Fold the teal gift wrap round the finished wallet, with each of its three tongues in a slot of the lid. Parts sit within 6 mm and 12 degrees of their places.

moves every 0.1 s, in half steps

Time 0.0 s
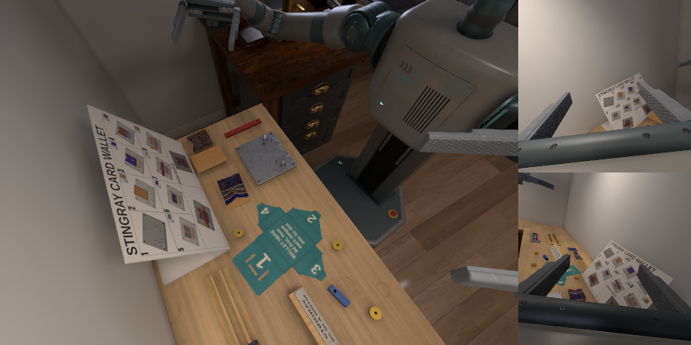C561 R461589396494507400401486505128e510642506 L541556276401507514514505599128e649610222

R503498501 L503498501500500500460
R503498501501498530500 L503512505498502497460
R503498501505494571500 L505532513494508490460
R503498501508492614500 L506556522491512482460
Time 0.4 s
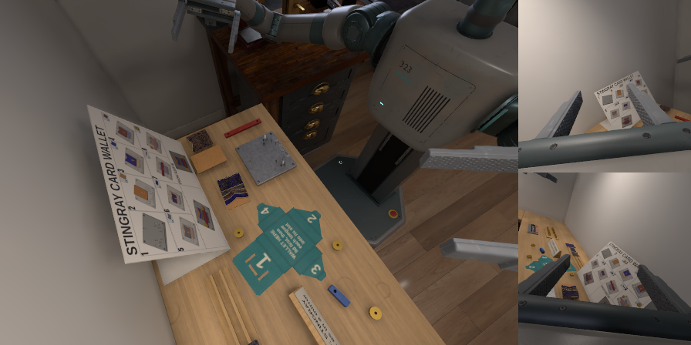C561 R461589396494507400405468504128e510644504 L541558277402510515516506599072e649610222

R502498499510490638468 L506576529487516475460
R504510488514492617500 L508588533485520471460
R507528468520494572500 L509592534484522470460
R511550444529498525500 L510596536483522468482
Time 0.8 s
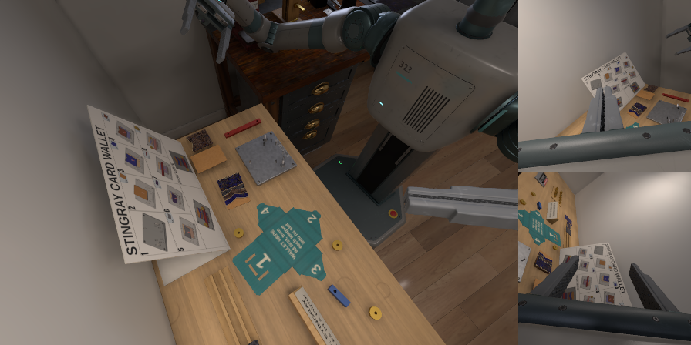C561 R461592394493511401437422496096e506649498 L542571282406525523527510596000e651611223

R514568426535502496500 L512596535483522468500
R516578418538504482500 L512594535483522468500
R518580417539504479500 L511590533484520470500
R517578420538506477500 L510584532485520471500
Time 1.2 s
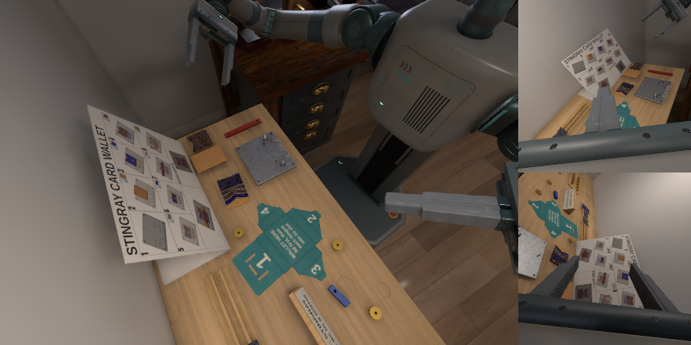C561 R463603381494531405432429482096e503637501 L543586287415542530539512591000e648612223

R515574428536506478500e455408492 L510578529486518473500
R515570435534506480500e446452460 L511572526487518475500
R515570435534506480500 L511574526487516475500
R517574427536506478500 L510580529486518473500
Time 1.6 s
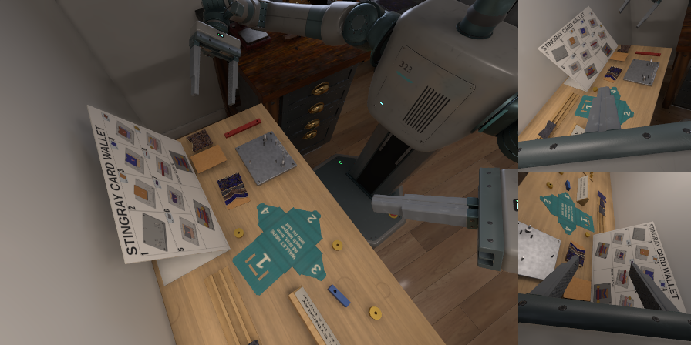C561 R465613372495546411425440473096e496627498 L544596291423554534547513587000e644613222

R518580417541506478500 L511588531484520470500
R519582412542506477500 L514592531483522468500
R521584411544506476500 L514592531483522468500
R522584412544506476500 L514594531483522468500
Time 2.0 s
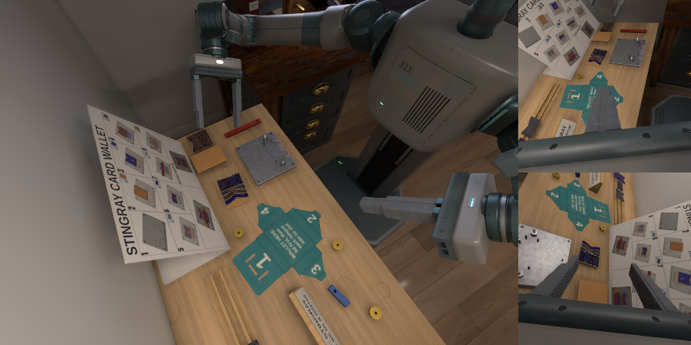C561 R468628357501567425417459463096e483630479 L546612296439570537560511579000e637614223

R523582414544506476500 L515594533483522468500
R523582414544506476500 L516594530483522468500
R523582414544506476500 L516592530483522468500
R523582414544506476500 L516592530483520468500
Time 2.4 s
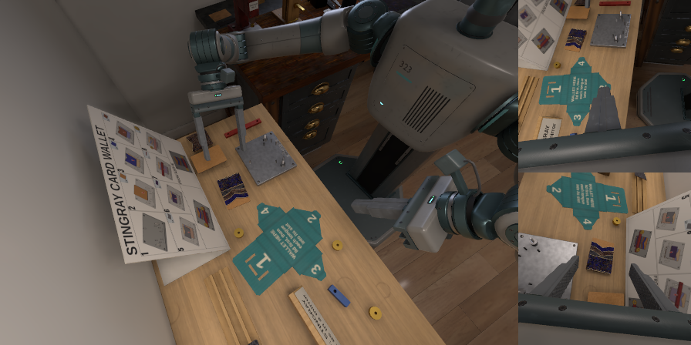C561 R471641343509581443411480458096e474632456 L547626301456582536570506571000e627616224

R522576419542506477500 L515586529484520470500
R520568428539506479500 L514578527484518473500
R517552443530504484500 L512560521488514479500e453510512
R512532465 L508536514
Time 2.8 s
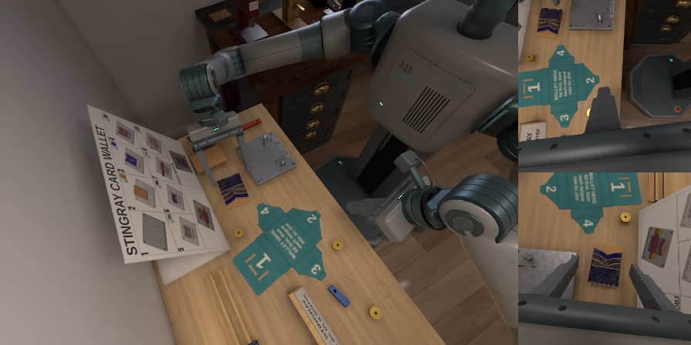C561 R474651332517590460409499458096e471632435 L549638304471590533577501564000e617619226

L506516506496504493500
R503504498503502501500
R503500501
hold
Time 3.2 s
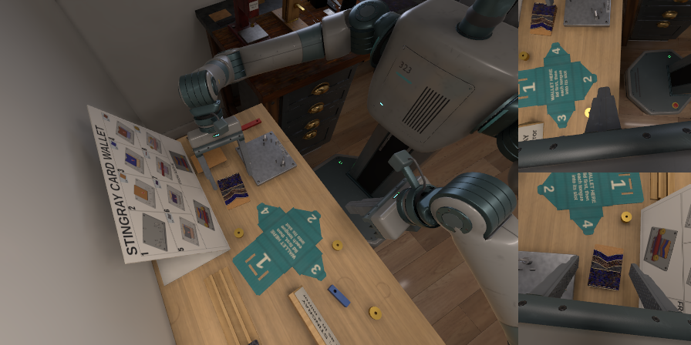C561 R474652331517591462409500459096e470632431 L549640305473591533577500563000e616619226

L501498502
hold
hold
R504496502 L502496503
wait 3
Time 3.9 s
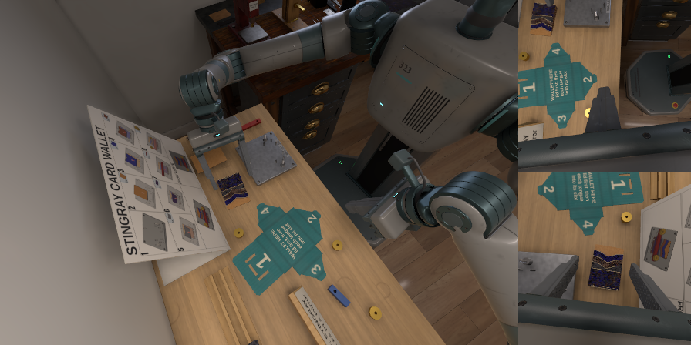C561 R474652331517591461409500459096e470632431 L549639305473591533577500563000e615619226

R497518499
R495542499500502500500
R490564499500504500500
R490572499
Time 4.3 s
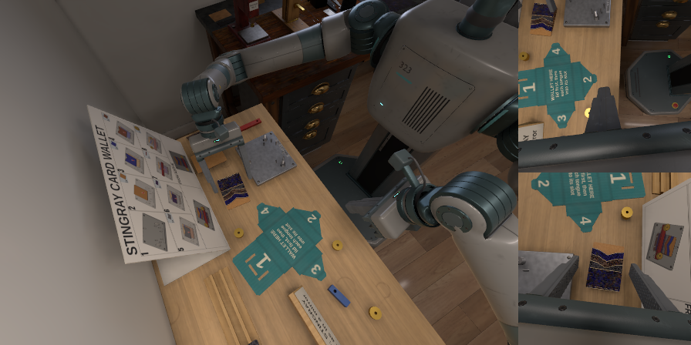C561 R473659331517591461408500460096e471635432 L549639305473591533577500563000e615618226

R491564501500504500500
R496554500
R498534501
hold
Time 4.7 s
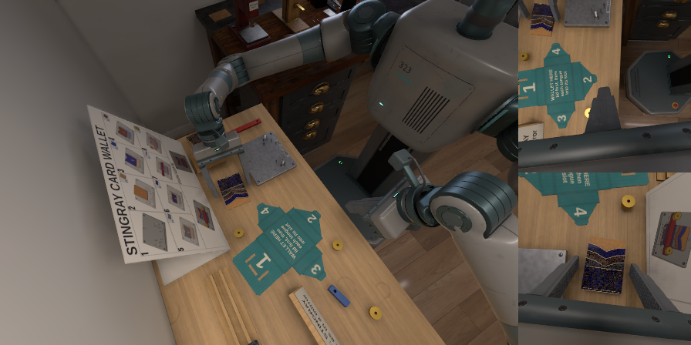C561 R472667331517591461408500461096e473639434 L549639305473591533577500563000e615618226

hold
hold
hold
R503498501500500500471
hold
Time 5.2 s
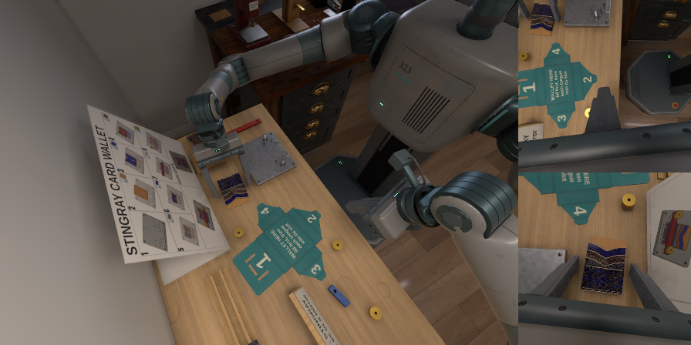C561 R472667331516591461408500461085e473640434 L549639305473591533577500563000e615618226

hold
hold
R501494502
R501474502
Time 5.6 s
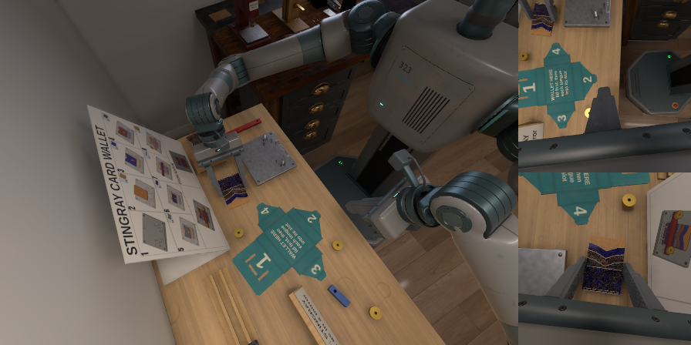C561 R472667331517591461408500461070e473640434 L549639305473591533577500563000e615618226

R503448498498500501496
R522428482498496501500
R545424462500492500500
R573442435500486500500
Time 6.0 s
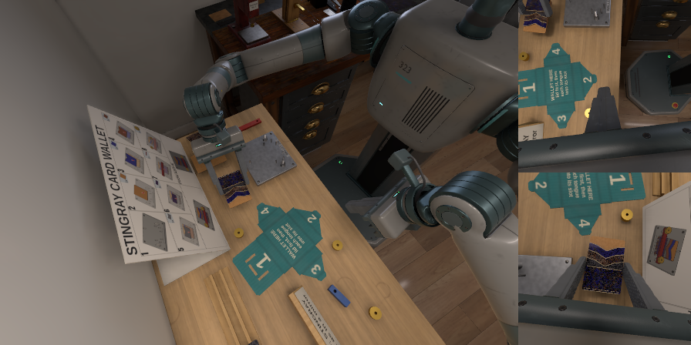C561 R476658328517591461409500459070e471636431 L549639305473591532577500563000e615618226

R593466414500480500500
R608484400500478500500
R613492397500478500500
R617494395500478500500
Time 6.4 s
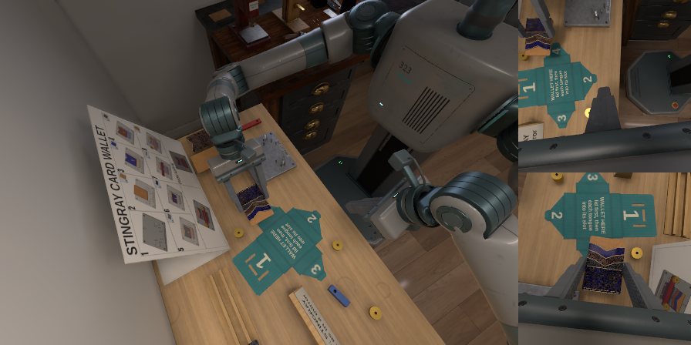C561 R491655313521591464414500449070e472634414 L549639305473591533577500563000e615618226

R616496398497478499500
R616500398497478499500e534506377
R608506403497478499500e538508384
R584526426e536516411
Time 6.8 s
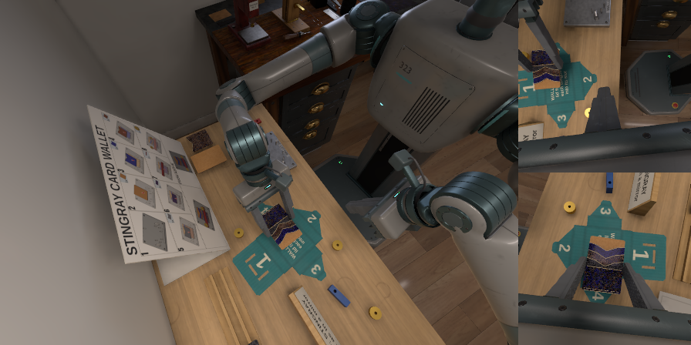C561 R509656297526591466420500440070e476634396 L550639305473591533577500563000e615618226

R556542453500490500500e528526449
R529540478
hold
hold
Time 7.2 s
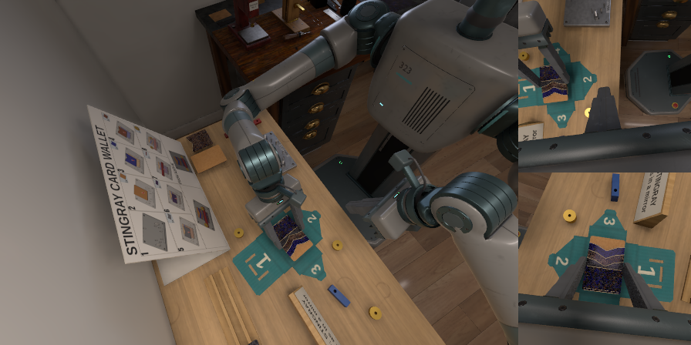C561 R514661293527591467422500437070e480637389 L550639305473591533577500563000e615618226

R501502502 L502498503
hold
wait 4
R499498505
hold
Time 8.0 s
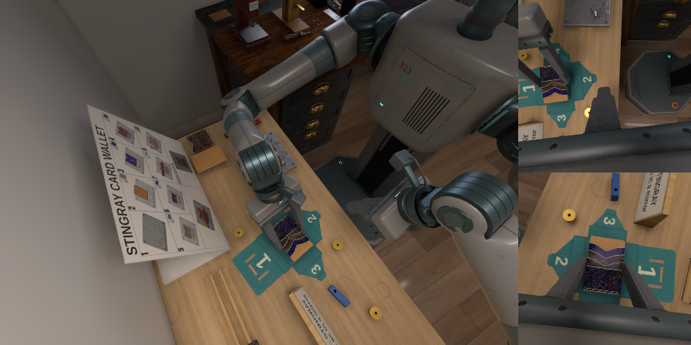C561 R513662293527591467422500437070e480637389 L550639305473591533577500563000e615618226

hold
hold
hold
R499506503
R500516504498498501500
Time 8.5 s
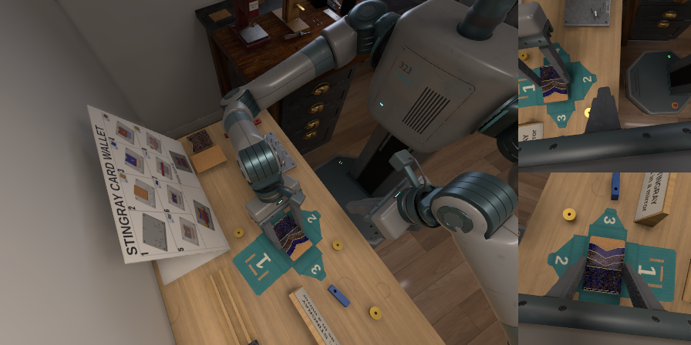C561 R513662293527591467422500437070e480638390 L550639305473591533577500563000e615618226

R499522505
R499524505
R500520504
R500516504
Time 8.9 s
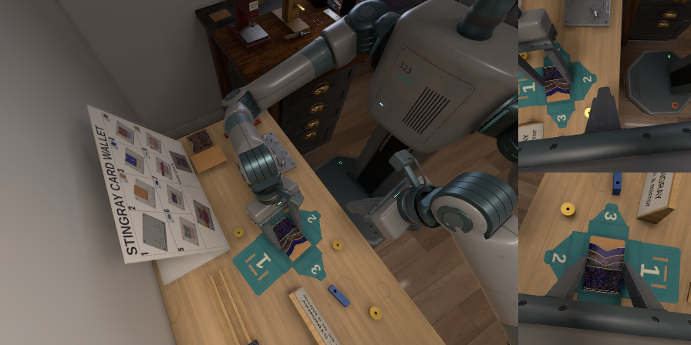C561 R513666293527591467423500437070e480640391 L550639305473591533577500563000e615619226

R500510504
R499506503500500500540
hold
R501502502
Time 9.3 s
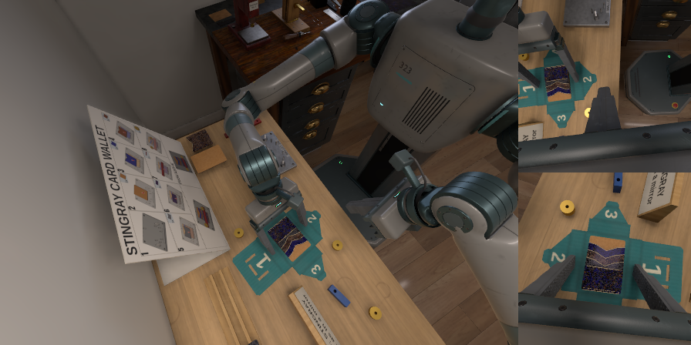C561 R513667294527591467423500437110e480641392 L550639305473591533577500563000e615618226

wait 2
R501504502
R501510502 L499502505
R501512502 L493516516500502500500
R502514503 L488536530500506500500
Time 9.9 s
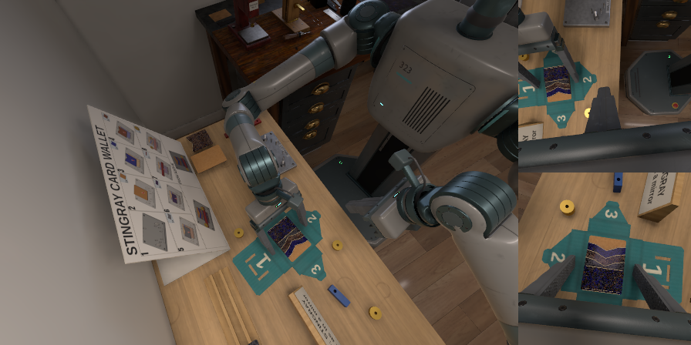C561 R513667294527590467423500437110e480641392 L549640305473591533578500563000e615619227

R507516512500504500500 L478562548500508500500
R515516521500510500500 L471582561500510500500
R522516529501514502500 L468594568501512502500
R527518533501514502500 L471596564501512502500
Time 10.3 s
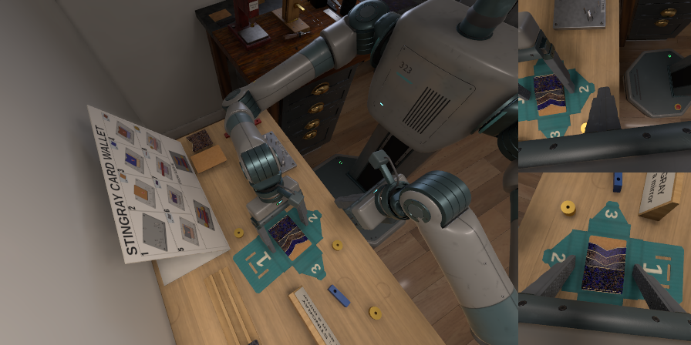C561 R514667295526590466420500439109e480642394 L545651313475591534581500559000e608627230

R520518525501512502500 L479588547
R511516514 L489574528
L496550512
hold
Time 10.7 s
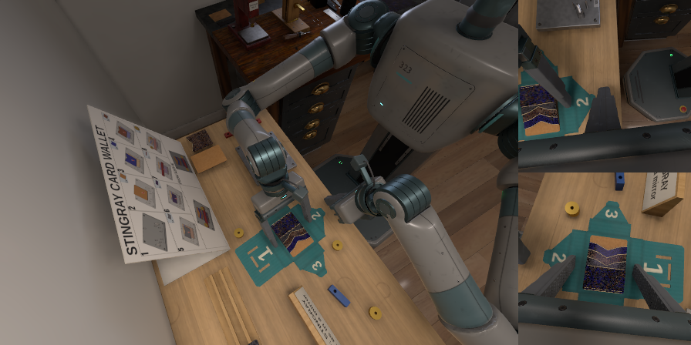C561 R516667297524590464418500443109e480643396 L543663319476590535583500556000e606637234

R505516504
hold
hold
hold
R505500504 L497506499
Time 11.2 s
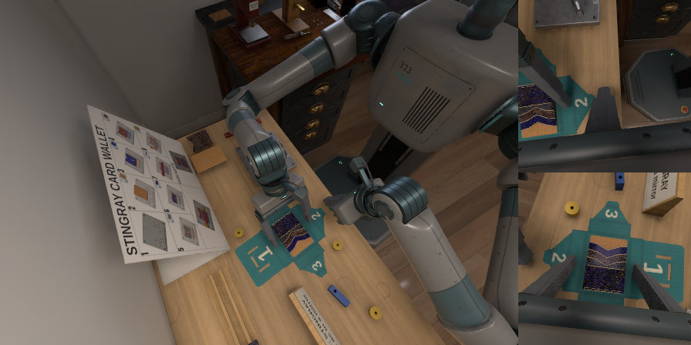C561 R516667297524590464418500443109e480643396 L543665319476590535583500556000e606638234

R505486504 L492512495499498498500
R504480502501500502500 L491514493
R500478500501498502500 L494510494
R497482499 L498508497498498501500
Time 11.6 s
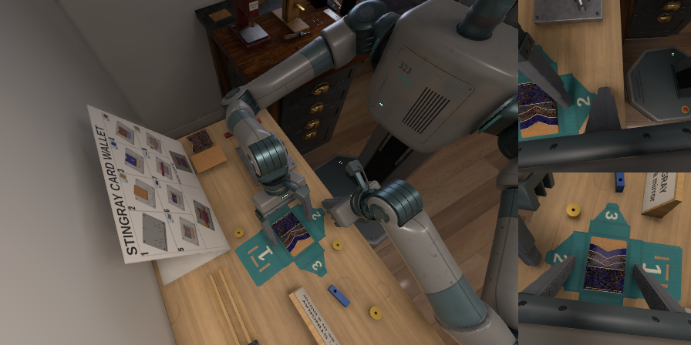C561 R516665298524591465418500443110e479642395 L542667318476591535582500557000e607639234

R496492498 L500508500
R499506498500498500500
R500518500 L501504502
R500526500 L501504502
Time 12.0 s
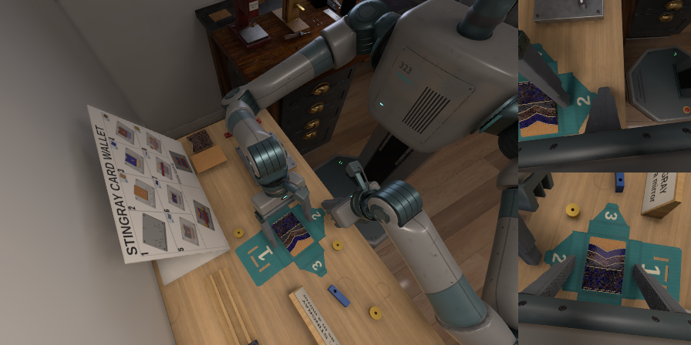C561 R516666297524591466418500442110e479641394 L542668317475591534582500557000e607639234

R499526503
R499518503
hold
hold
hold
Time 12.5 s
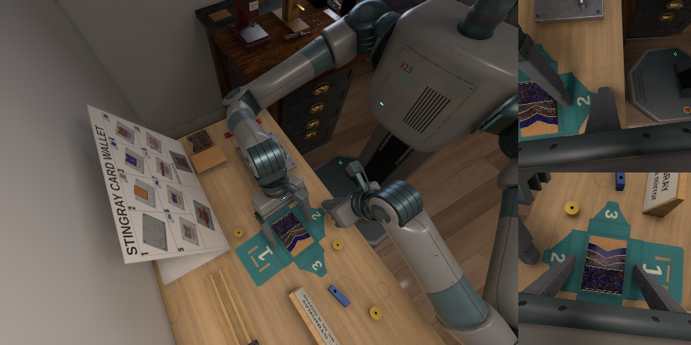C561 R516667297525590465418500442110e480642395 L542668317475591534582501558000e607639234

L498502501
R501512502 L496502498
L492502495
L490500494
L490500494
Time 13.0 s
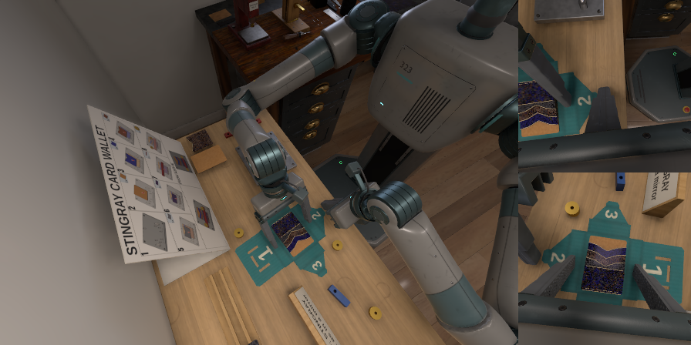C561 R516667297525590465418500442110e480642395 L541668317476591535582500557000e607639234

hold
L495496499
L495492499
L493490497
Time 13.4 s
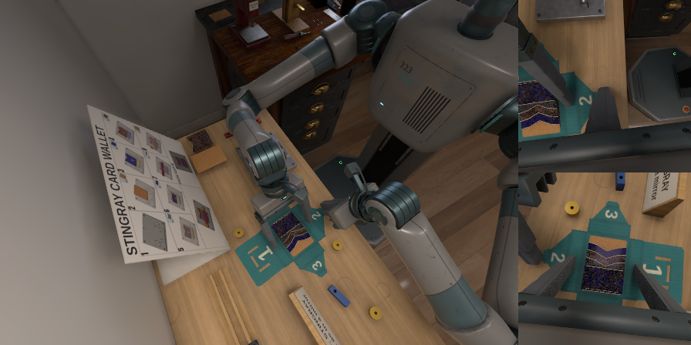C561 R516667297525590465418500442110e480642395 L541668317476591535582500557000e607639234

L492486498
L491488496
L490488494
L487490494
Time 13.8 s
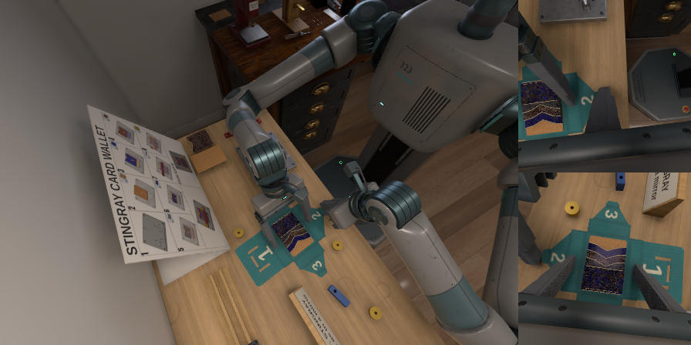C561 R516667297525590465418500442110e480642395 L540666316476591535582500557000e606638234

L487492494
L486498492
L486502492
L486506492
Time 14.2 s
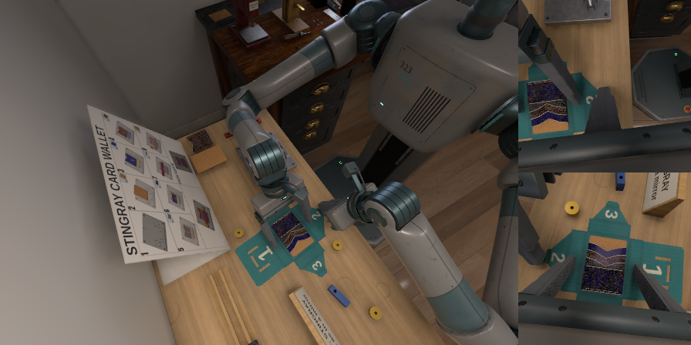C561 R516667297525590465418500442110e480642395 L538665315476591534582500557000e606637234

L486508492
L487508494
L489508493
L491506496
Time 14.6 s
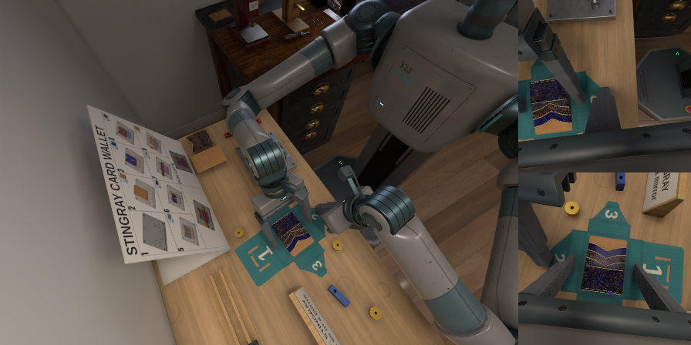C561 R516667297525590465418500442110e480642395 L536666314476591534582500557000e606638234

hold
L505498504500500500500
L513494511
L521494515
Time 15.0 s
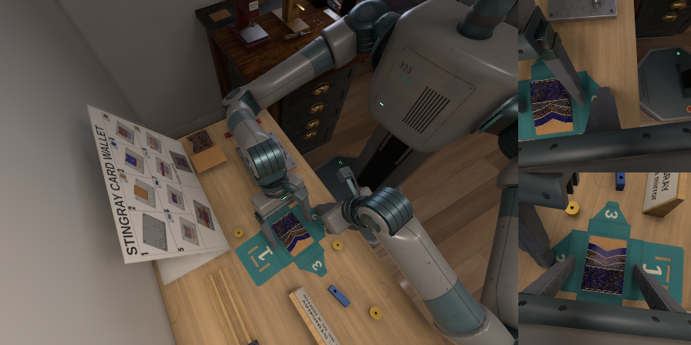C561 R516667297525590465418500442110e480642395 L536667314476591534582500557000e606638234

L525498518
L520506514
L512512509
L502510503
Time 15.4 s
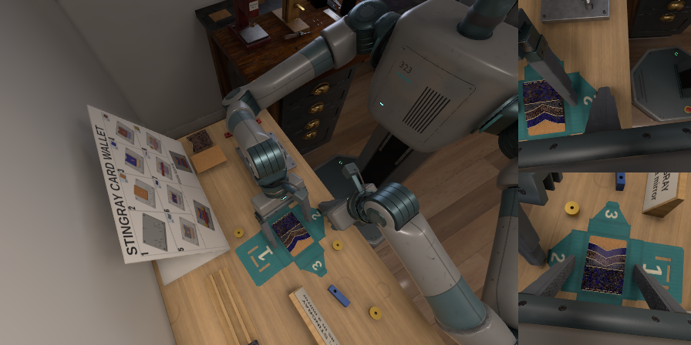C561 R516667297525590465418500442110e480642395 L539667316476591534582500557000e607639234

L495506499
L491502496
L490502494
L492500495
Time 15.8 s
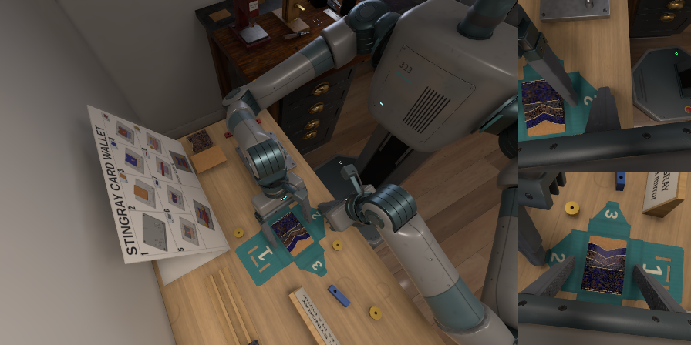C561 R516667297525590465418500442110e480642395 L539668315476591535582500557000e607639234

hold
L496496498
L496490498
L496484498
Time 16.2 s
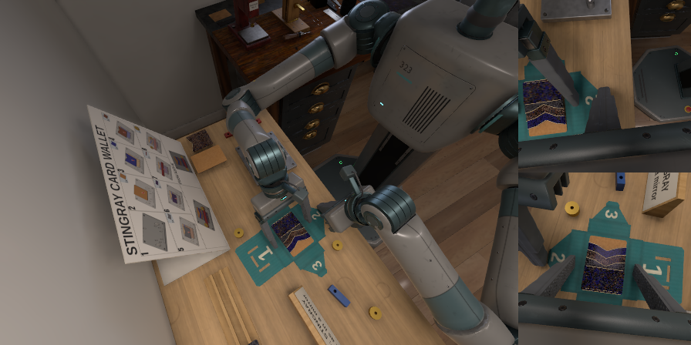C561 R516667297525590465418500442110e480642395 L538667315476591535582500557000e607639234

L496480498
L493478497
L491478496
L490478494
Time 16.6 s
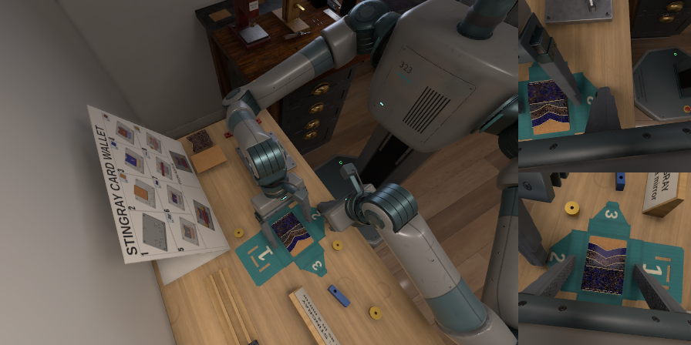C561 R516667297525590465418500442110e480642395 L538665315476591535582500557000e606637234

L487478494
L486480492
L486484492
L496494498
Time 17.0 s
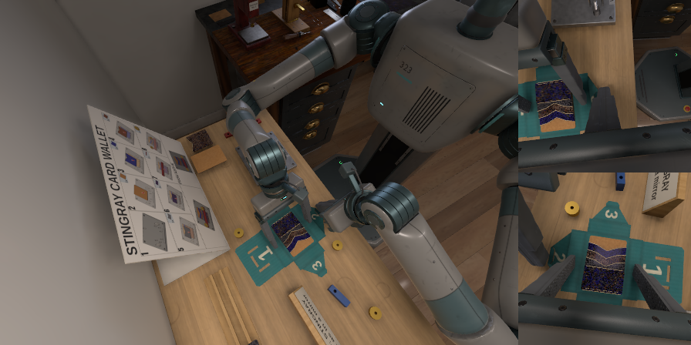C561 R516667297525590465418500442110e480642395 L536662314476591535582500557000e604635234

L506502506
L514508512
R499508503 L518506515
R499488503 L517498513
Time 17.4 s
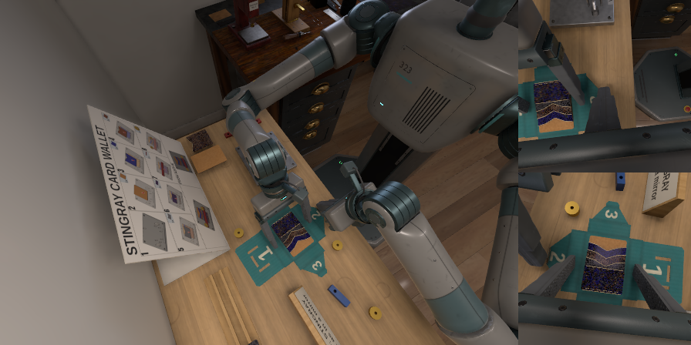C561 R516667297525590465418500442110e480642395 L537662315476591535582500557000e605636234

R497466499 L517490506
R481446483 L522478487
R462436464500500500489 L529472462
R436450440501500497500 L520472432504500502500e573476470
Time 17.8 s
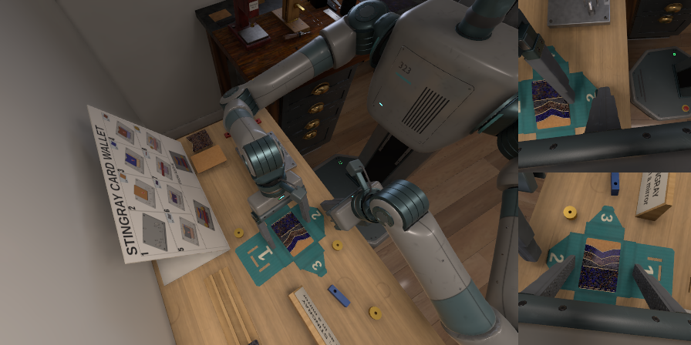C561 R513662295524591466418500442110e479638392 L540660313476591534582500557000e607634232

R416470422502500496500 L501480408508500505540e589484470
R407494414502502496500 L471492394511500507540
R410512419502502496500 L448506389515500510540
R432532440e521494453 L432512389516500511540
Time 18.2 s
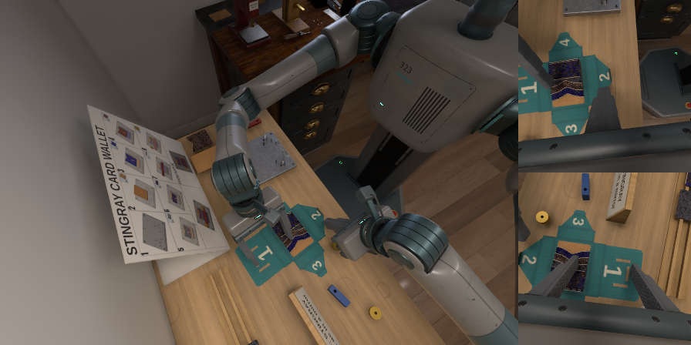C561 R500659283527591467418503442099e480631383 L538658298473588539582500557000e620633228

R455546464 L428518394517500513540
R476542484 L439528413513500511540
L456540438510500508540
L474548464504498507518
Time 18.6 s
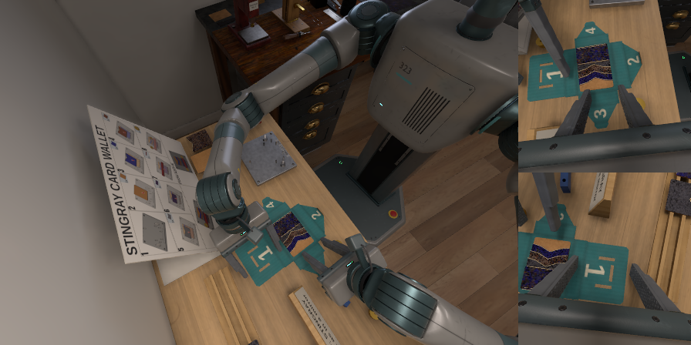C561 R495665278527591468418504443099e482632380 L529661285469583546582499557051e625636229

L488548484
L497534495
hold
L500514500499500498500
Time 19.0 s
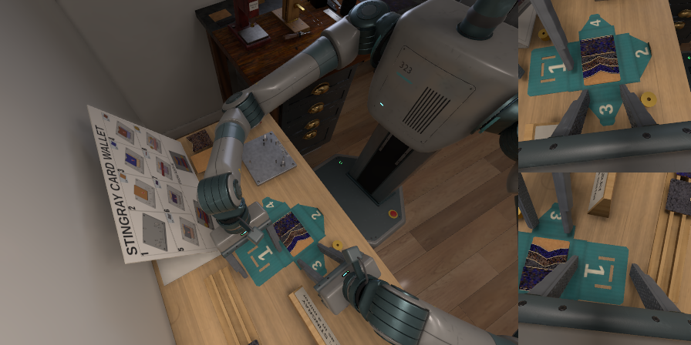C561 R495665278527591467418503443099e483632380 L527667282466581547582500557058e627639229

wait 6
R500500500
hold
hold
R499506503
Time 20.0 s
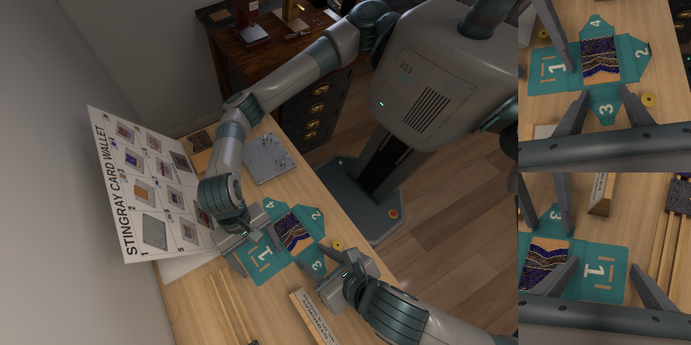C561 R494666278527591467418503443099e483633380 L527667282467581548582500557058e627639229

R500514507502500499500
R503514510
R506510510
R509504511
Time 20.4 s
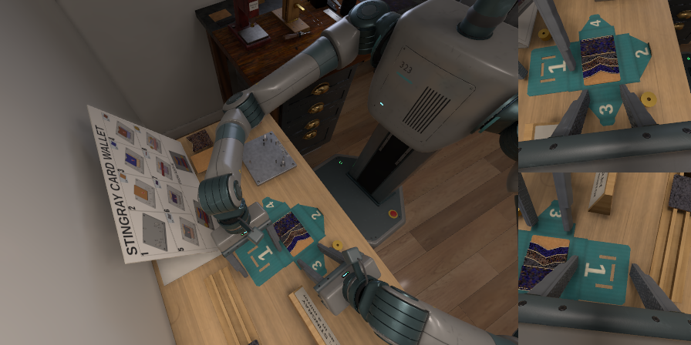C561 R495667278527591467418504443099e483634380 L527667282467581548582500557058e627639229

R512502512
hold
hold
R508500505
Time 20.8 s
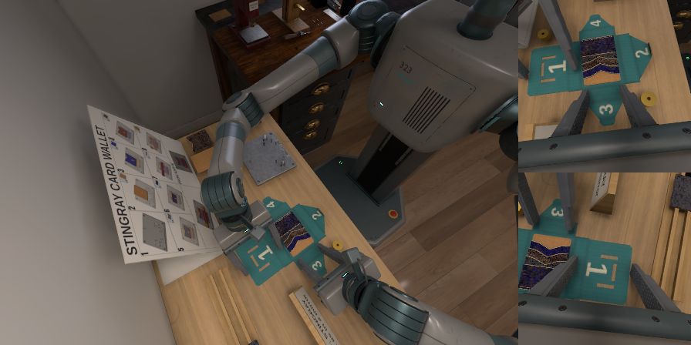C561 R495667279526591467418503443100e482634382 L527667282467581548582500557058e627639229

R508496505
R508490505
R509480504
R510470506
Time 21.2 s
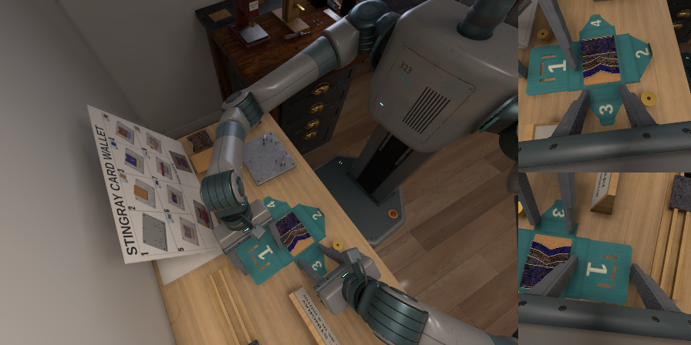C561 R495666280526591467418503443100e482634382 L527667282467581548583500556057e627639229

R513462506
R517456509
R524450513
R532448518
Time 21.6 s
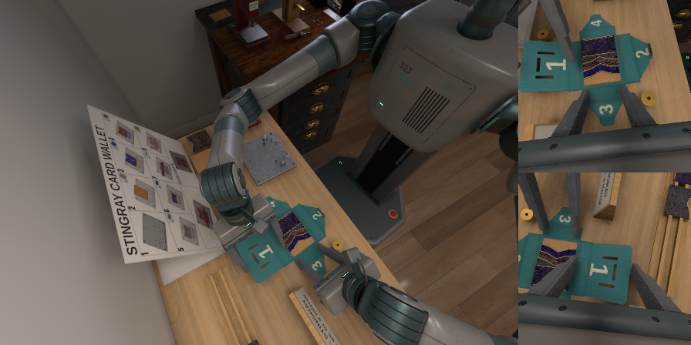C561 R497659281526591467418503443100e481630381 L527667282467581548583500556057e627639229

R540446525
R546450531503498493500
R551460535506498490500
R538474529506498490500
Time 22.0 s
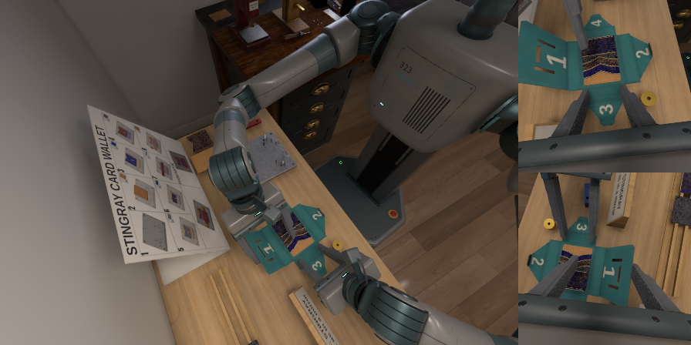C561 R504652285528591468418506443099e480628382 L527667282467581548583500556057e627639229

R523486519
hold
hold
hold
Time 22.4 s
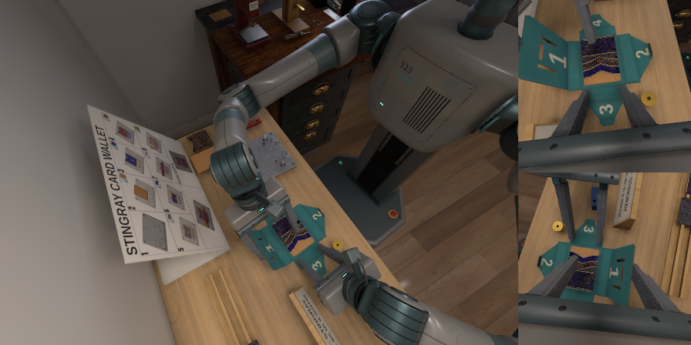C561 R506651286531590470418508443099e480628383 L527667282467581548583500556057e627639229

hold
R521512515507502491500
R538528529511504484500
R544550532e510550513
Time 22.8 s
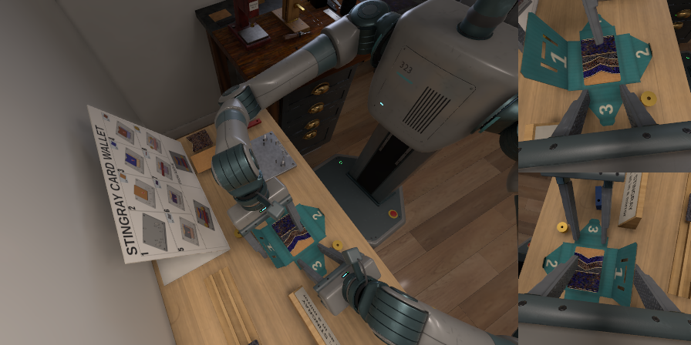C561 R508652288533590472418512444099e480629383 L527667282467581548583500556057e627639229

R538560529e510556517
R533542524
R530516524
R536504525
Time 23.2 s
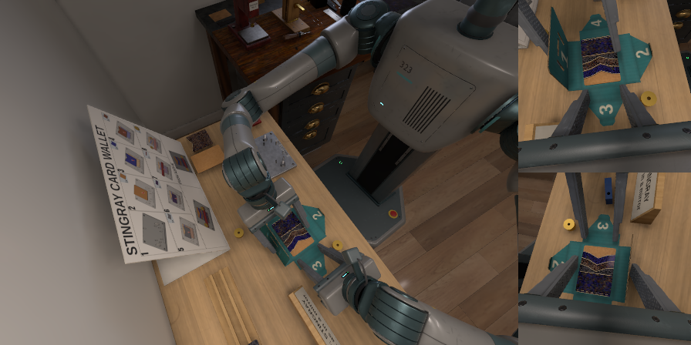C561 R514659292536589473418517445099e481636386 L527667282467581548583500556057e627639229

R536506525
R506508506
R474508483
R462518476
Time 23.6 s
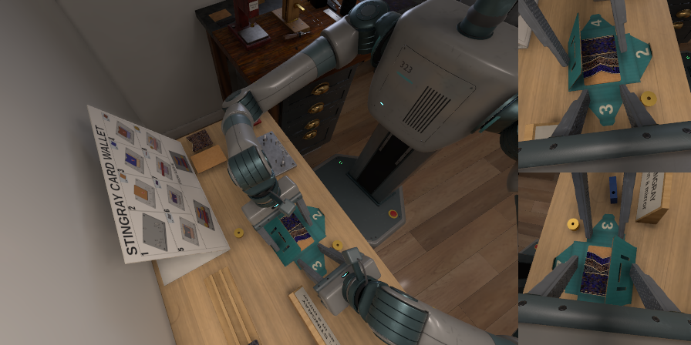C561 R514660293536589473418517445099e481637387 L527667282467581548583500556057e627639229

R471532482
R487536494
R498528501
R506514506
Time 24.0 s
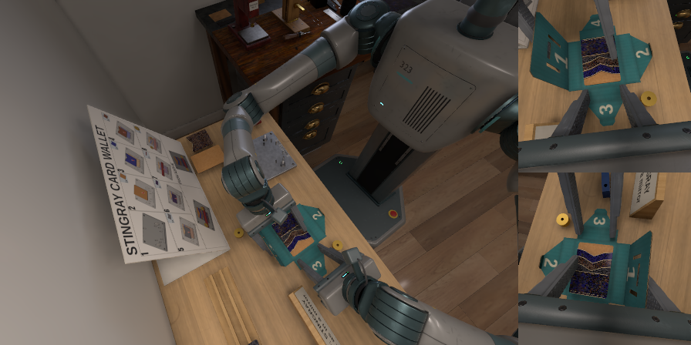C561 R512665291537589474419517445099e482638386 L527667282467581548583500556057e627639229

R511504507
R511496507
R509492507
R510486508
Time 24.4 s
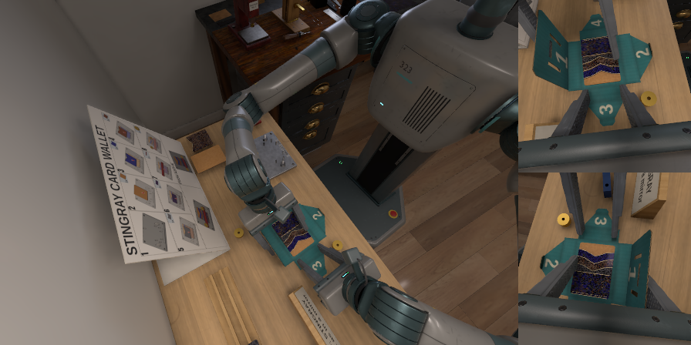C561 R513665292536589473418516445100e481639387 L527667282467581548583500556057e627639229

R512482509
R516482511
R521484515
R527486519
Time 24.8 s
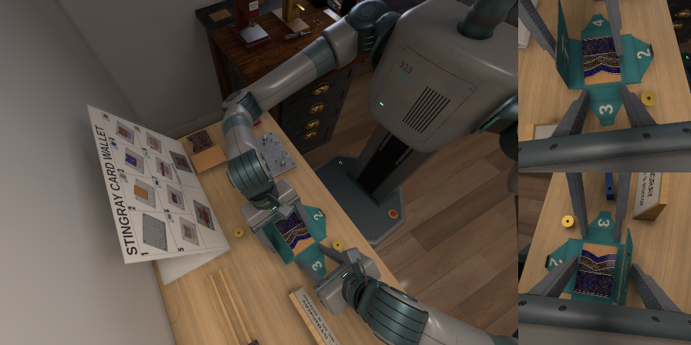C561 R514662293535590473418515445100e481638387 L527667282467581548583500556057e627639229

R534488522
R530486519
R525484515
R519484517
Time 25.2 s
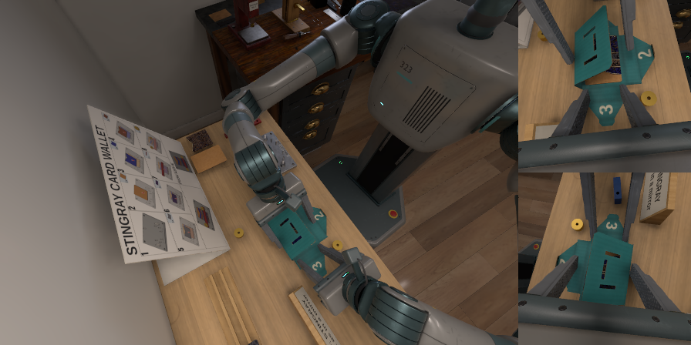C561 R518660295535590472418515445099e480637388 L527667282467581548583500556057e627639229

R517484520
R522488533502500496500
R529496545
R533504552e497524530
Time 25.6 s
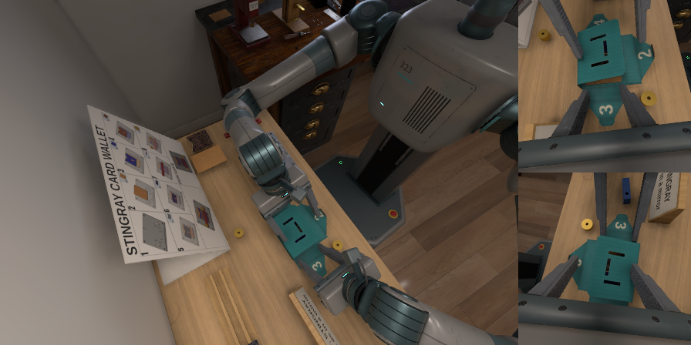C561 R522658300536589473418517445099e480638390 L527667282467581548583500556057e627639229

R531506552e498526532
R521506539
hold
hold
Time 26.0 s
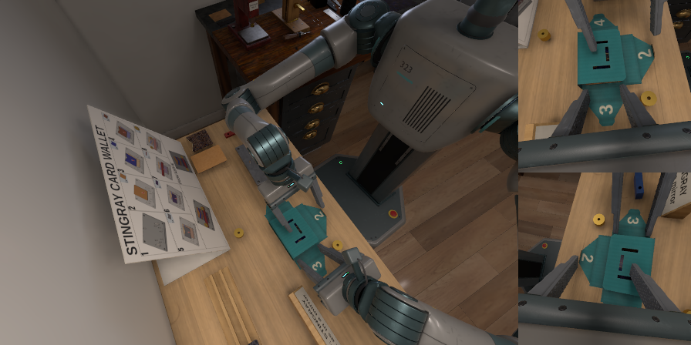C561 R525659305536589473418517445099e479641394 L527667282467581548583500556057e627639229

hold
hold
hold
R499506503 L499494503497500499500
R501512502 L498474501497504499500
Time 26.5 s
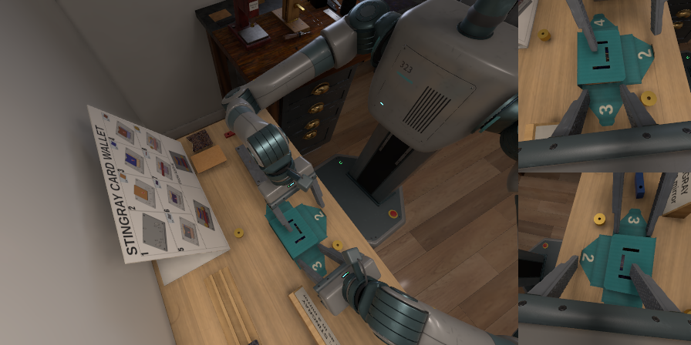C561 R525659306537589474418517445099e479641394 L527667282467581548583500556057e627639229

L493450504497506499500
L483432510497508499492
L459442525
R502504503 L435466536500504500500
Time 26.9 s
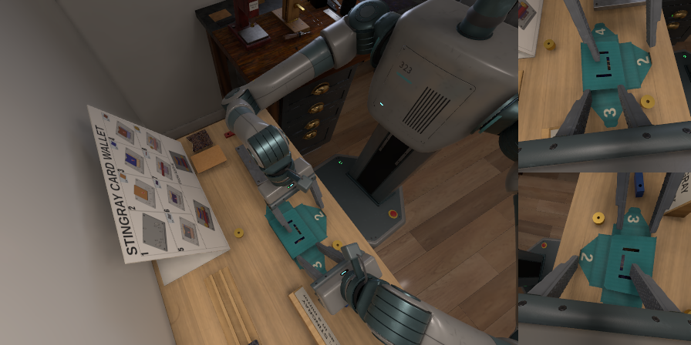C561 R525660305536589473418517445099e479641394 L524659282469582548584500554050e621635229

L436500538
L454520532
L479524524
R502500503 L498520515
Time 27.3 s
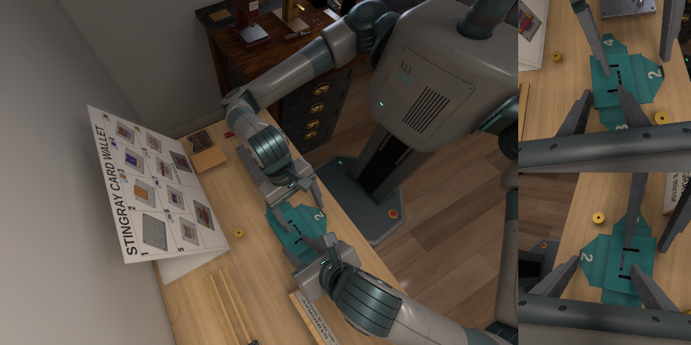C561 R524660305536589473418516445099e479641394 L516660287470582549585500553050e612636232

R505484504 L503518510
R510468506500500500500 L504520507
R535466516496502505500 L503516505
R561476529493502511460 L502512503
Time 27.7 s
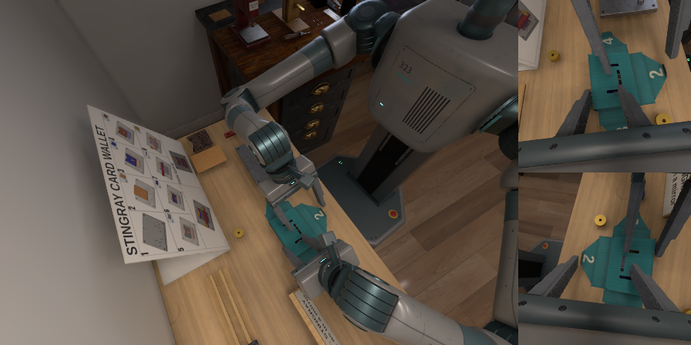C561 R526657306536589473418516445099e479640394 L516662288469582549585500553049e613638232

R587494541490504518460
R597506545488504519460
R589520536487504517460
R572536523489504513460
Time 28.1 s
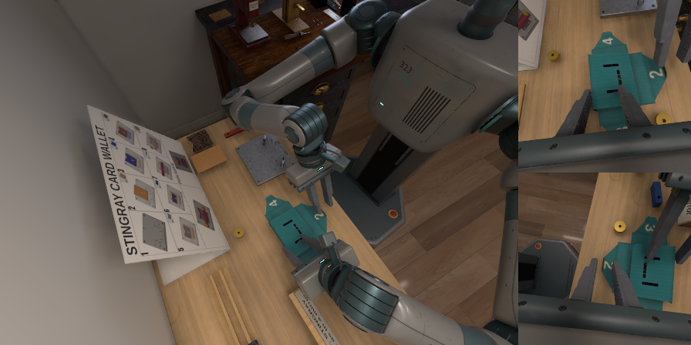C561 R539657312526591467416505446019e480641392 L516663288469581549585500553049e613638232

R545550506493502509482
R525554495
R509542492
hold
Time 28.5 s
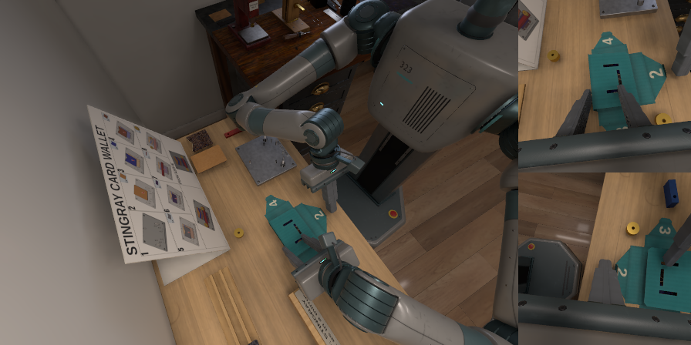C561 R545665312522591464415500447000e482646392 L516663288469581549585500553049e613638232

hold
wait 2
R501500502
hold
hold
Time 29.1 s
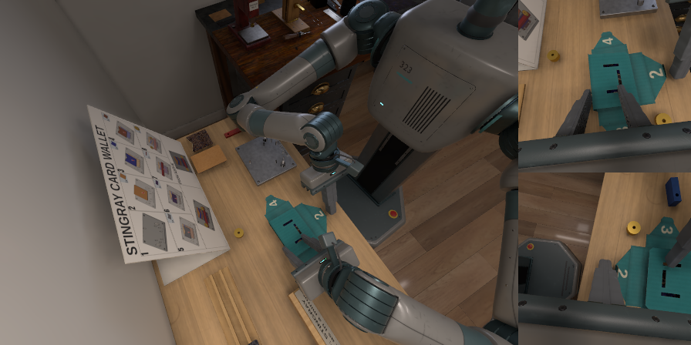C561 R545666312522591464415500447000e483647392 L516663288469581549585500553049e613638232

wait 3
R496504500
R491508496
R487508494
R487502494
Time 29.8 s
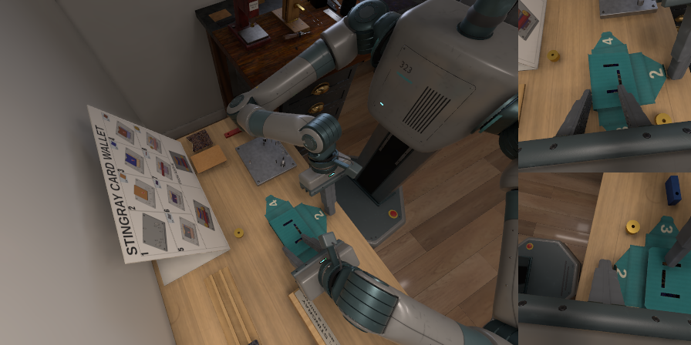C561 R544667311522591464415500447000e483647393 L516663288469581549585500553049e613638232

R487490494
R487480494
R486476492
R482476490
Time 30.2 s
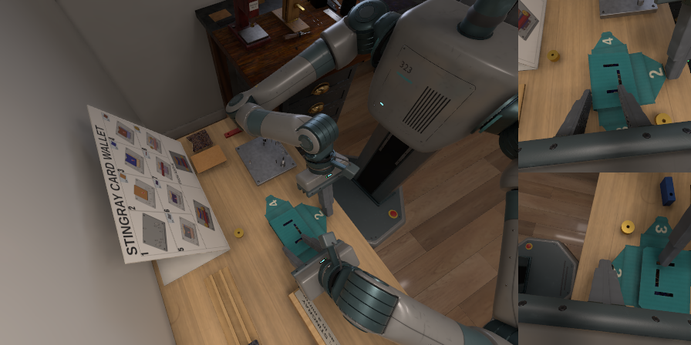C561 R542665310523591464415500447000e482645392 L517663288469581549585500553049e613638232

R479482489
R477488488
R476496487
R475500485500500500500
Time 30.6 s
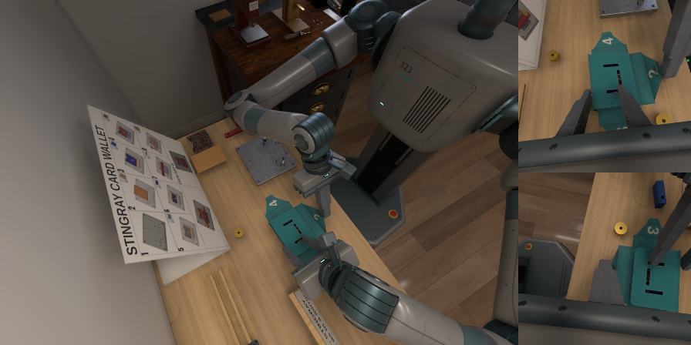C561 R539663308523591464415500447000e481643392 L517663288469581549585500553049e613638232

R475494485
R475482485
R471476482
R467476480
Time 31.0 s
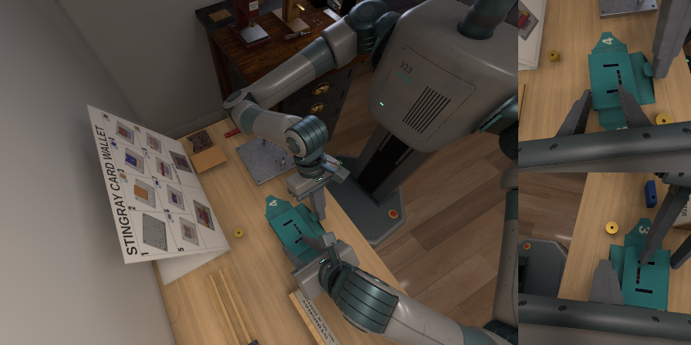C561 R535661306523591465415501447000e480642392 L517663288469581549585500553049e613638232

R464482479e497490495
R464488479
R469496483
R476500487
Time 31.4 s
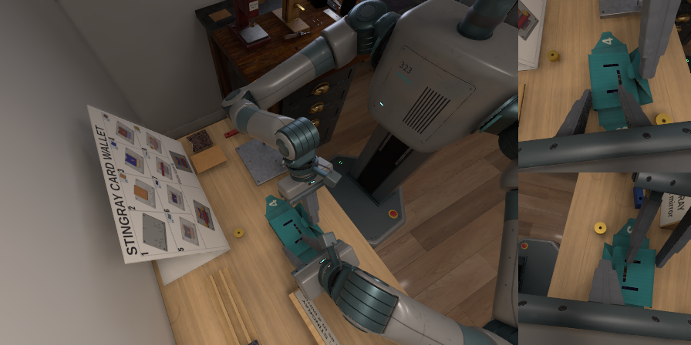C561 R530659302523591465415501447000e480640391 L517663288470581549585500553049e613638232

R483504491
R487504494
hold
hold
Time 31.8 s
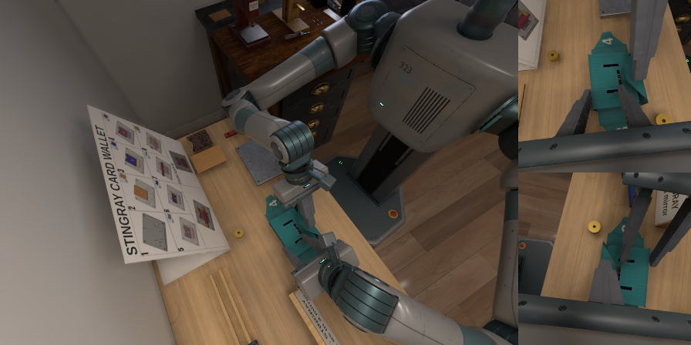C561 R528660301523591464415501447000e480640391 L517663288470581549585500553049e613638232

hold
hold
R496500500
R493498497
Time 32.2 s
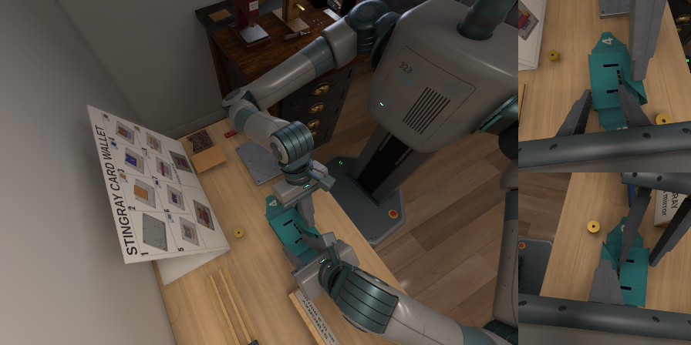C561 R527660301523591464415500447000e480640391 L517663288469581549585500553049e613638232

R492498498
R495498499
hold
hold
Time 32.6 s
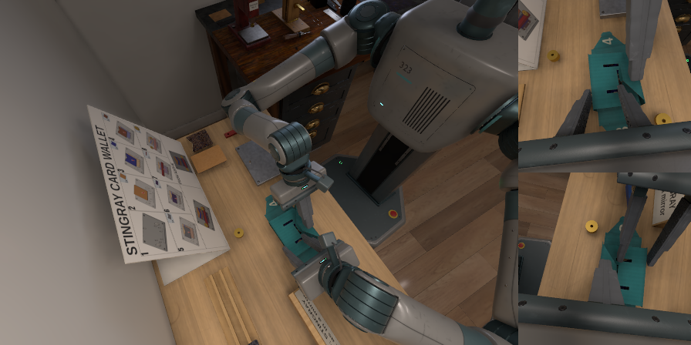C561 R526660300523591464415501447000e480640391 L517663288469581549585500553049e613638232

hold
R501500502
R502500503 L502510503497500499500
L504506502
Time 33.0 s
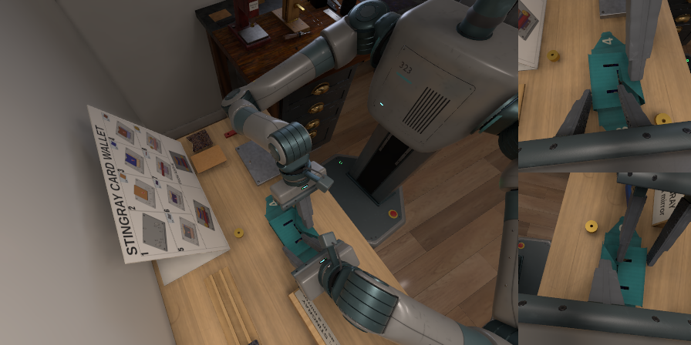C561 R526660300523591464415500447000e480640391 L517663288470581549585500553049e613638232

L507504503497498499500
L507498503501498495500
L505494501504498491500
L504490502506500487500
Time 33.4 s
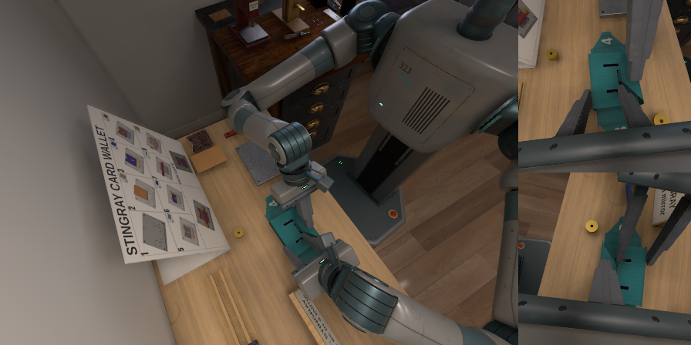C561 R527660300523591464415500447000e480640391 L517662288471582550584496554050e612638232

R501500502 L501488502508500486500
R498502501 L502488503507500489500
R498504501
R498504501 L503496505
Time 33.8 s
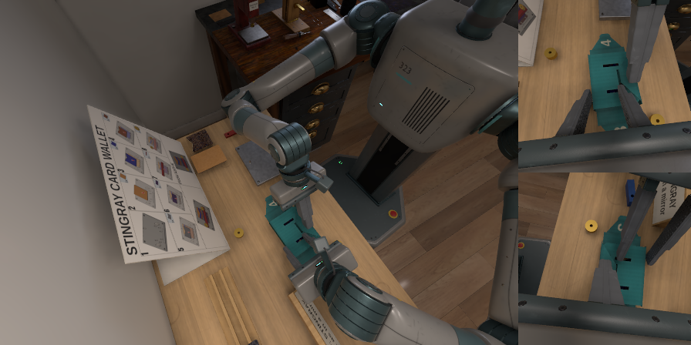C561 R526660300523591464415500447000e480640391 L517661288476581553584490554050e610637232

R498506501
R498508501
R500510500
R501510502
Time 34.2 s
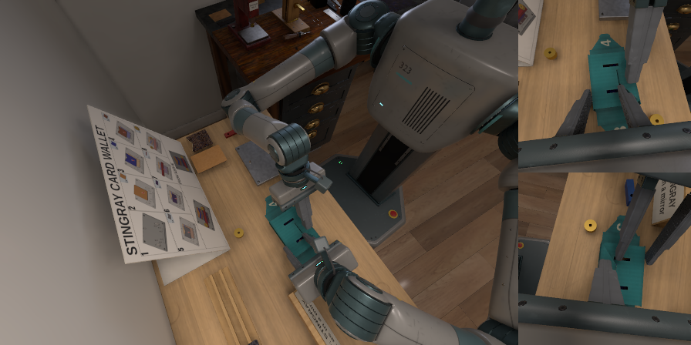C561 R526660300523591464415500447000e480640392 L517661288476581553584490554050e610637232

hold
hold
R502506503 L503480501499494498500
R502502503 L505466497499488498500
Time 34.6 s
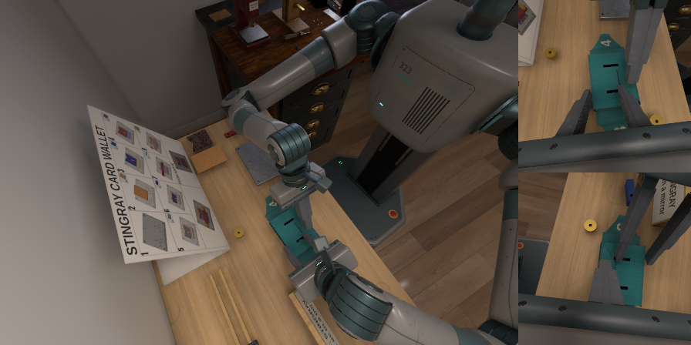C561 R526660300523590464415500447000e480640392 L517660288476582552583490555050e610637232

R502498503 L510462489496474498500
R501494502 L513472483496464498460
R501488502 L515486479495456496460
R501482502500500500540 L516494476495452496460
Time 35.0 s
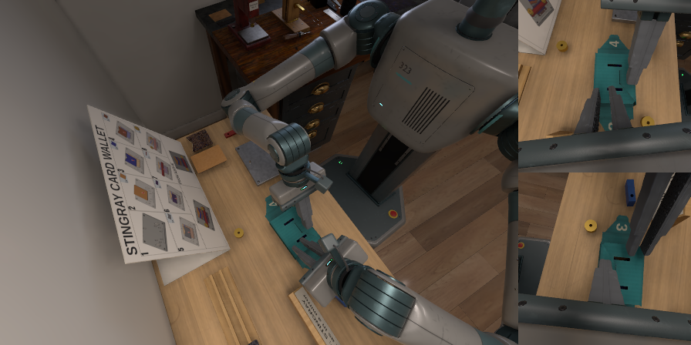C561 R526660300523591464415501447000e480640391 L519656285468583545571490569006e614634230

R498480504498500501540 L516498476497450495483
R493482504497500499540 L518500475496448493500
R490486506495500499540 L518500475494448494500
R484490507493500497540 L518500475494448494500
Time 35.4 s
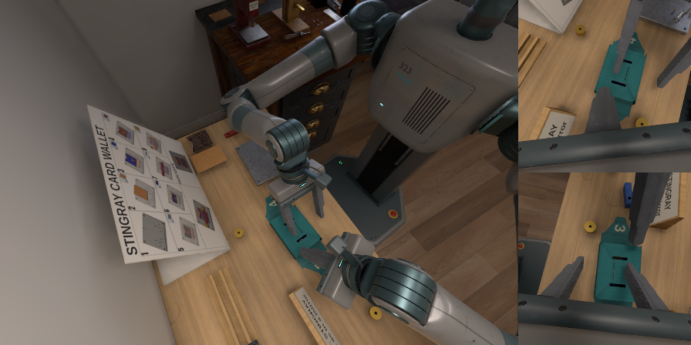C561 R525657300523590463415500447089e479638392 L522657281460585533549490586000e620632228

R480494510492500495540 L518498475495450496500
R477498509492500495535 L520498474495450496500
R476500510492500495500 L520498474495450496500
R477502509491500493500 L521498476494450494500
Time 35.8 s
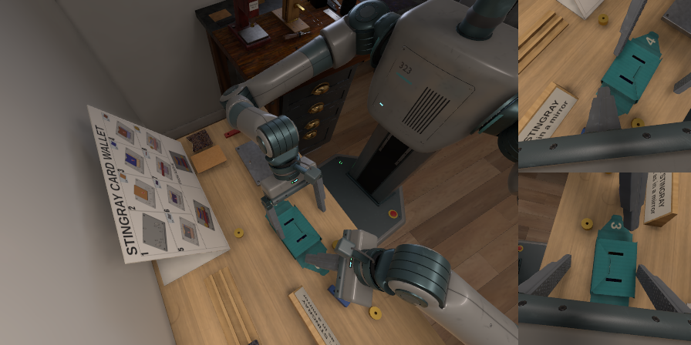C561 R522657301526588460415500447124e478640396 L525657277455587520525491597000e624631227

R478500511491500493500 L520498474494448494500
R478500511492500495500 L521498473494448494500e500484496
R480500510491500496500 L522498475494448494500
R480500510492500495500 L524498474494450494500
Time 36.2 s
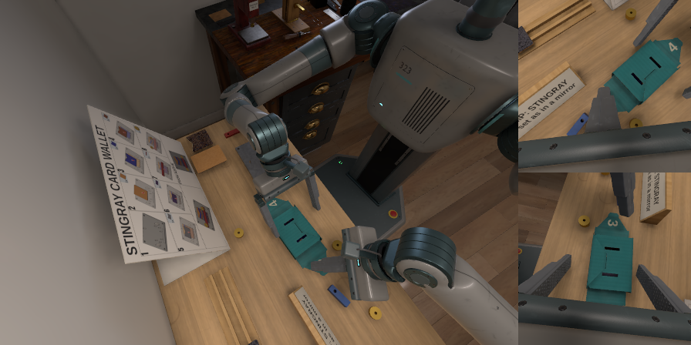C561 R518657302528585456415500447124e478642401 L528657273454589504497493600000e624628226

R482500509493500497500 L524500474494450494500
R484498507493500497500 L524500474494450494500
R485500506493500497500 L524498474494448494500
R485500506 L524498474495448496500
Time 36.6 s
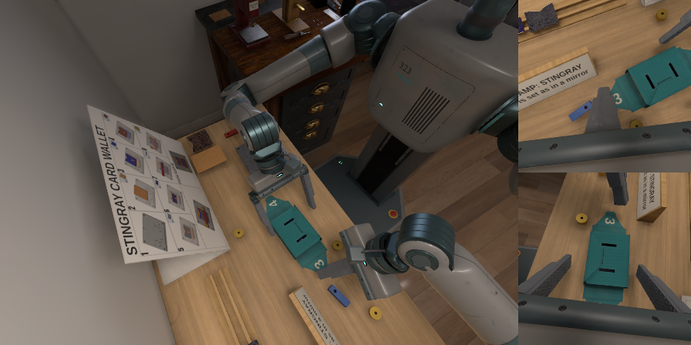C561 R516658303530583453416500447124e477644405 L531657268458590490470497595000e622627226

R487500505496500498500 L525498476495448496500e478482502
R490498506496500498500 L525498476495452496500e479472501
L520498483495464496500e485470498
R498498504
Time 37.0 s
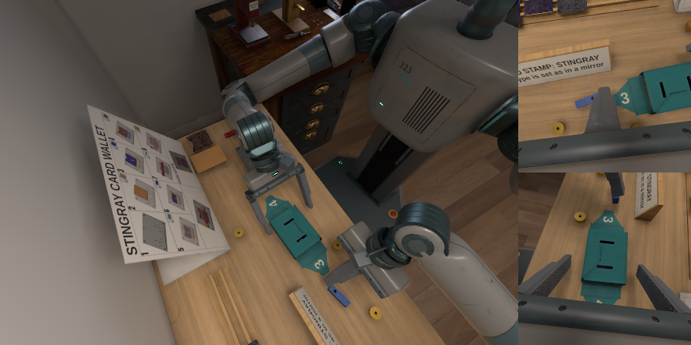C561 R514658304531582452416500447124e477645408 L535657265463591479449499586000e619624226

hold
hold
hold
hold
R501518502 L504504502e503496498
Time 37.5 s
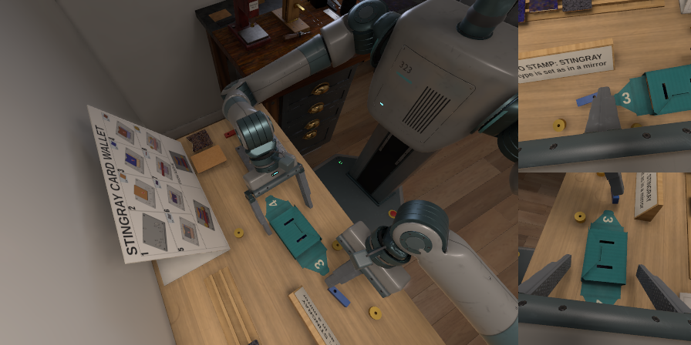C561 R514658304531582452416500446124e477645408 L535657264464591477447500585000e619623226

R501536502500498500500 L507510503500498500500e507492496
R501546502500496500500 L509516504500496500500e508492498
R501542502 L509516504e508490498
R501532502498496501500 L508514505e506494499
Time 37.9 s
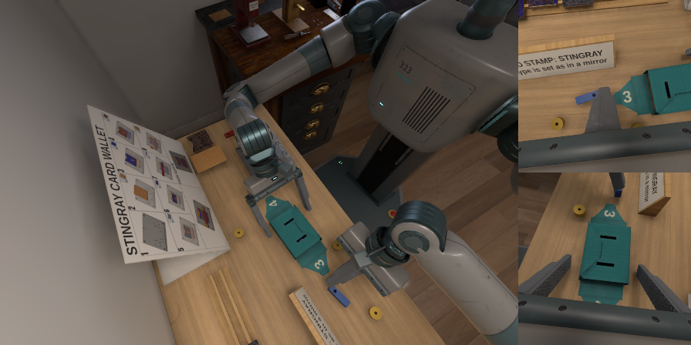C561 R514664304532582452416500445124e478648409 L536659265465591477445500584000e620621226

R501522502 L508512505500498500500
L505508504500498500500
R501506502500500500464 L504508502
L504506502
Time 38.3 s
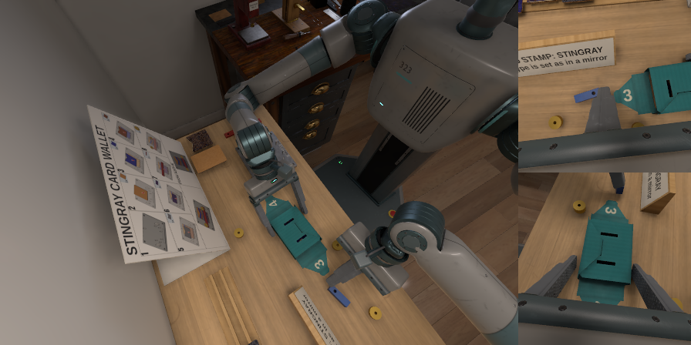C561 R514666304532582452417500444104e479650410 L537661265465591476445500583000e621621226

R502498503
R502488503
R502476503
R501462502500500500497
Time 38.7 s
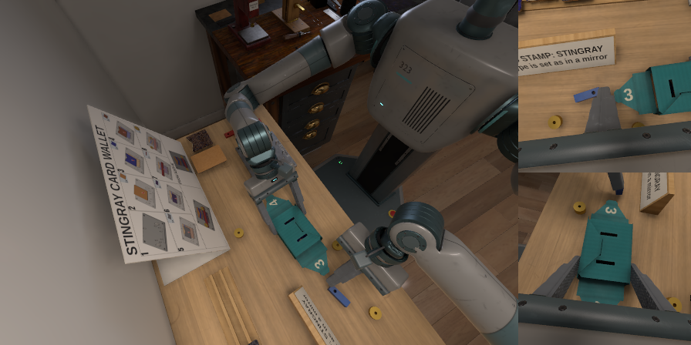C561 R514665304532582452417500445091e479650410 L537662265465591476445500583000e621622226

R501454502
R501456502
R501462502 L499498505
R501478502 L498498508
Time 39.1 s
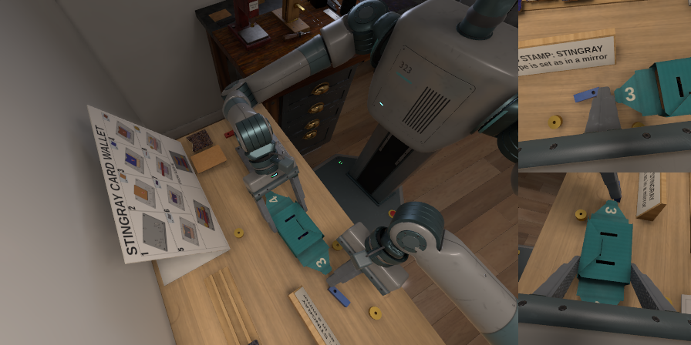C561 R514659304532582452417500445091e477646408 L537662265465591476445500583000e621622226

R501492502 L494500510
R501504502 L494500510
R501510502 L494502510
R501516502 L497504511
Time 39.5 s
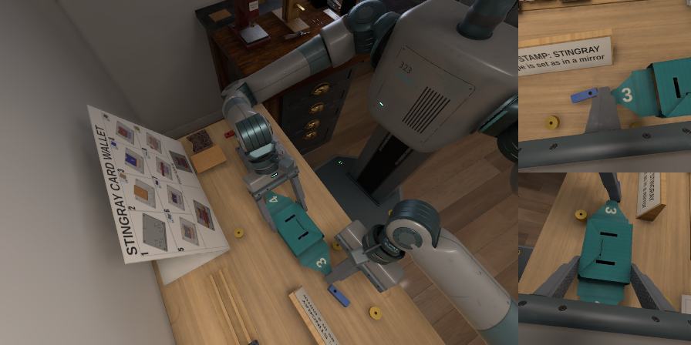C561 R514659304532582452417500445091e477646408 L536662266465591476444500583000e619622226

R501518502 L497508511
R501520502 L496510509
R501520502 L496512512
R503520501 L492512514
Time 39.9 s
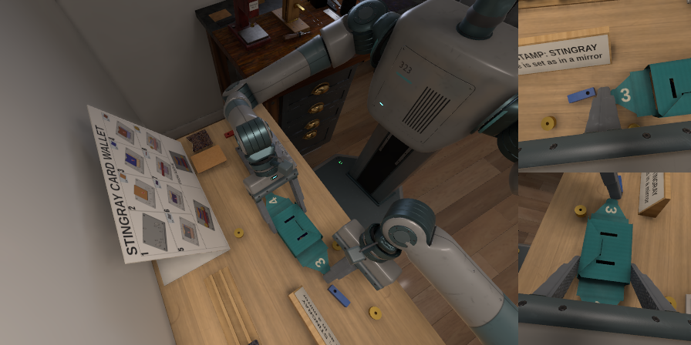C561 R514663304532582453417500444091e478647409 L536664267465591476444501583000e618623227

R502520499 L491514517
R503518498 L490514518
R502516499 L491514520
R501510502 L491510520
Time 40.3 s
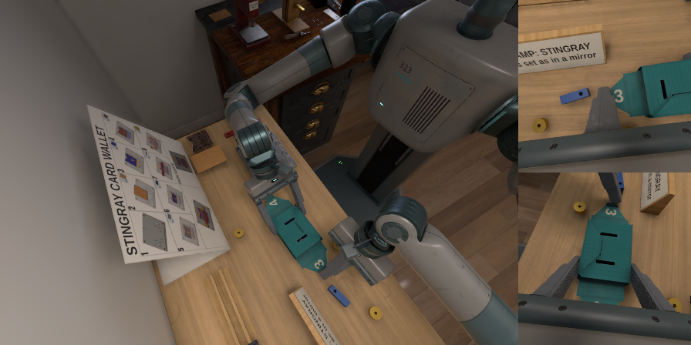C561 R514666304532582453417500444091e479649410 L534666270465591476444500583000e616625227

R501506502 L490506518
L493504516
L494502513
hold
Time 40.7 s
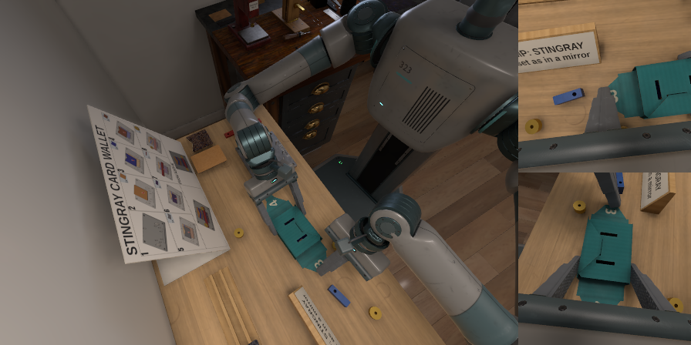C561 R514666304532582452417500444091e479650410 L533667272465591476445500583000e613626228

L499500503
L506496494
R501498502 L512494486
R501496502 L517492478
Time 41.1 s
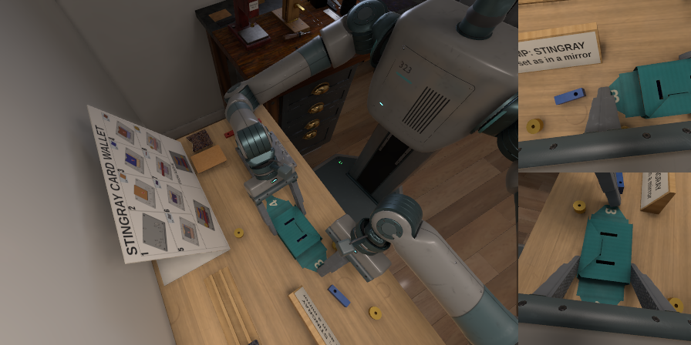C561 R514666304532582452417500445091e479650410 L533667271465591476444500583000e614626228

R501494502 L518492475
R501484502 L514494480
R501476502 L511498487
R501468502
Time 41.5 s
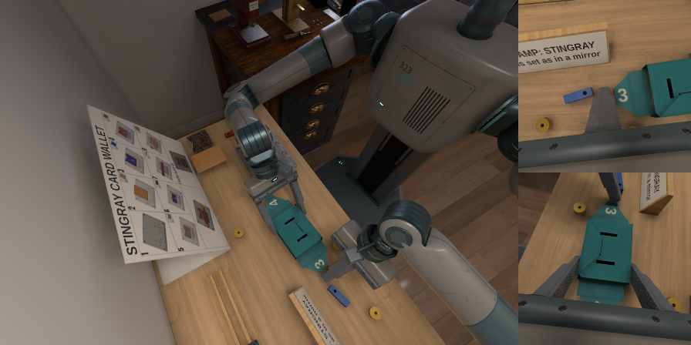C561 R514664304532582452417500445091e479649410 L535666268465591477445500583000e618625227

R501468502 L503500501
R501476502 L499498505
R501486502 L494498510
L492496514
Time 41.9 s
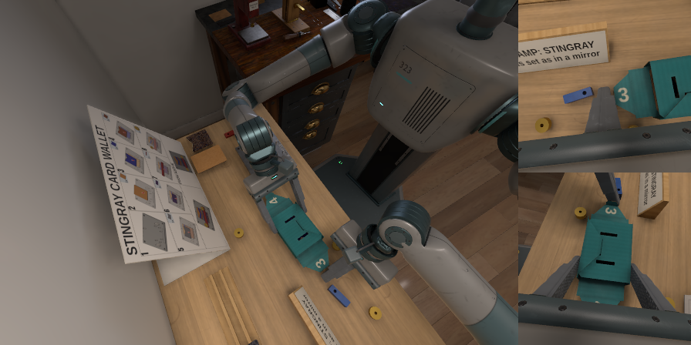C561 R514661304532582452417500445091e478647409 L535666268465591477445500583000e618625227

R501500502 L491492517
R501506502 L493488516
R501512502 L494484513
R501516502 L494482513
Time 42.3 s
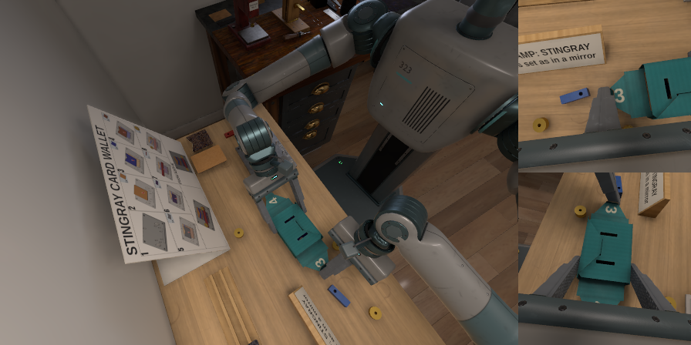C561 R514662304532582453417500445091e478647409 L534665270465591476444500583000e615625228

R503520501e508520502 L491480517e479486503
R503520501 L487478522e472472503
R503518501 L484476528e466456502
R503512501 L479472536e456454505
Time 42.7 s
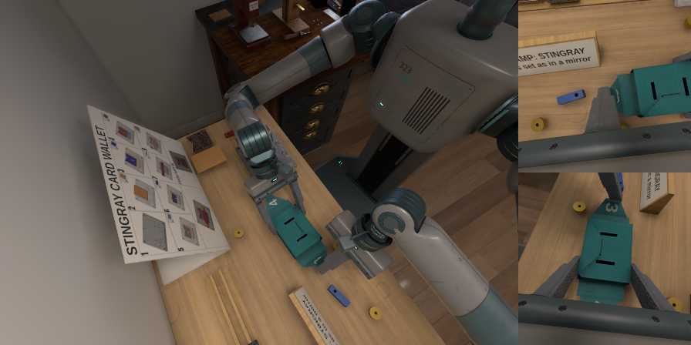C561 R514666304532582452417500445091e479650410 L532662273465591476445500583000e611621228

L477470539e451450508
L475472540e451454511
L475476540e452460513
L478484537e455468515
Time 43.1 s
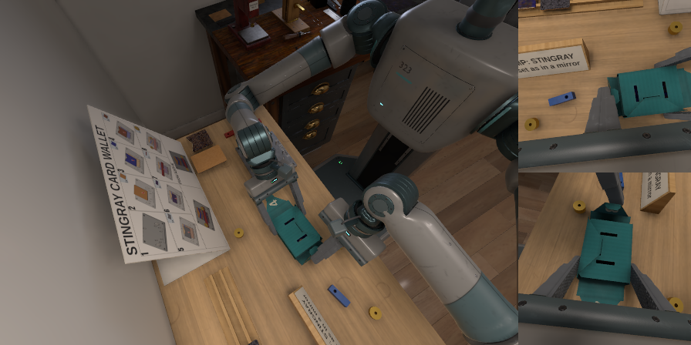C561 R514666304532582452417500445091e479650410 L528658278465591476444500583000e604614229

L479490536e458474516
L482498532e464476514
L486502527e470478513
L491504520e482486506
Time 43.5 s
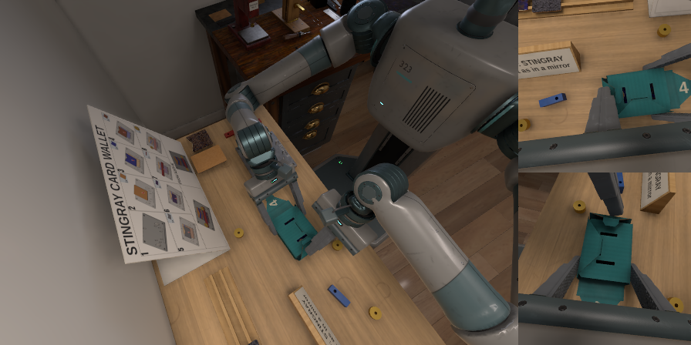C561 R514666304532582452417500445091e479650410 L525658283465591476444501583000e598610231

L494502513
hold
hold
hold
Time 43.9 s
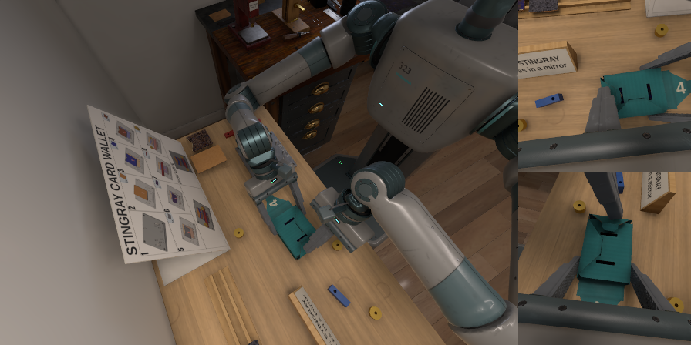C561 R514666304532582452417500445091e479651410 L524658284465591476444500583000e596609232

hold
L499500505
L497502507
L496504509
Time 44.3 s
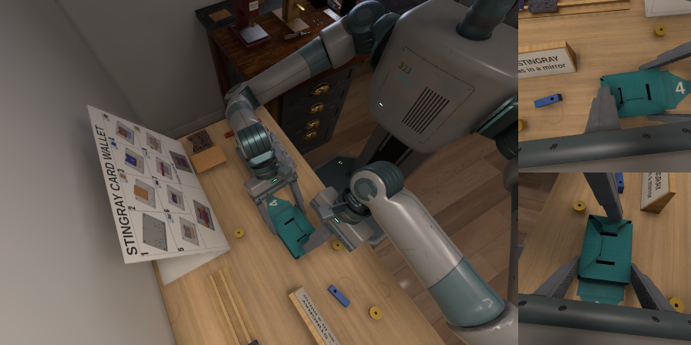C561 R514666304532582452417500445091e479651410 L524658285465591476445500583000e596609232

L497506507
L499508505
L499508505
L497508507
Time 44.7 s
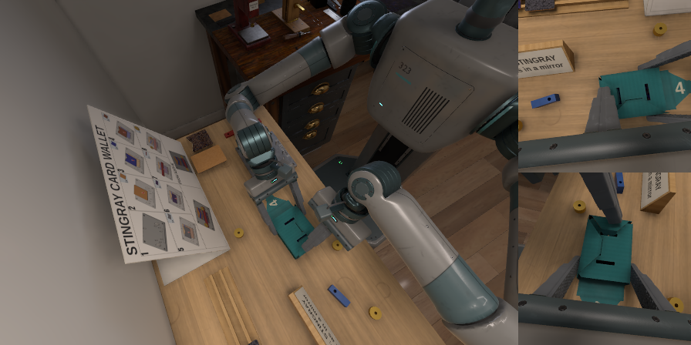C561 R514666304532582452417500445091e479651410 L524659285465591476444500583000e595609233

L497508507
L499508505
L500510504
hold
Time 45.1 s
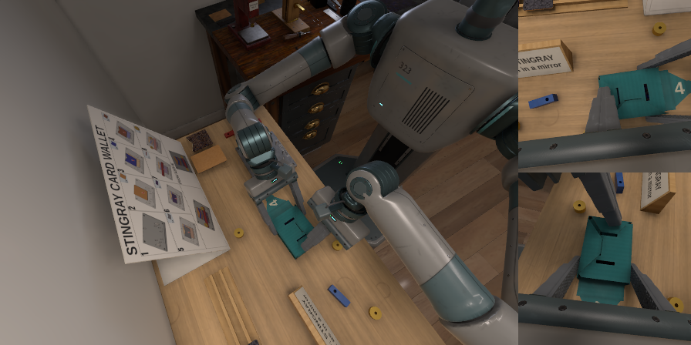C561 R514666304532582452417500445091e479651410 L523660286465591476444500583000e595610233

hold
hold
hold
hold
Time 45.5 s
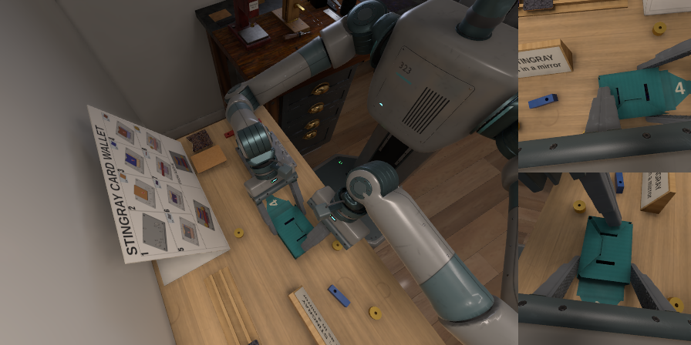C561 R514666304532582452417500445091e479651410 L523660286465590476444500583000e594610233

hold
R500498500500498500534 L499490503502504499500
R500494500 L500476504503508501500
R501476502 L499472505501520502500
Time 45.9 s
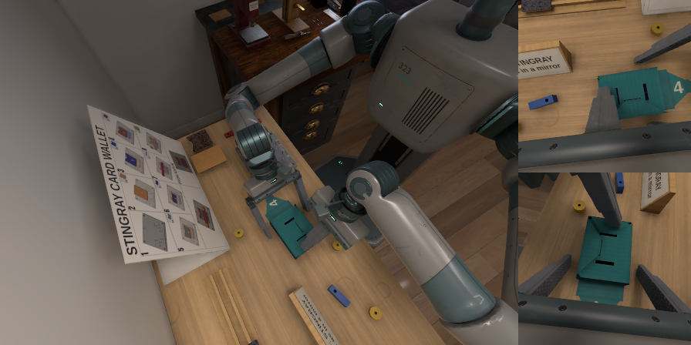C561 R514666304533582452417501444125e479651410 L523659286464591477446500584000e595610233

R502456503501502502500 L499474505500530504540
R497444507501512502500 L499484505500538504540
R493444511503526501500 L497492507501542506540
R484458516504538500500 L497496507501544506540
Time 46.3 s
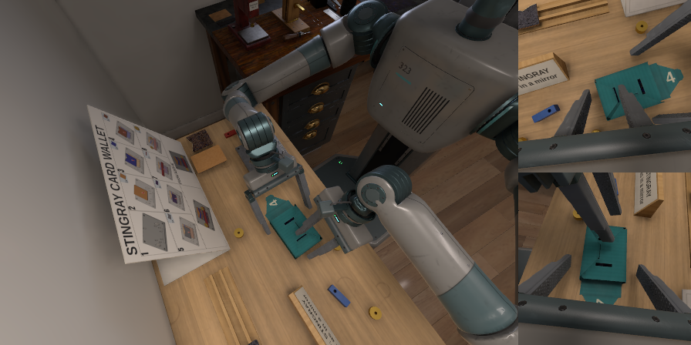C561 R513659305528582451413500450125e477647409 L522657287459590485464499593067e600609231

R482472520504544500460 L497498507501544506540e550506482
R481486523506548499460 L498498508501544506540
R481492523506548499460 L498498508501544506532
R480498526506548499460 L500500507501544506500
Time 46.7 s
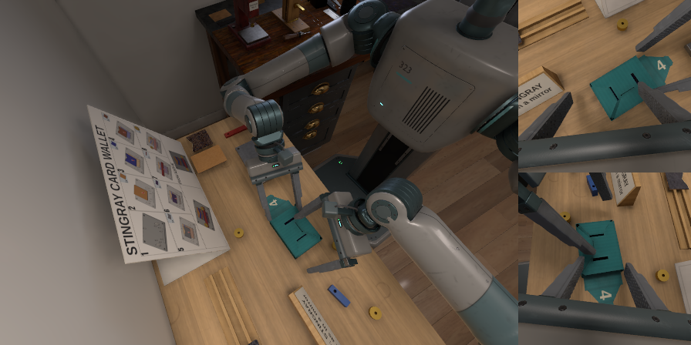C561 R510656308516584448404502474061e476644411 L522657288454589496486497599124e607610228

R479498524506550499460 L499500505501544506500
R479498527504550500460 L500500507501544506500
R479498527504550500464 L500498507501544506500
R479500527506550499500 L500498507501544506500
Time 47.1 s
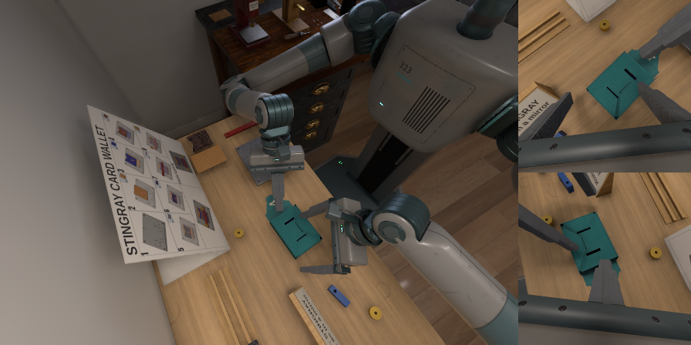C561 R507656311504585448400503497000e476644412 L522657288452587506507497600124e614612226

R480500526506550499500 L501498509501544506500
R481500527506548499500e496486493 L501498509501544506500
R480500528506548499500e489468497 L501498509501544506500
R480498528506550499500e482456501 L501498509501544506500
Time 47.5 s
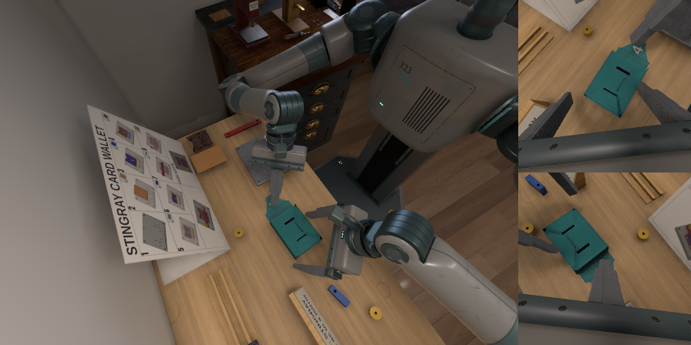C561 R503657315490587452403504526000e475642412 L522657289452586520533497594124e619613225

R481498530506550499500e479446503 L502498508501544506500
R481498530506550499500e479442501 L501498506501544506500
R481500530506550499500e479438501 L502498508501544506500
R481500530506550499500e482438497 L502498508500544504500
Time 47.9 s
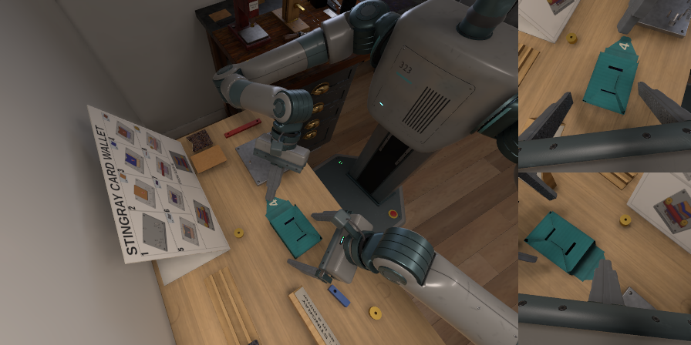C561 R500657320479588458414503550000e472634412 L522657290456584531554497584124e622614224

R482500532506550499500e487438489 L502500508501544506500
R482498532506550499500e487438489 L504500507501544506500
R482498532506548499500e490438487 L504500507501544506500
R482498532506548499500e492438486 L504498507500544504500
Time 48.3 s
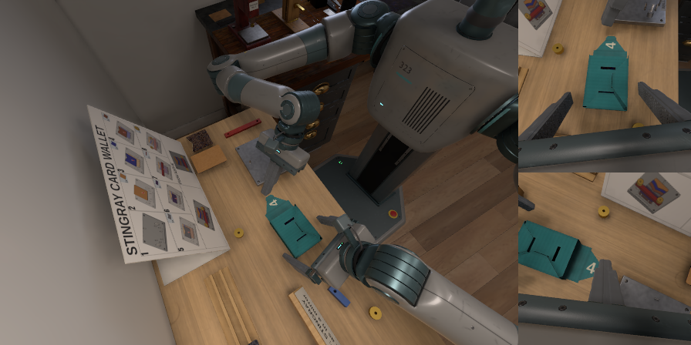C561 R497657324470590468430502571000e470624410 L522657291462583541573499569124e622615224

R483498531506546499500e493442488 L504498507500542504500
R488498523504536500500e494454490 L503498505500530504500
R493498516e497476495
Re500490496 L502498503501508502500
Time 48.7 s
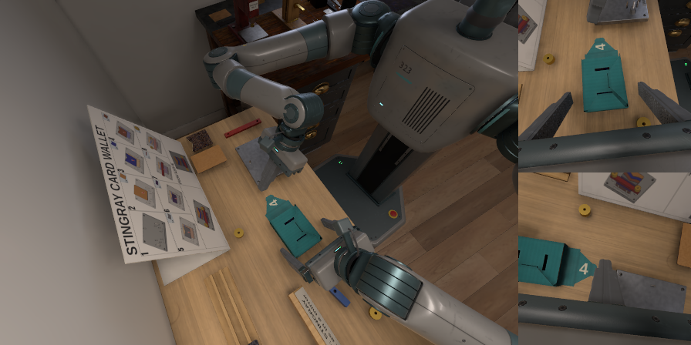C561 R495657327465590476444500583000e469616409 L522657292468582547582500557124e620616225

hold
hold
hold
R502506503e499498505 L500518500
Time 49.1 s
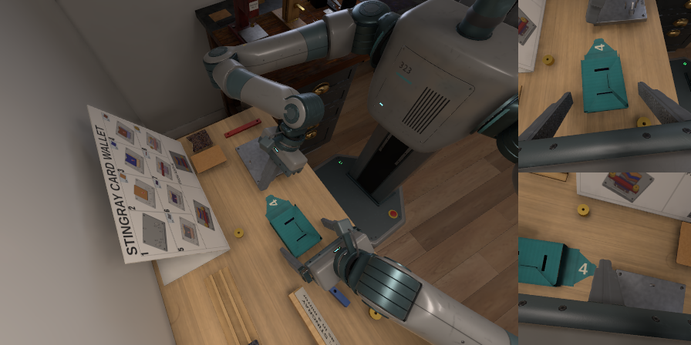C561 R495657327465591476445500583000e469616408 L522657292468582548583500556124e620617225

R502512503e499492505 L500536500
R502516503e496488509 L500548500499502498500e499518503
R502516503e496482509 L500544500
R500514504e496482512 L499534498
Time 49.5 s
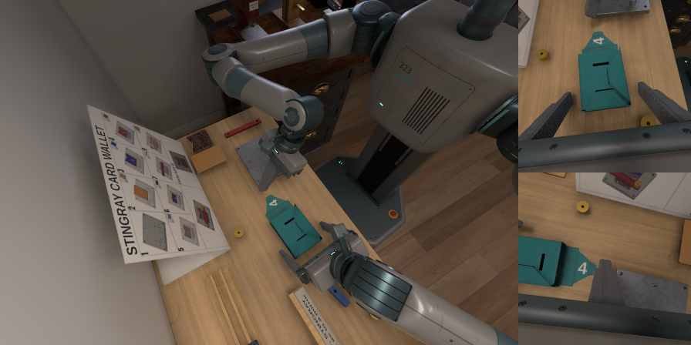C561 R495660328465591476444500583000e469614409 L522664291469582548583499555124e620619225

R500510504499502498500e498484508 L500522500
R500508504e499480505 L500512500
R502506503e499480503
R502504503e499486503
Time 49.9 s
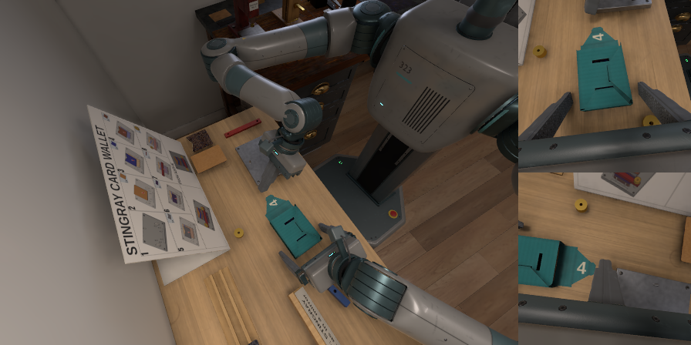C561 R495661328465591477445500584000e468611410 L522666291469582548584499555124e621620225

R501502502500500500500e500488500
Re500494500
R501500502 L502498503498500501464
hold
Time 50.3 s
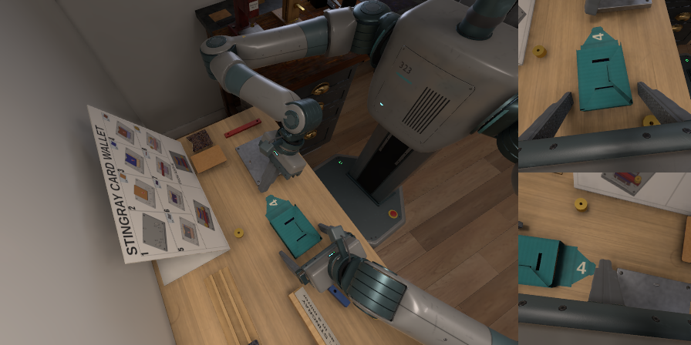C561 R495662328465591477445500584000e468609410 L522667291469582548584500555107e621620225

hold
L501498502500500500500
L501496502
L501488502500500500497
L501474502
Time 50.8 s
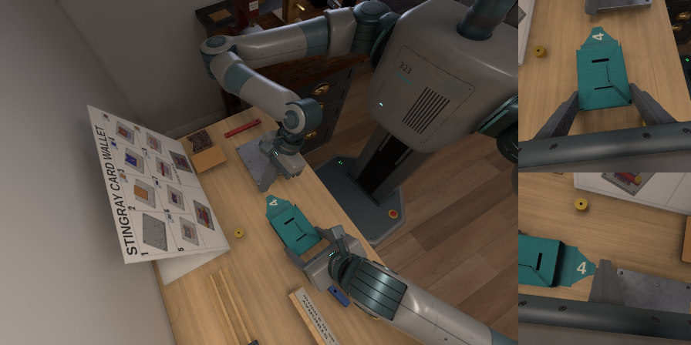C561 R495662328465591477445500584000e468609410 L522666291469582548584500555090e620620225

L501462502
L501456502
L501456502
R504500500 L501464502
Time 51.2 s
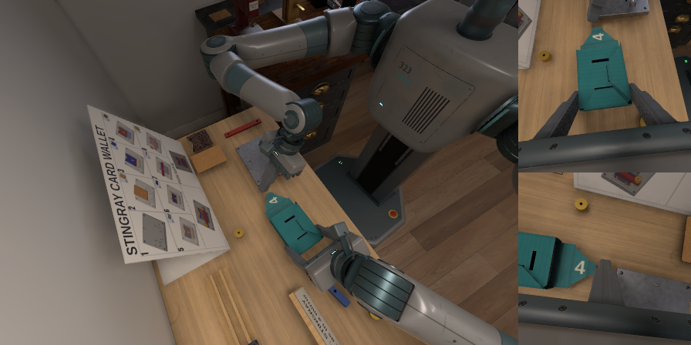C561 R495662328465591477445500584000e468609410 L522661291469582547583500555090e620617225

R505500497
R508502493 L502492503
R508502493 L501504502
R508502493 L501510502
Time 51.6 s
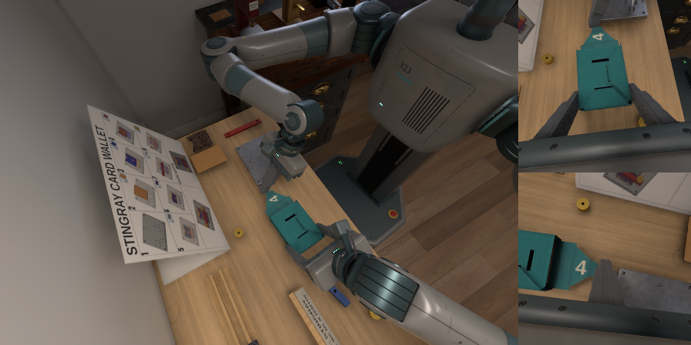C561 R496662327465591477445500584000e468610409 L522658291469582547584500555090e620616225

R506504494 L501516502
R504506495 L501518502
R506510494 L500520504
R508512493 L500522504
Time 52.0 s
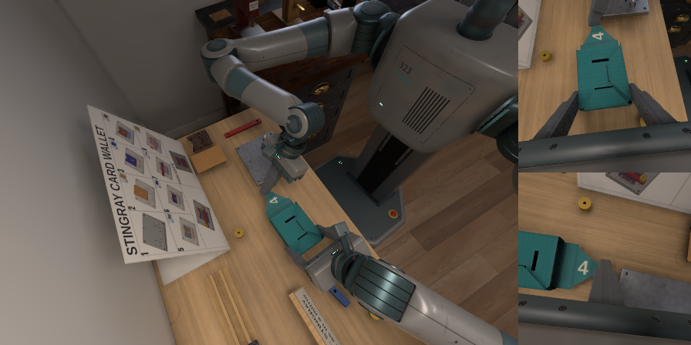C561 R496663326465591477445500584000e469610408 L522661291469583547583500555090e620618225

R508514490 L500522504
R512514488 L499520505
R511514487 L499518503
R512514486 L499516503
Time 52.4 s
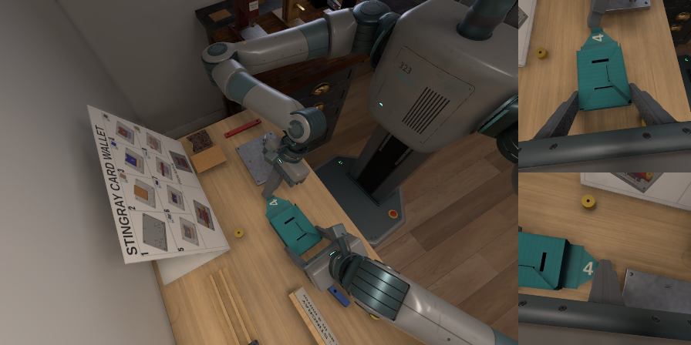C561 R498665324465591477445500584000e469612406 L522665291469582547584500555090e620620225

R512510486 L501510502
R512508486
R511504487
R508502490
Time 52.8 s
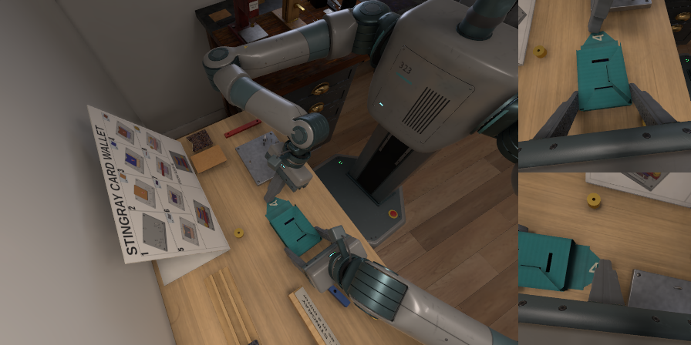C561 R499667322465591477445500584000e470613403 L522666291469582548584500555090e621621225

hold
R501500502
R496498509
R490494518
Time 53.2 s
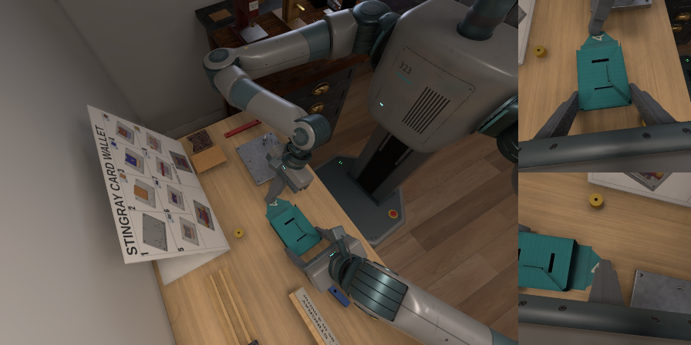C561 R500667321465591477445500584000e470613402 L522666291469582548583500555090e621621225

R485492525 L499496503
R484492528 L501494502
R488494523 L501484502
R491498517 L501476502
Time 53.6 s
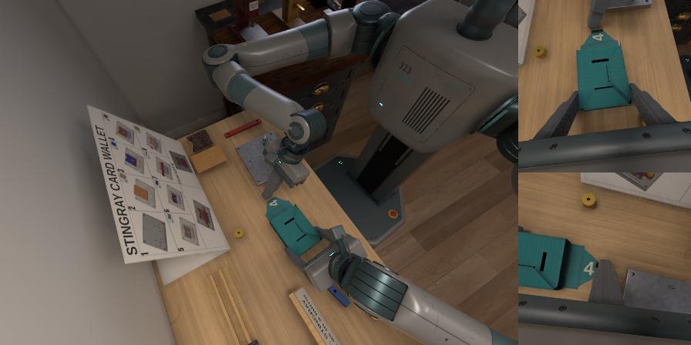C561 R498666324465591477445500584000e469613407 L522666291469582548584500555090e621620225

L501468502
R499500503 L501468502
R503500498
R508498493
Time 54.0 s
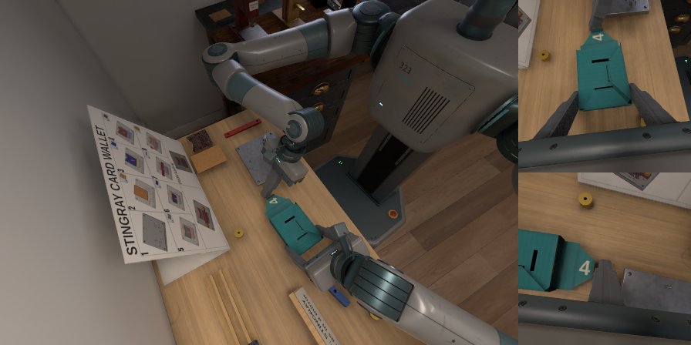C561 R497666325465591477445500584000e469613408 L522662291469582547583500555090e620618225

R510496489
R511494487 L501500502
R510488489 L501506502
R507484491 L501512502
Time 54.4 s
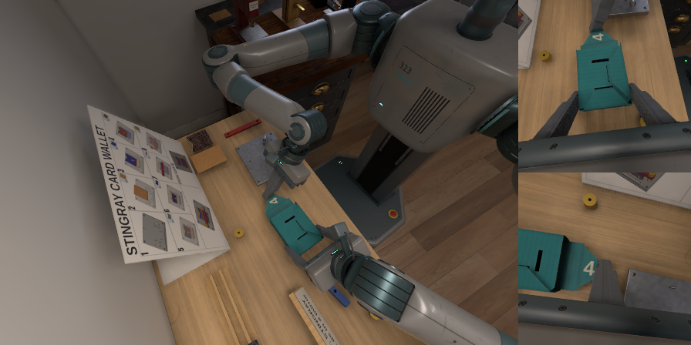C561 R498666324465591477445500584000e469613405 L522661291469582547584500555090e620618225

R508480490e500478488 L500516504
R511480487e501466483 L499520505
R515478482e503456477 L499520505
R519476477e507456468 L500518504
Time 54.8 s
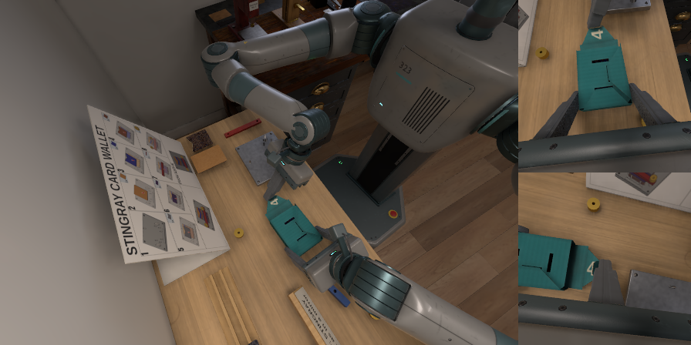C561 R499664322465591477445500584000e470609402 L522664291469583547584500555090e620620225

R524472470 L500512504e498504501
R526470466
R527472463
R523478465
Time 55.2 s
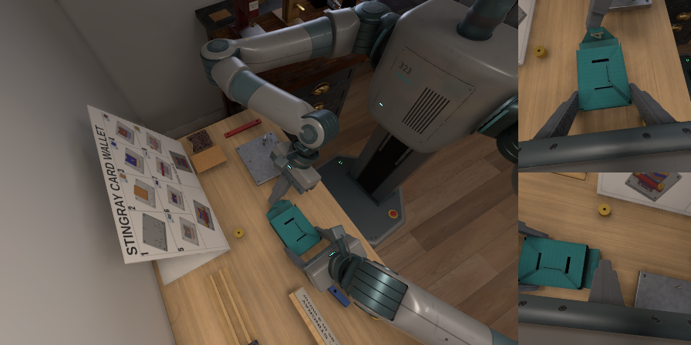C561 R502660317465591477445500584000e471603396 L522666291469582548584500555090e621620225

R523486468
R521492469 L501500502
R520498472
R517502478
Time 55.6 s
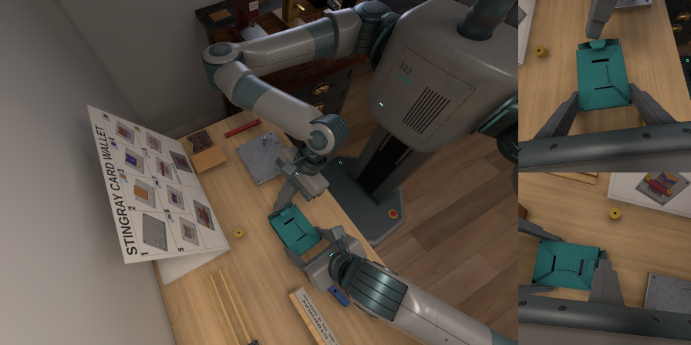C561 R506658312465591477445500584000e473602390 L522666291469582548583500555090e621620225

R513502483
R508502490
hold
hold
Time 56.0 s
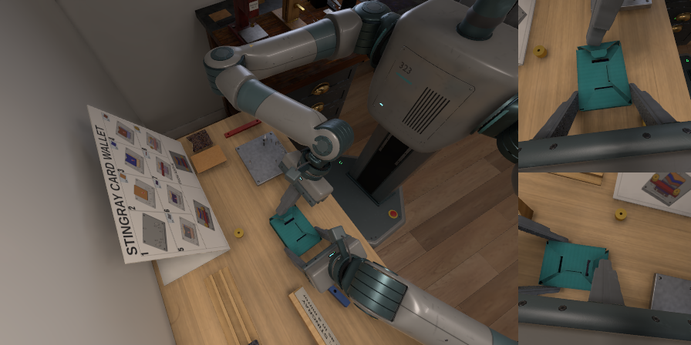C561 R508658309465591477445500584000e475602387 L522666291469582548583500555090e621620225

hold
hold
R503502501
R503504498
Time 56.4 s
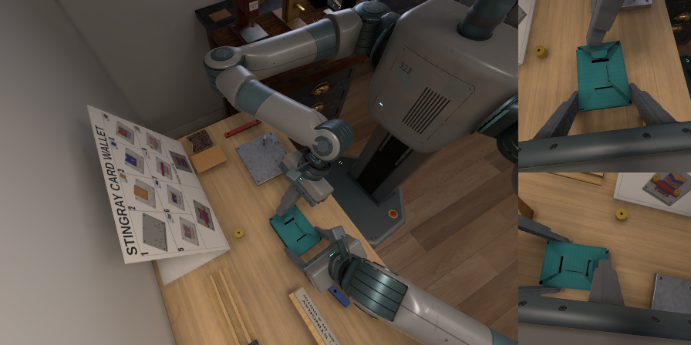C561 R508658309465591477445500584000e475602387 L522666291469582548583500555090e621620225

R503506498
R503506498
R503506498
R503506498
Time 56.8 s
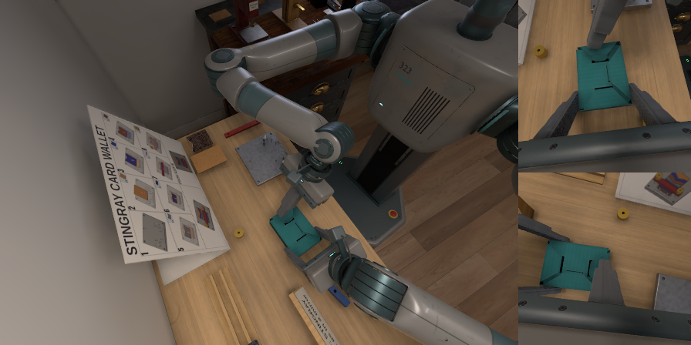C561 R508659308465591477445500584000e475603386 L522666291469582548583500555090e621620225

R503506498
R503508498
R503508498
R503510501
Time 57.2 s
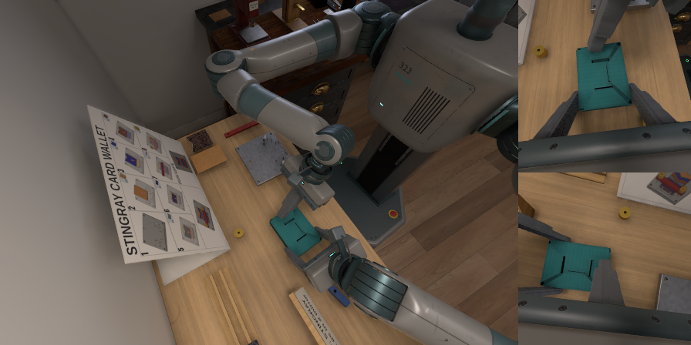C561 R509660307465591477445500584000e475604385 L522666291469582548583500555090e621620225

R503510501
hold
hold
hold
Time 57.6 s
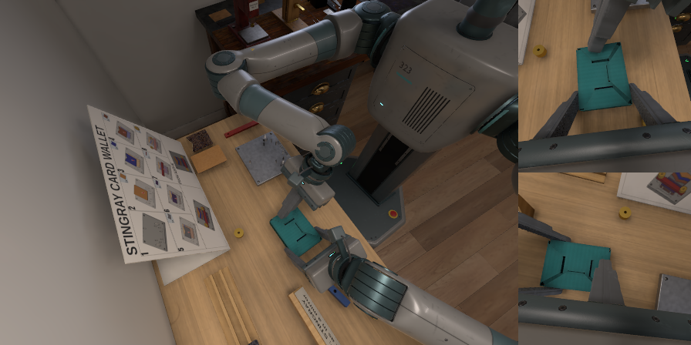C561 R509660307464590477445500584000e475604385 L522667291469582548583499555090e621620225

hold
R503484501 L499498503498502501534
R500458504e499452505 L499494503
R497428518e495420519 L501474502
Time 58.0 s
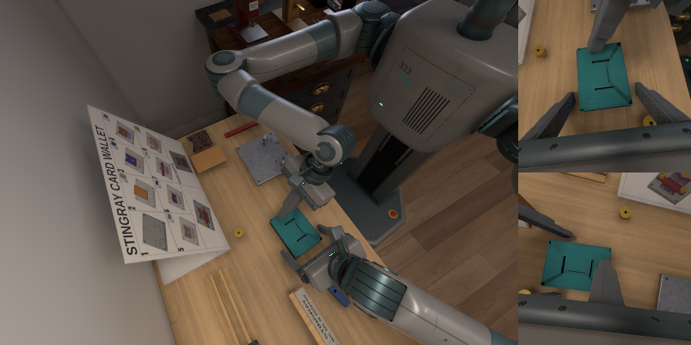C561 R509660307465591477445500584000e475603385 L522667291469582548584499555114e620620225

R491404540e490406538 L505450501
R487398568 L516422493
R481400588500500500540e480416587 L531406482
R480412591500500500540e482428590 L550398463
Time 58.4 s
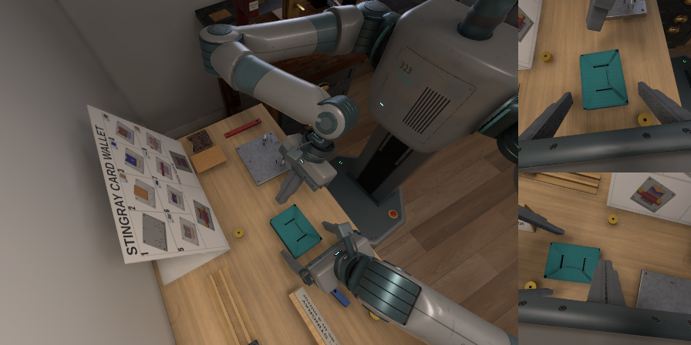C561 R507645315465591476445500584015e473589393 L524657290469582548584500555124e622615224

R481426581500500500540e486440583 L569400452
R489450556502500499540 L573412447
R493472532502500499535 L566426454
L544452469
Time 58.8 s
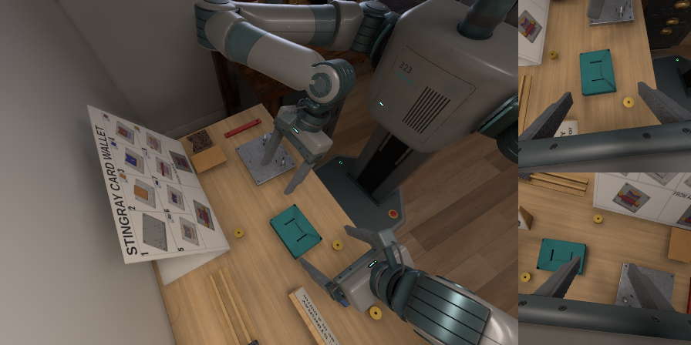C561 R505636324465591476445501583090e472581403 L533645283468582547584500555124e633609222

hold
hold
hold
hold
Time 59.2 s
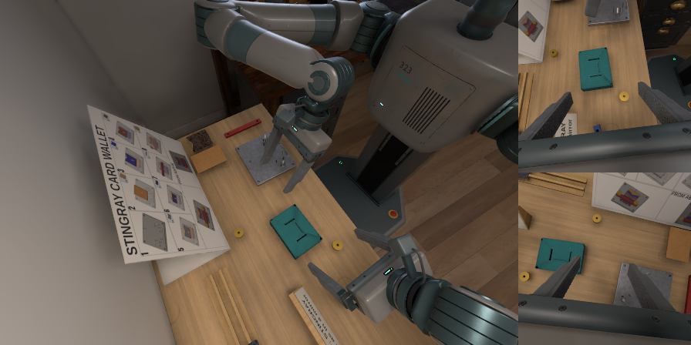C561 R504635325465591477445500584090e472581404 L537640280469582548584500555124e635607222

hold
hold
hold
hold
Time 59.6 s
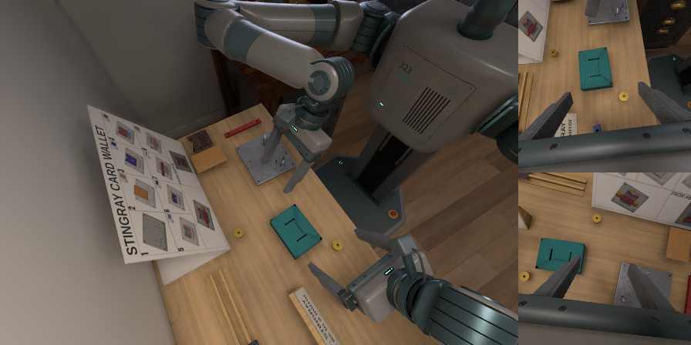C561 R504635325465591477445500584090e472581404 L537640280469582548584500555124e635607222

hold
hold
hold
hold
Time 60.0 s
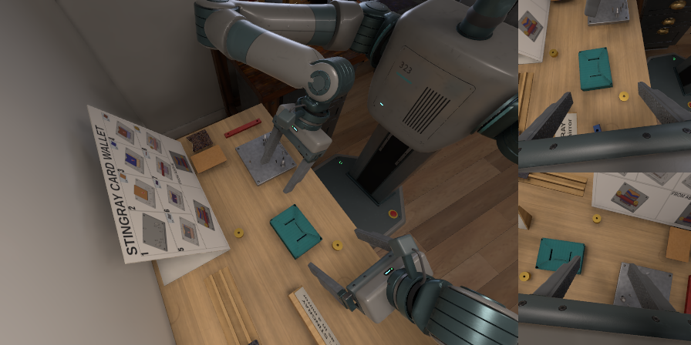C561 R504635325465591477445500584090e472581404 L537640280469582548584500555124e635607222

done
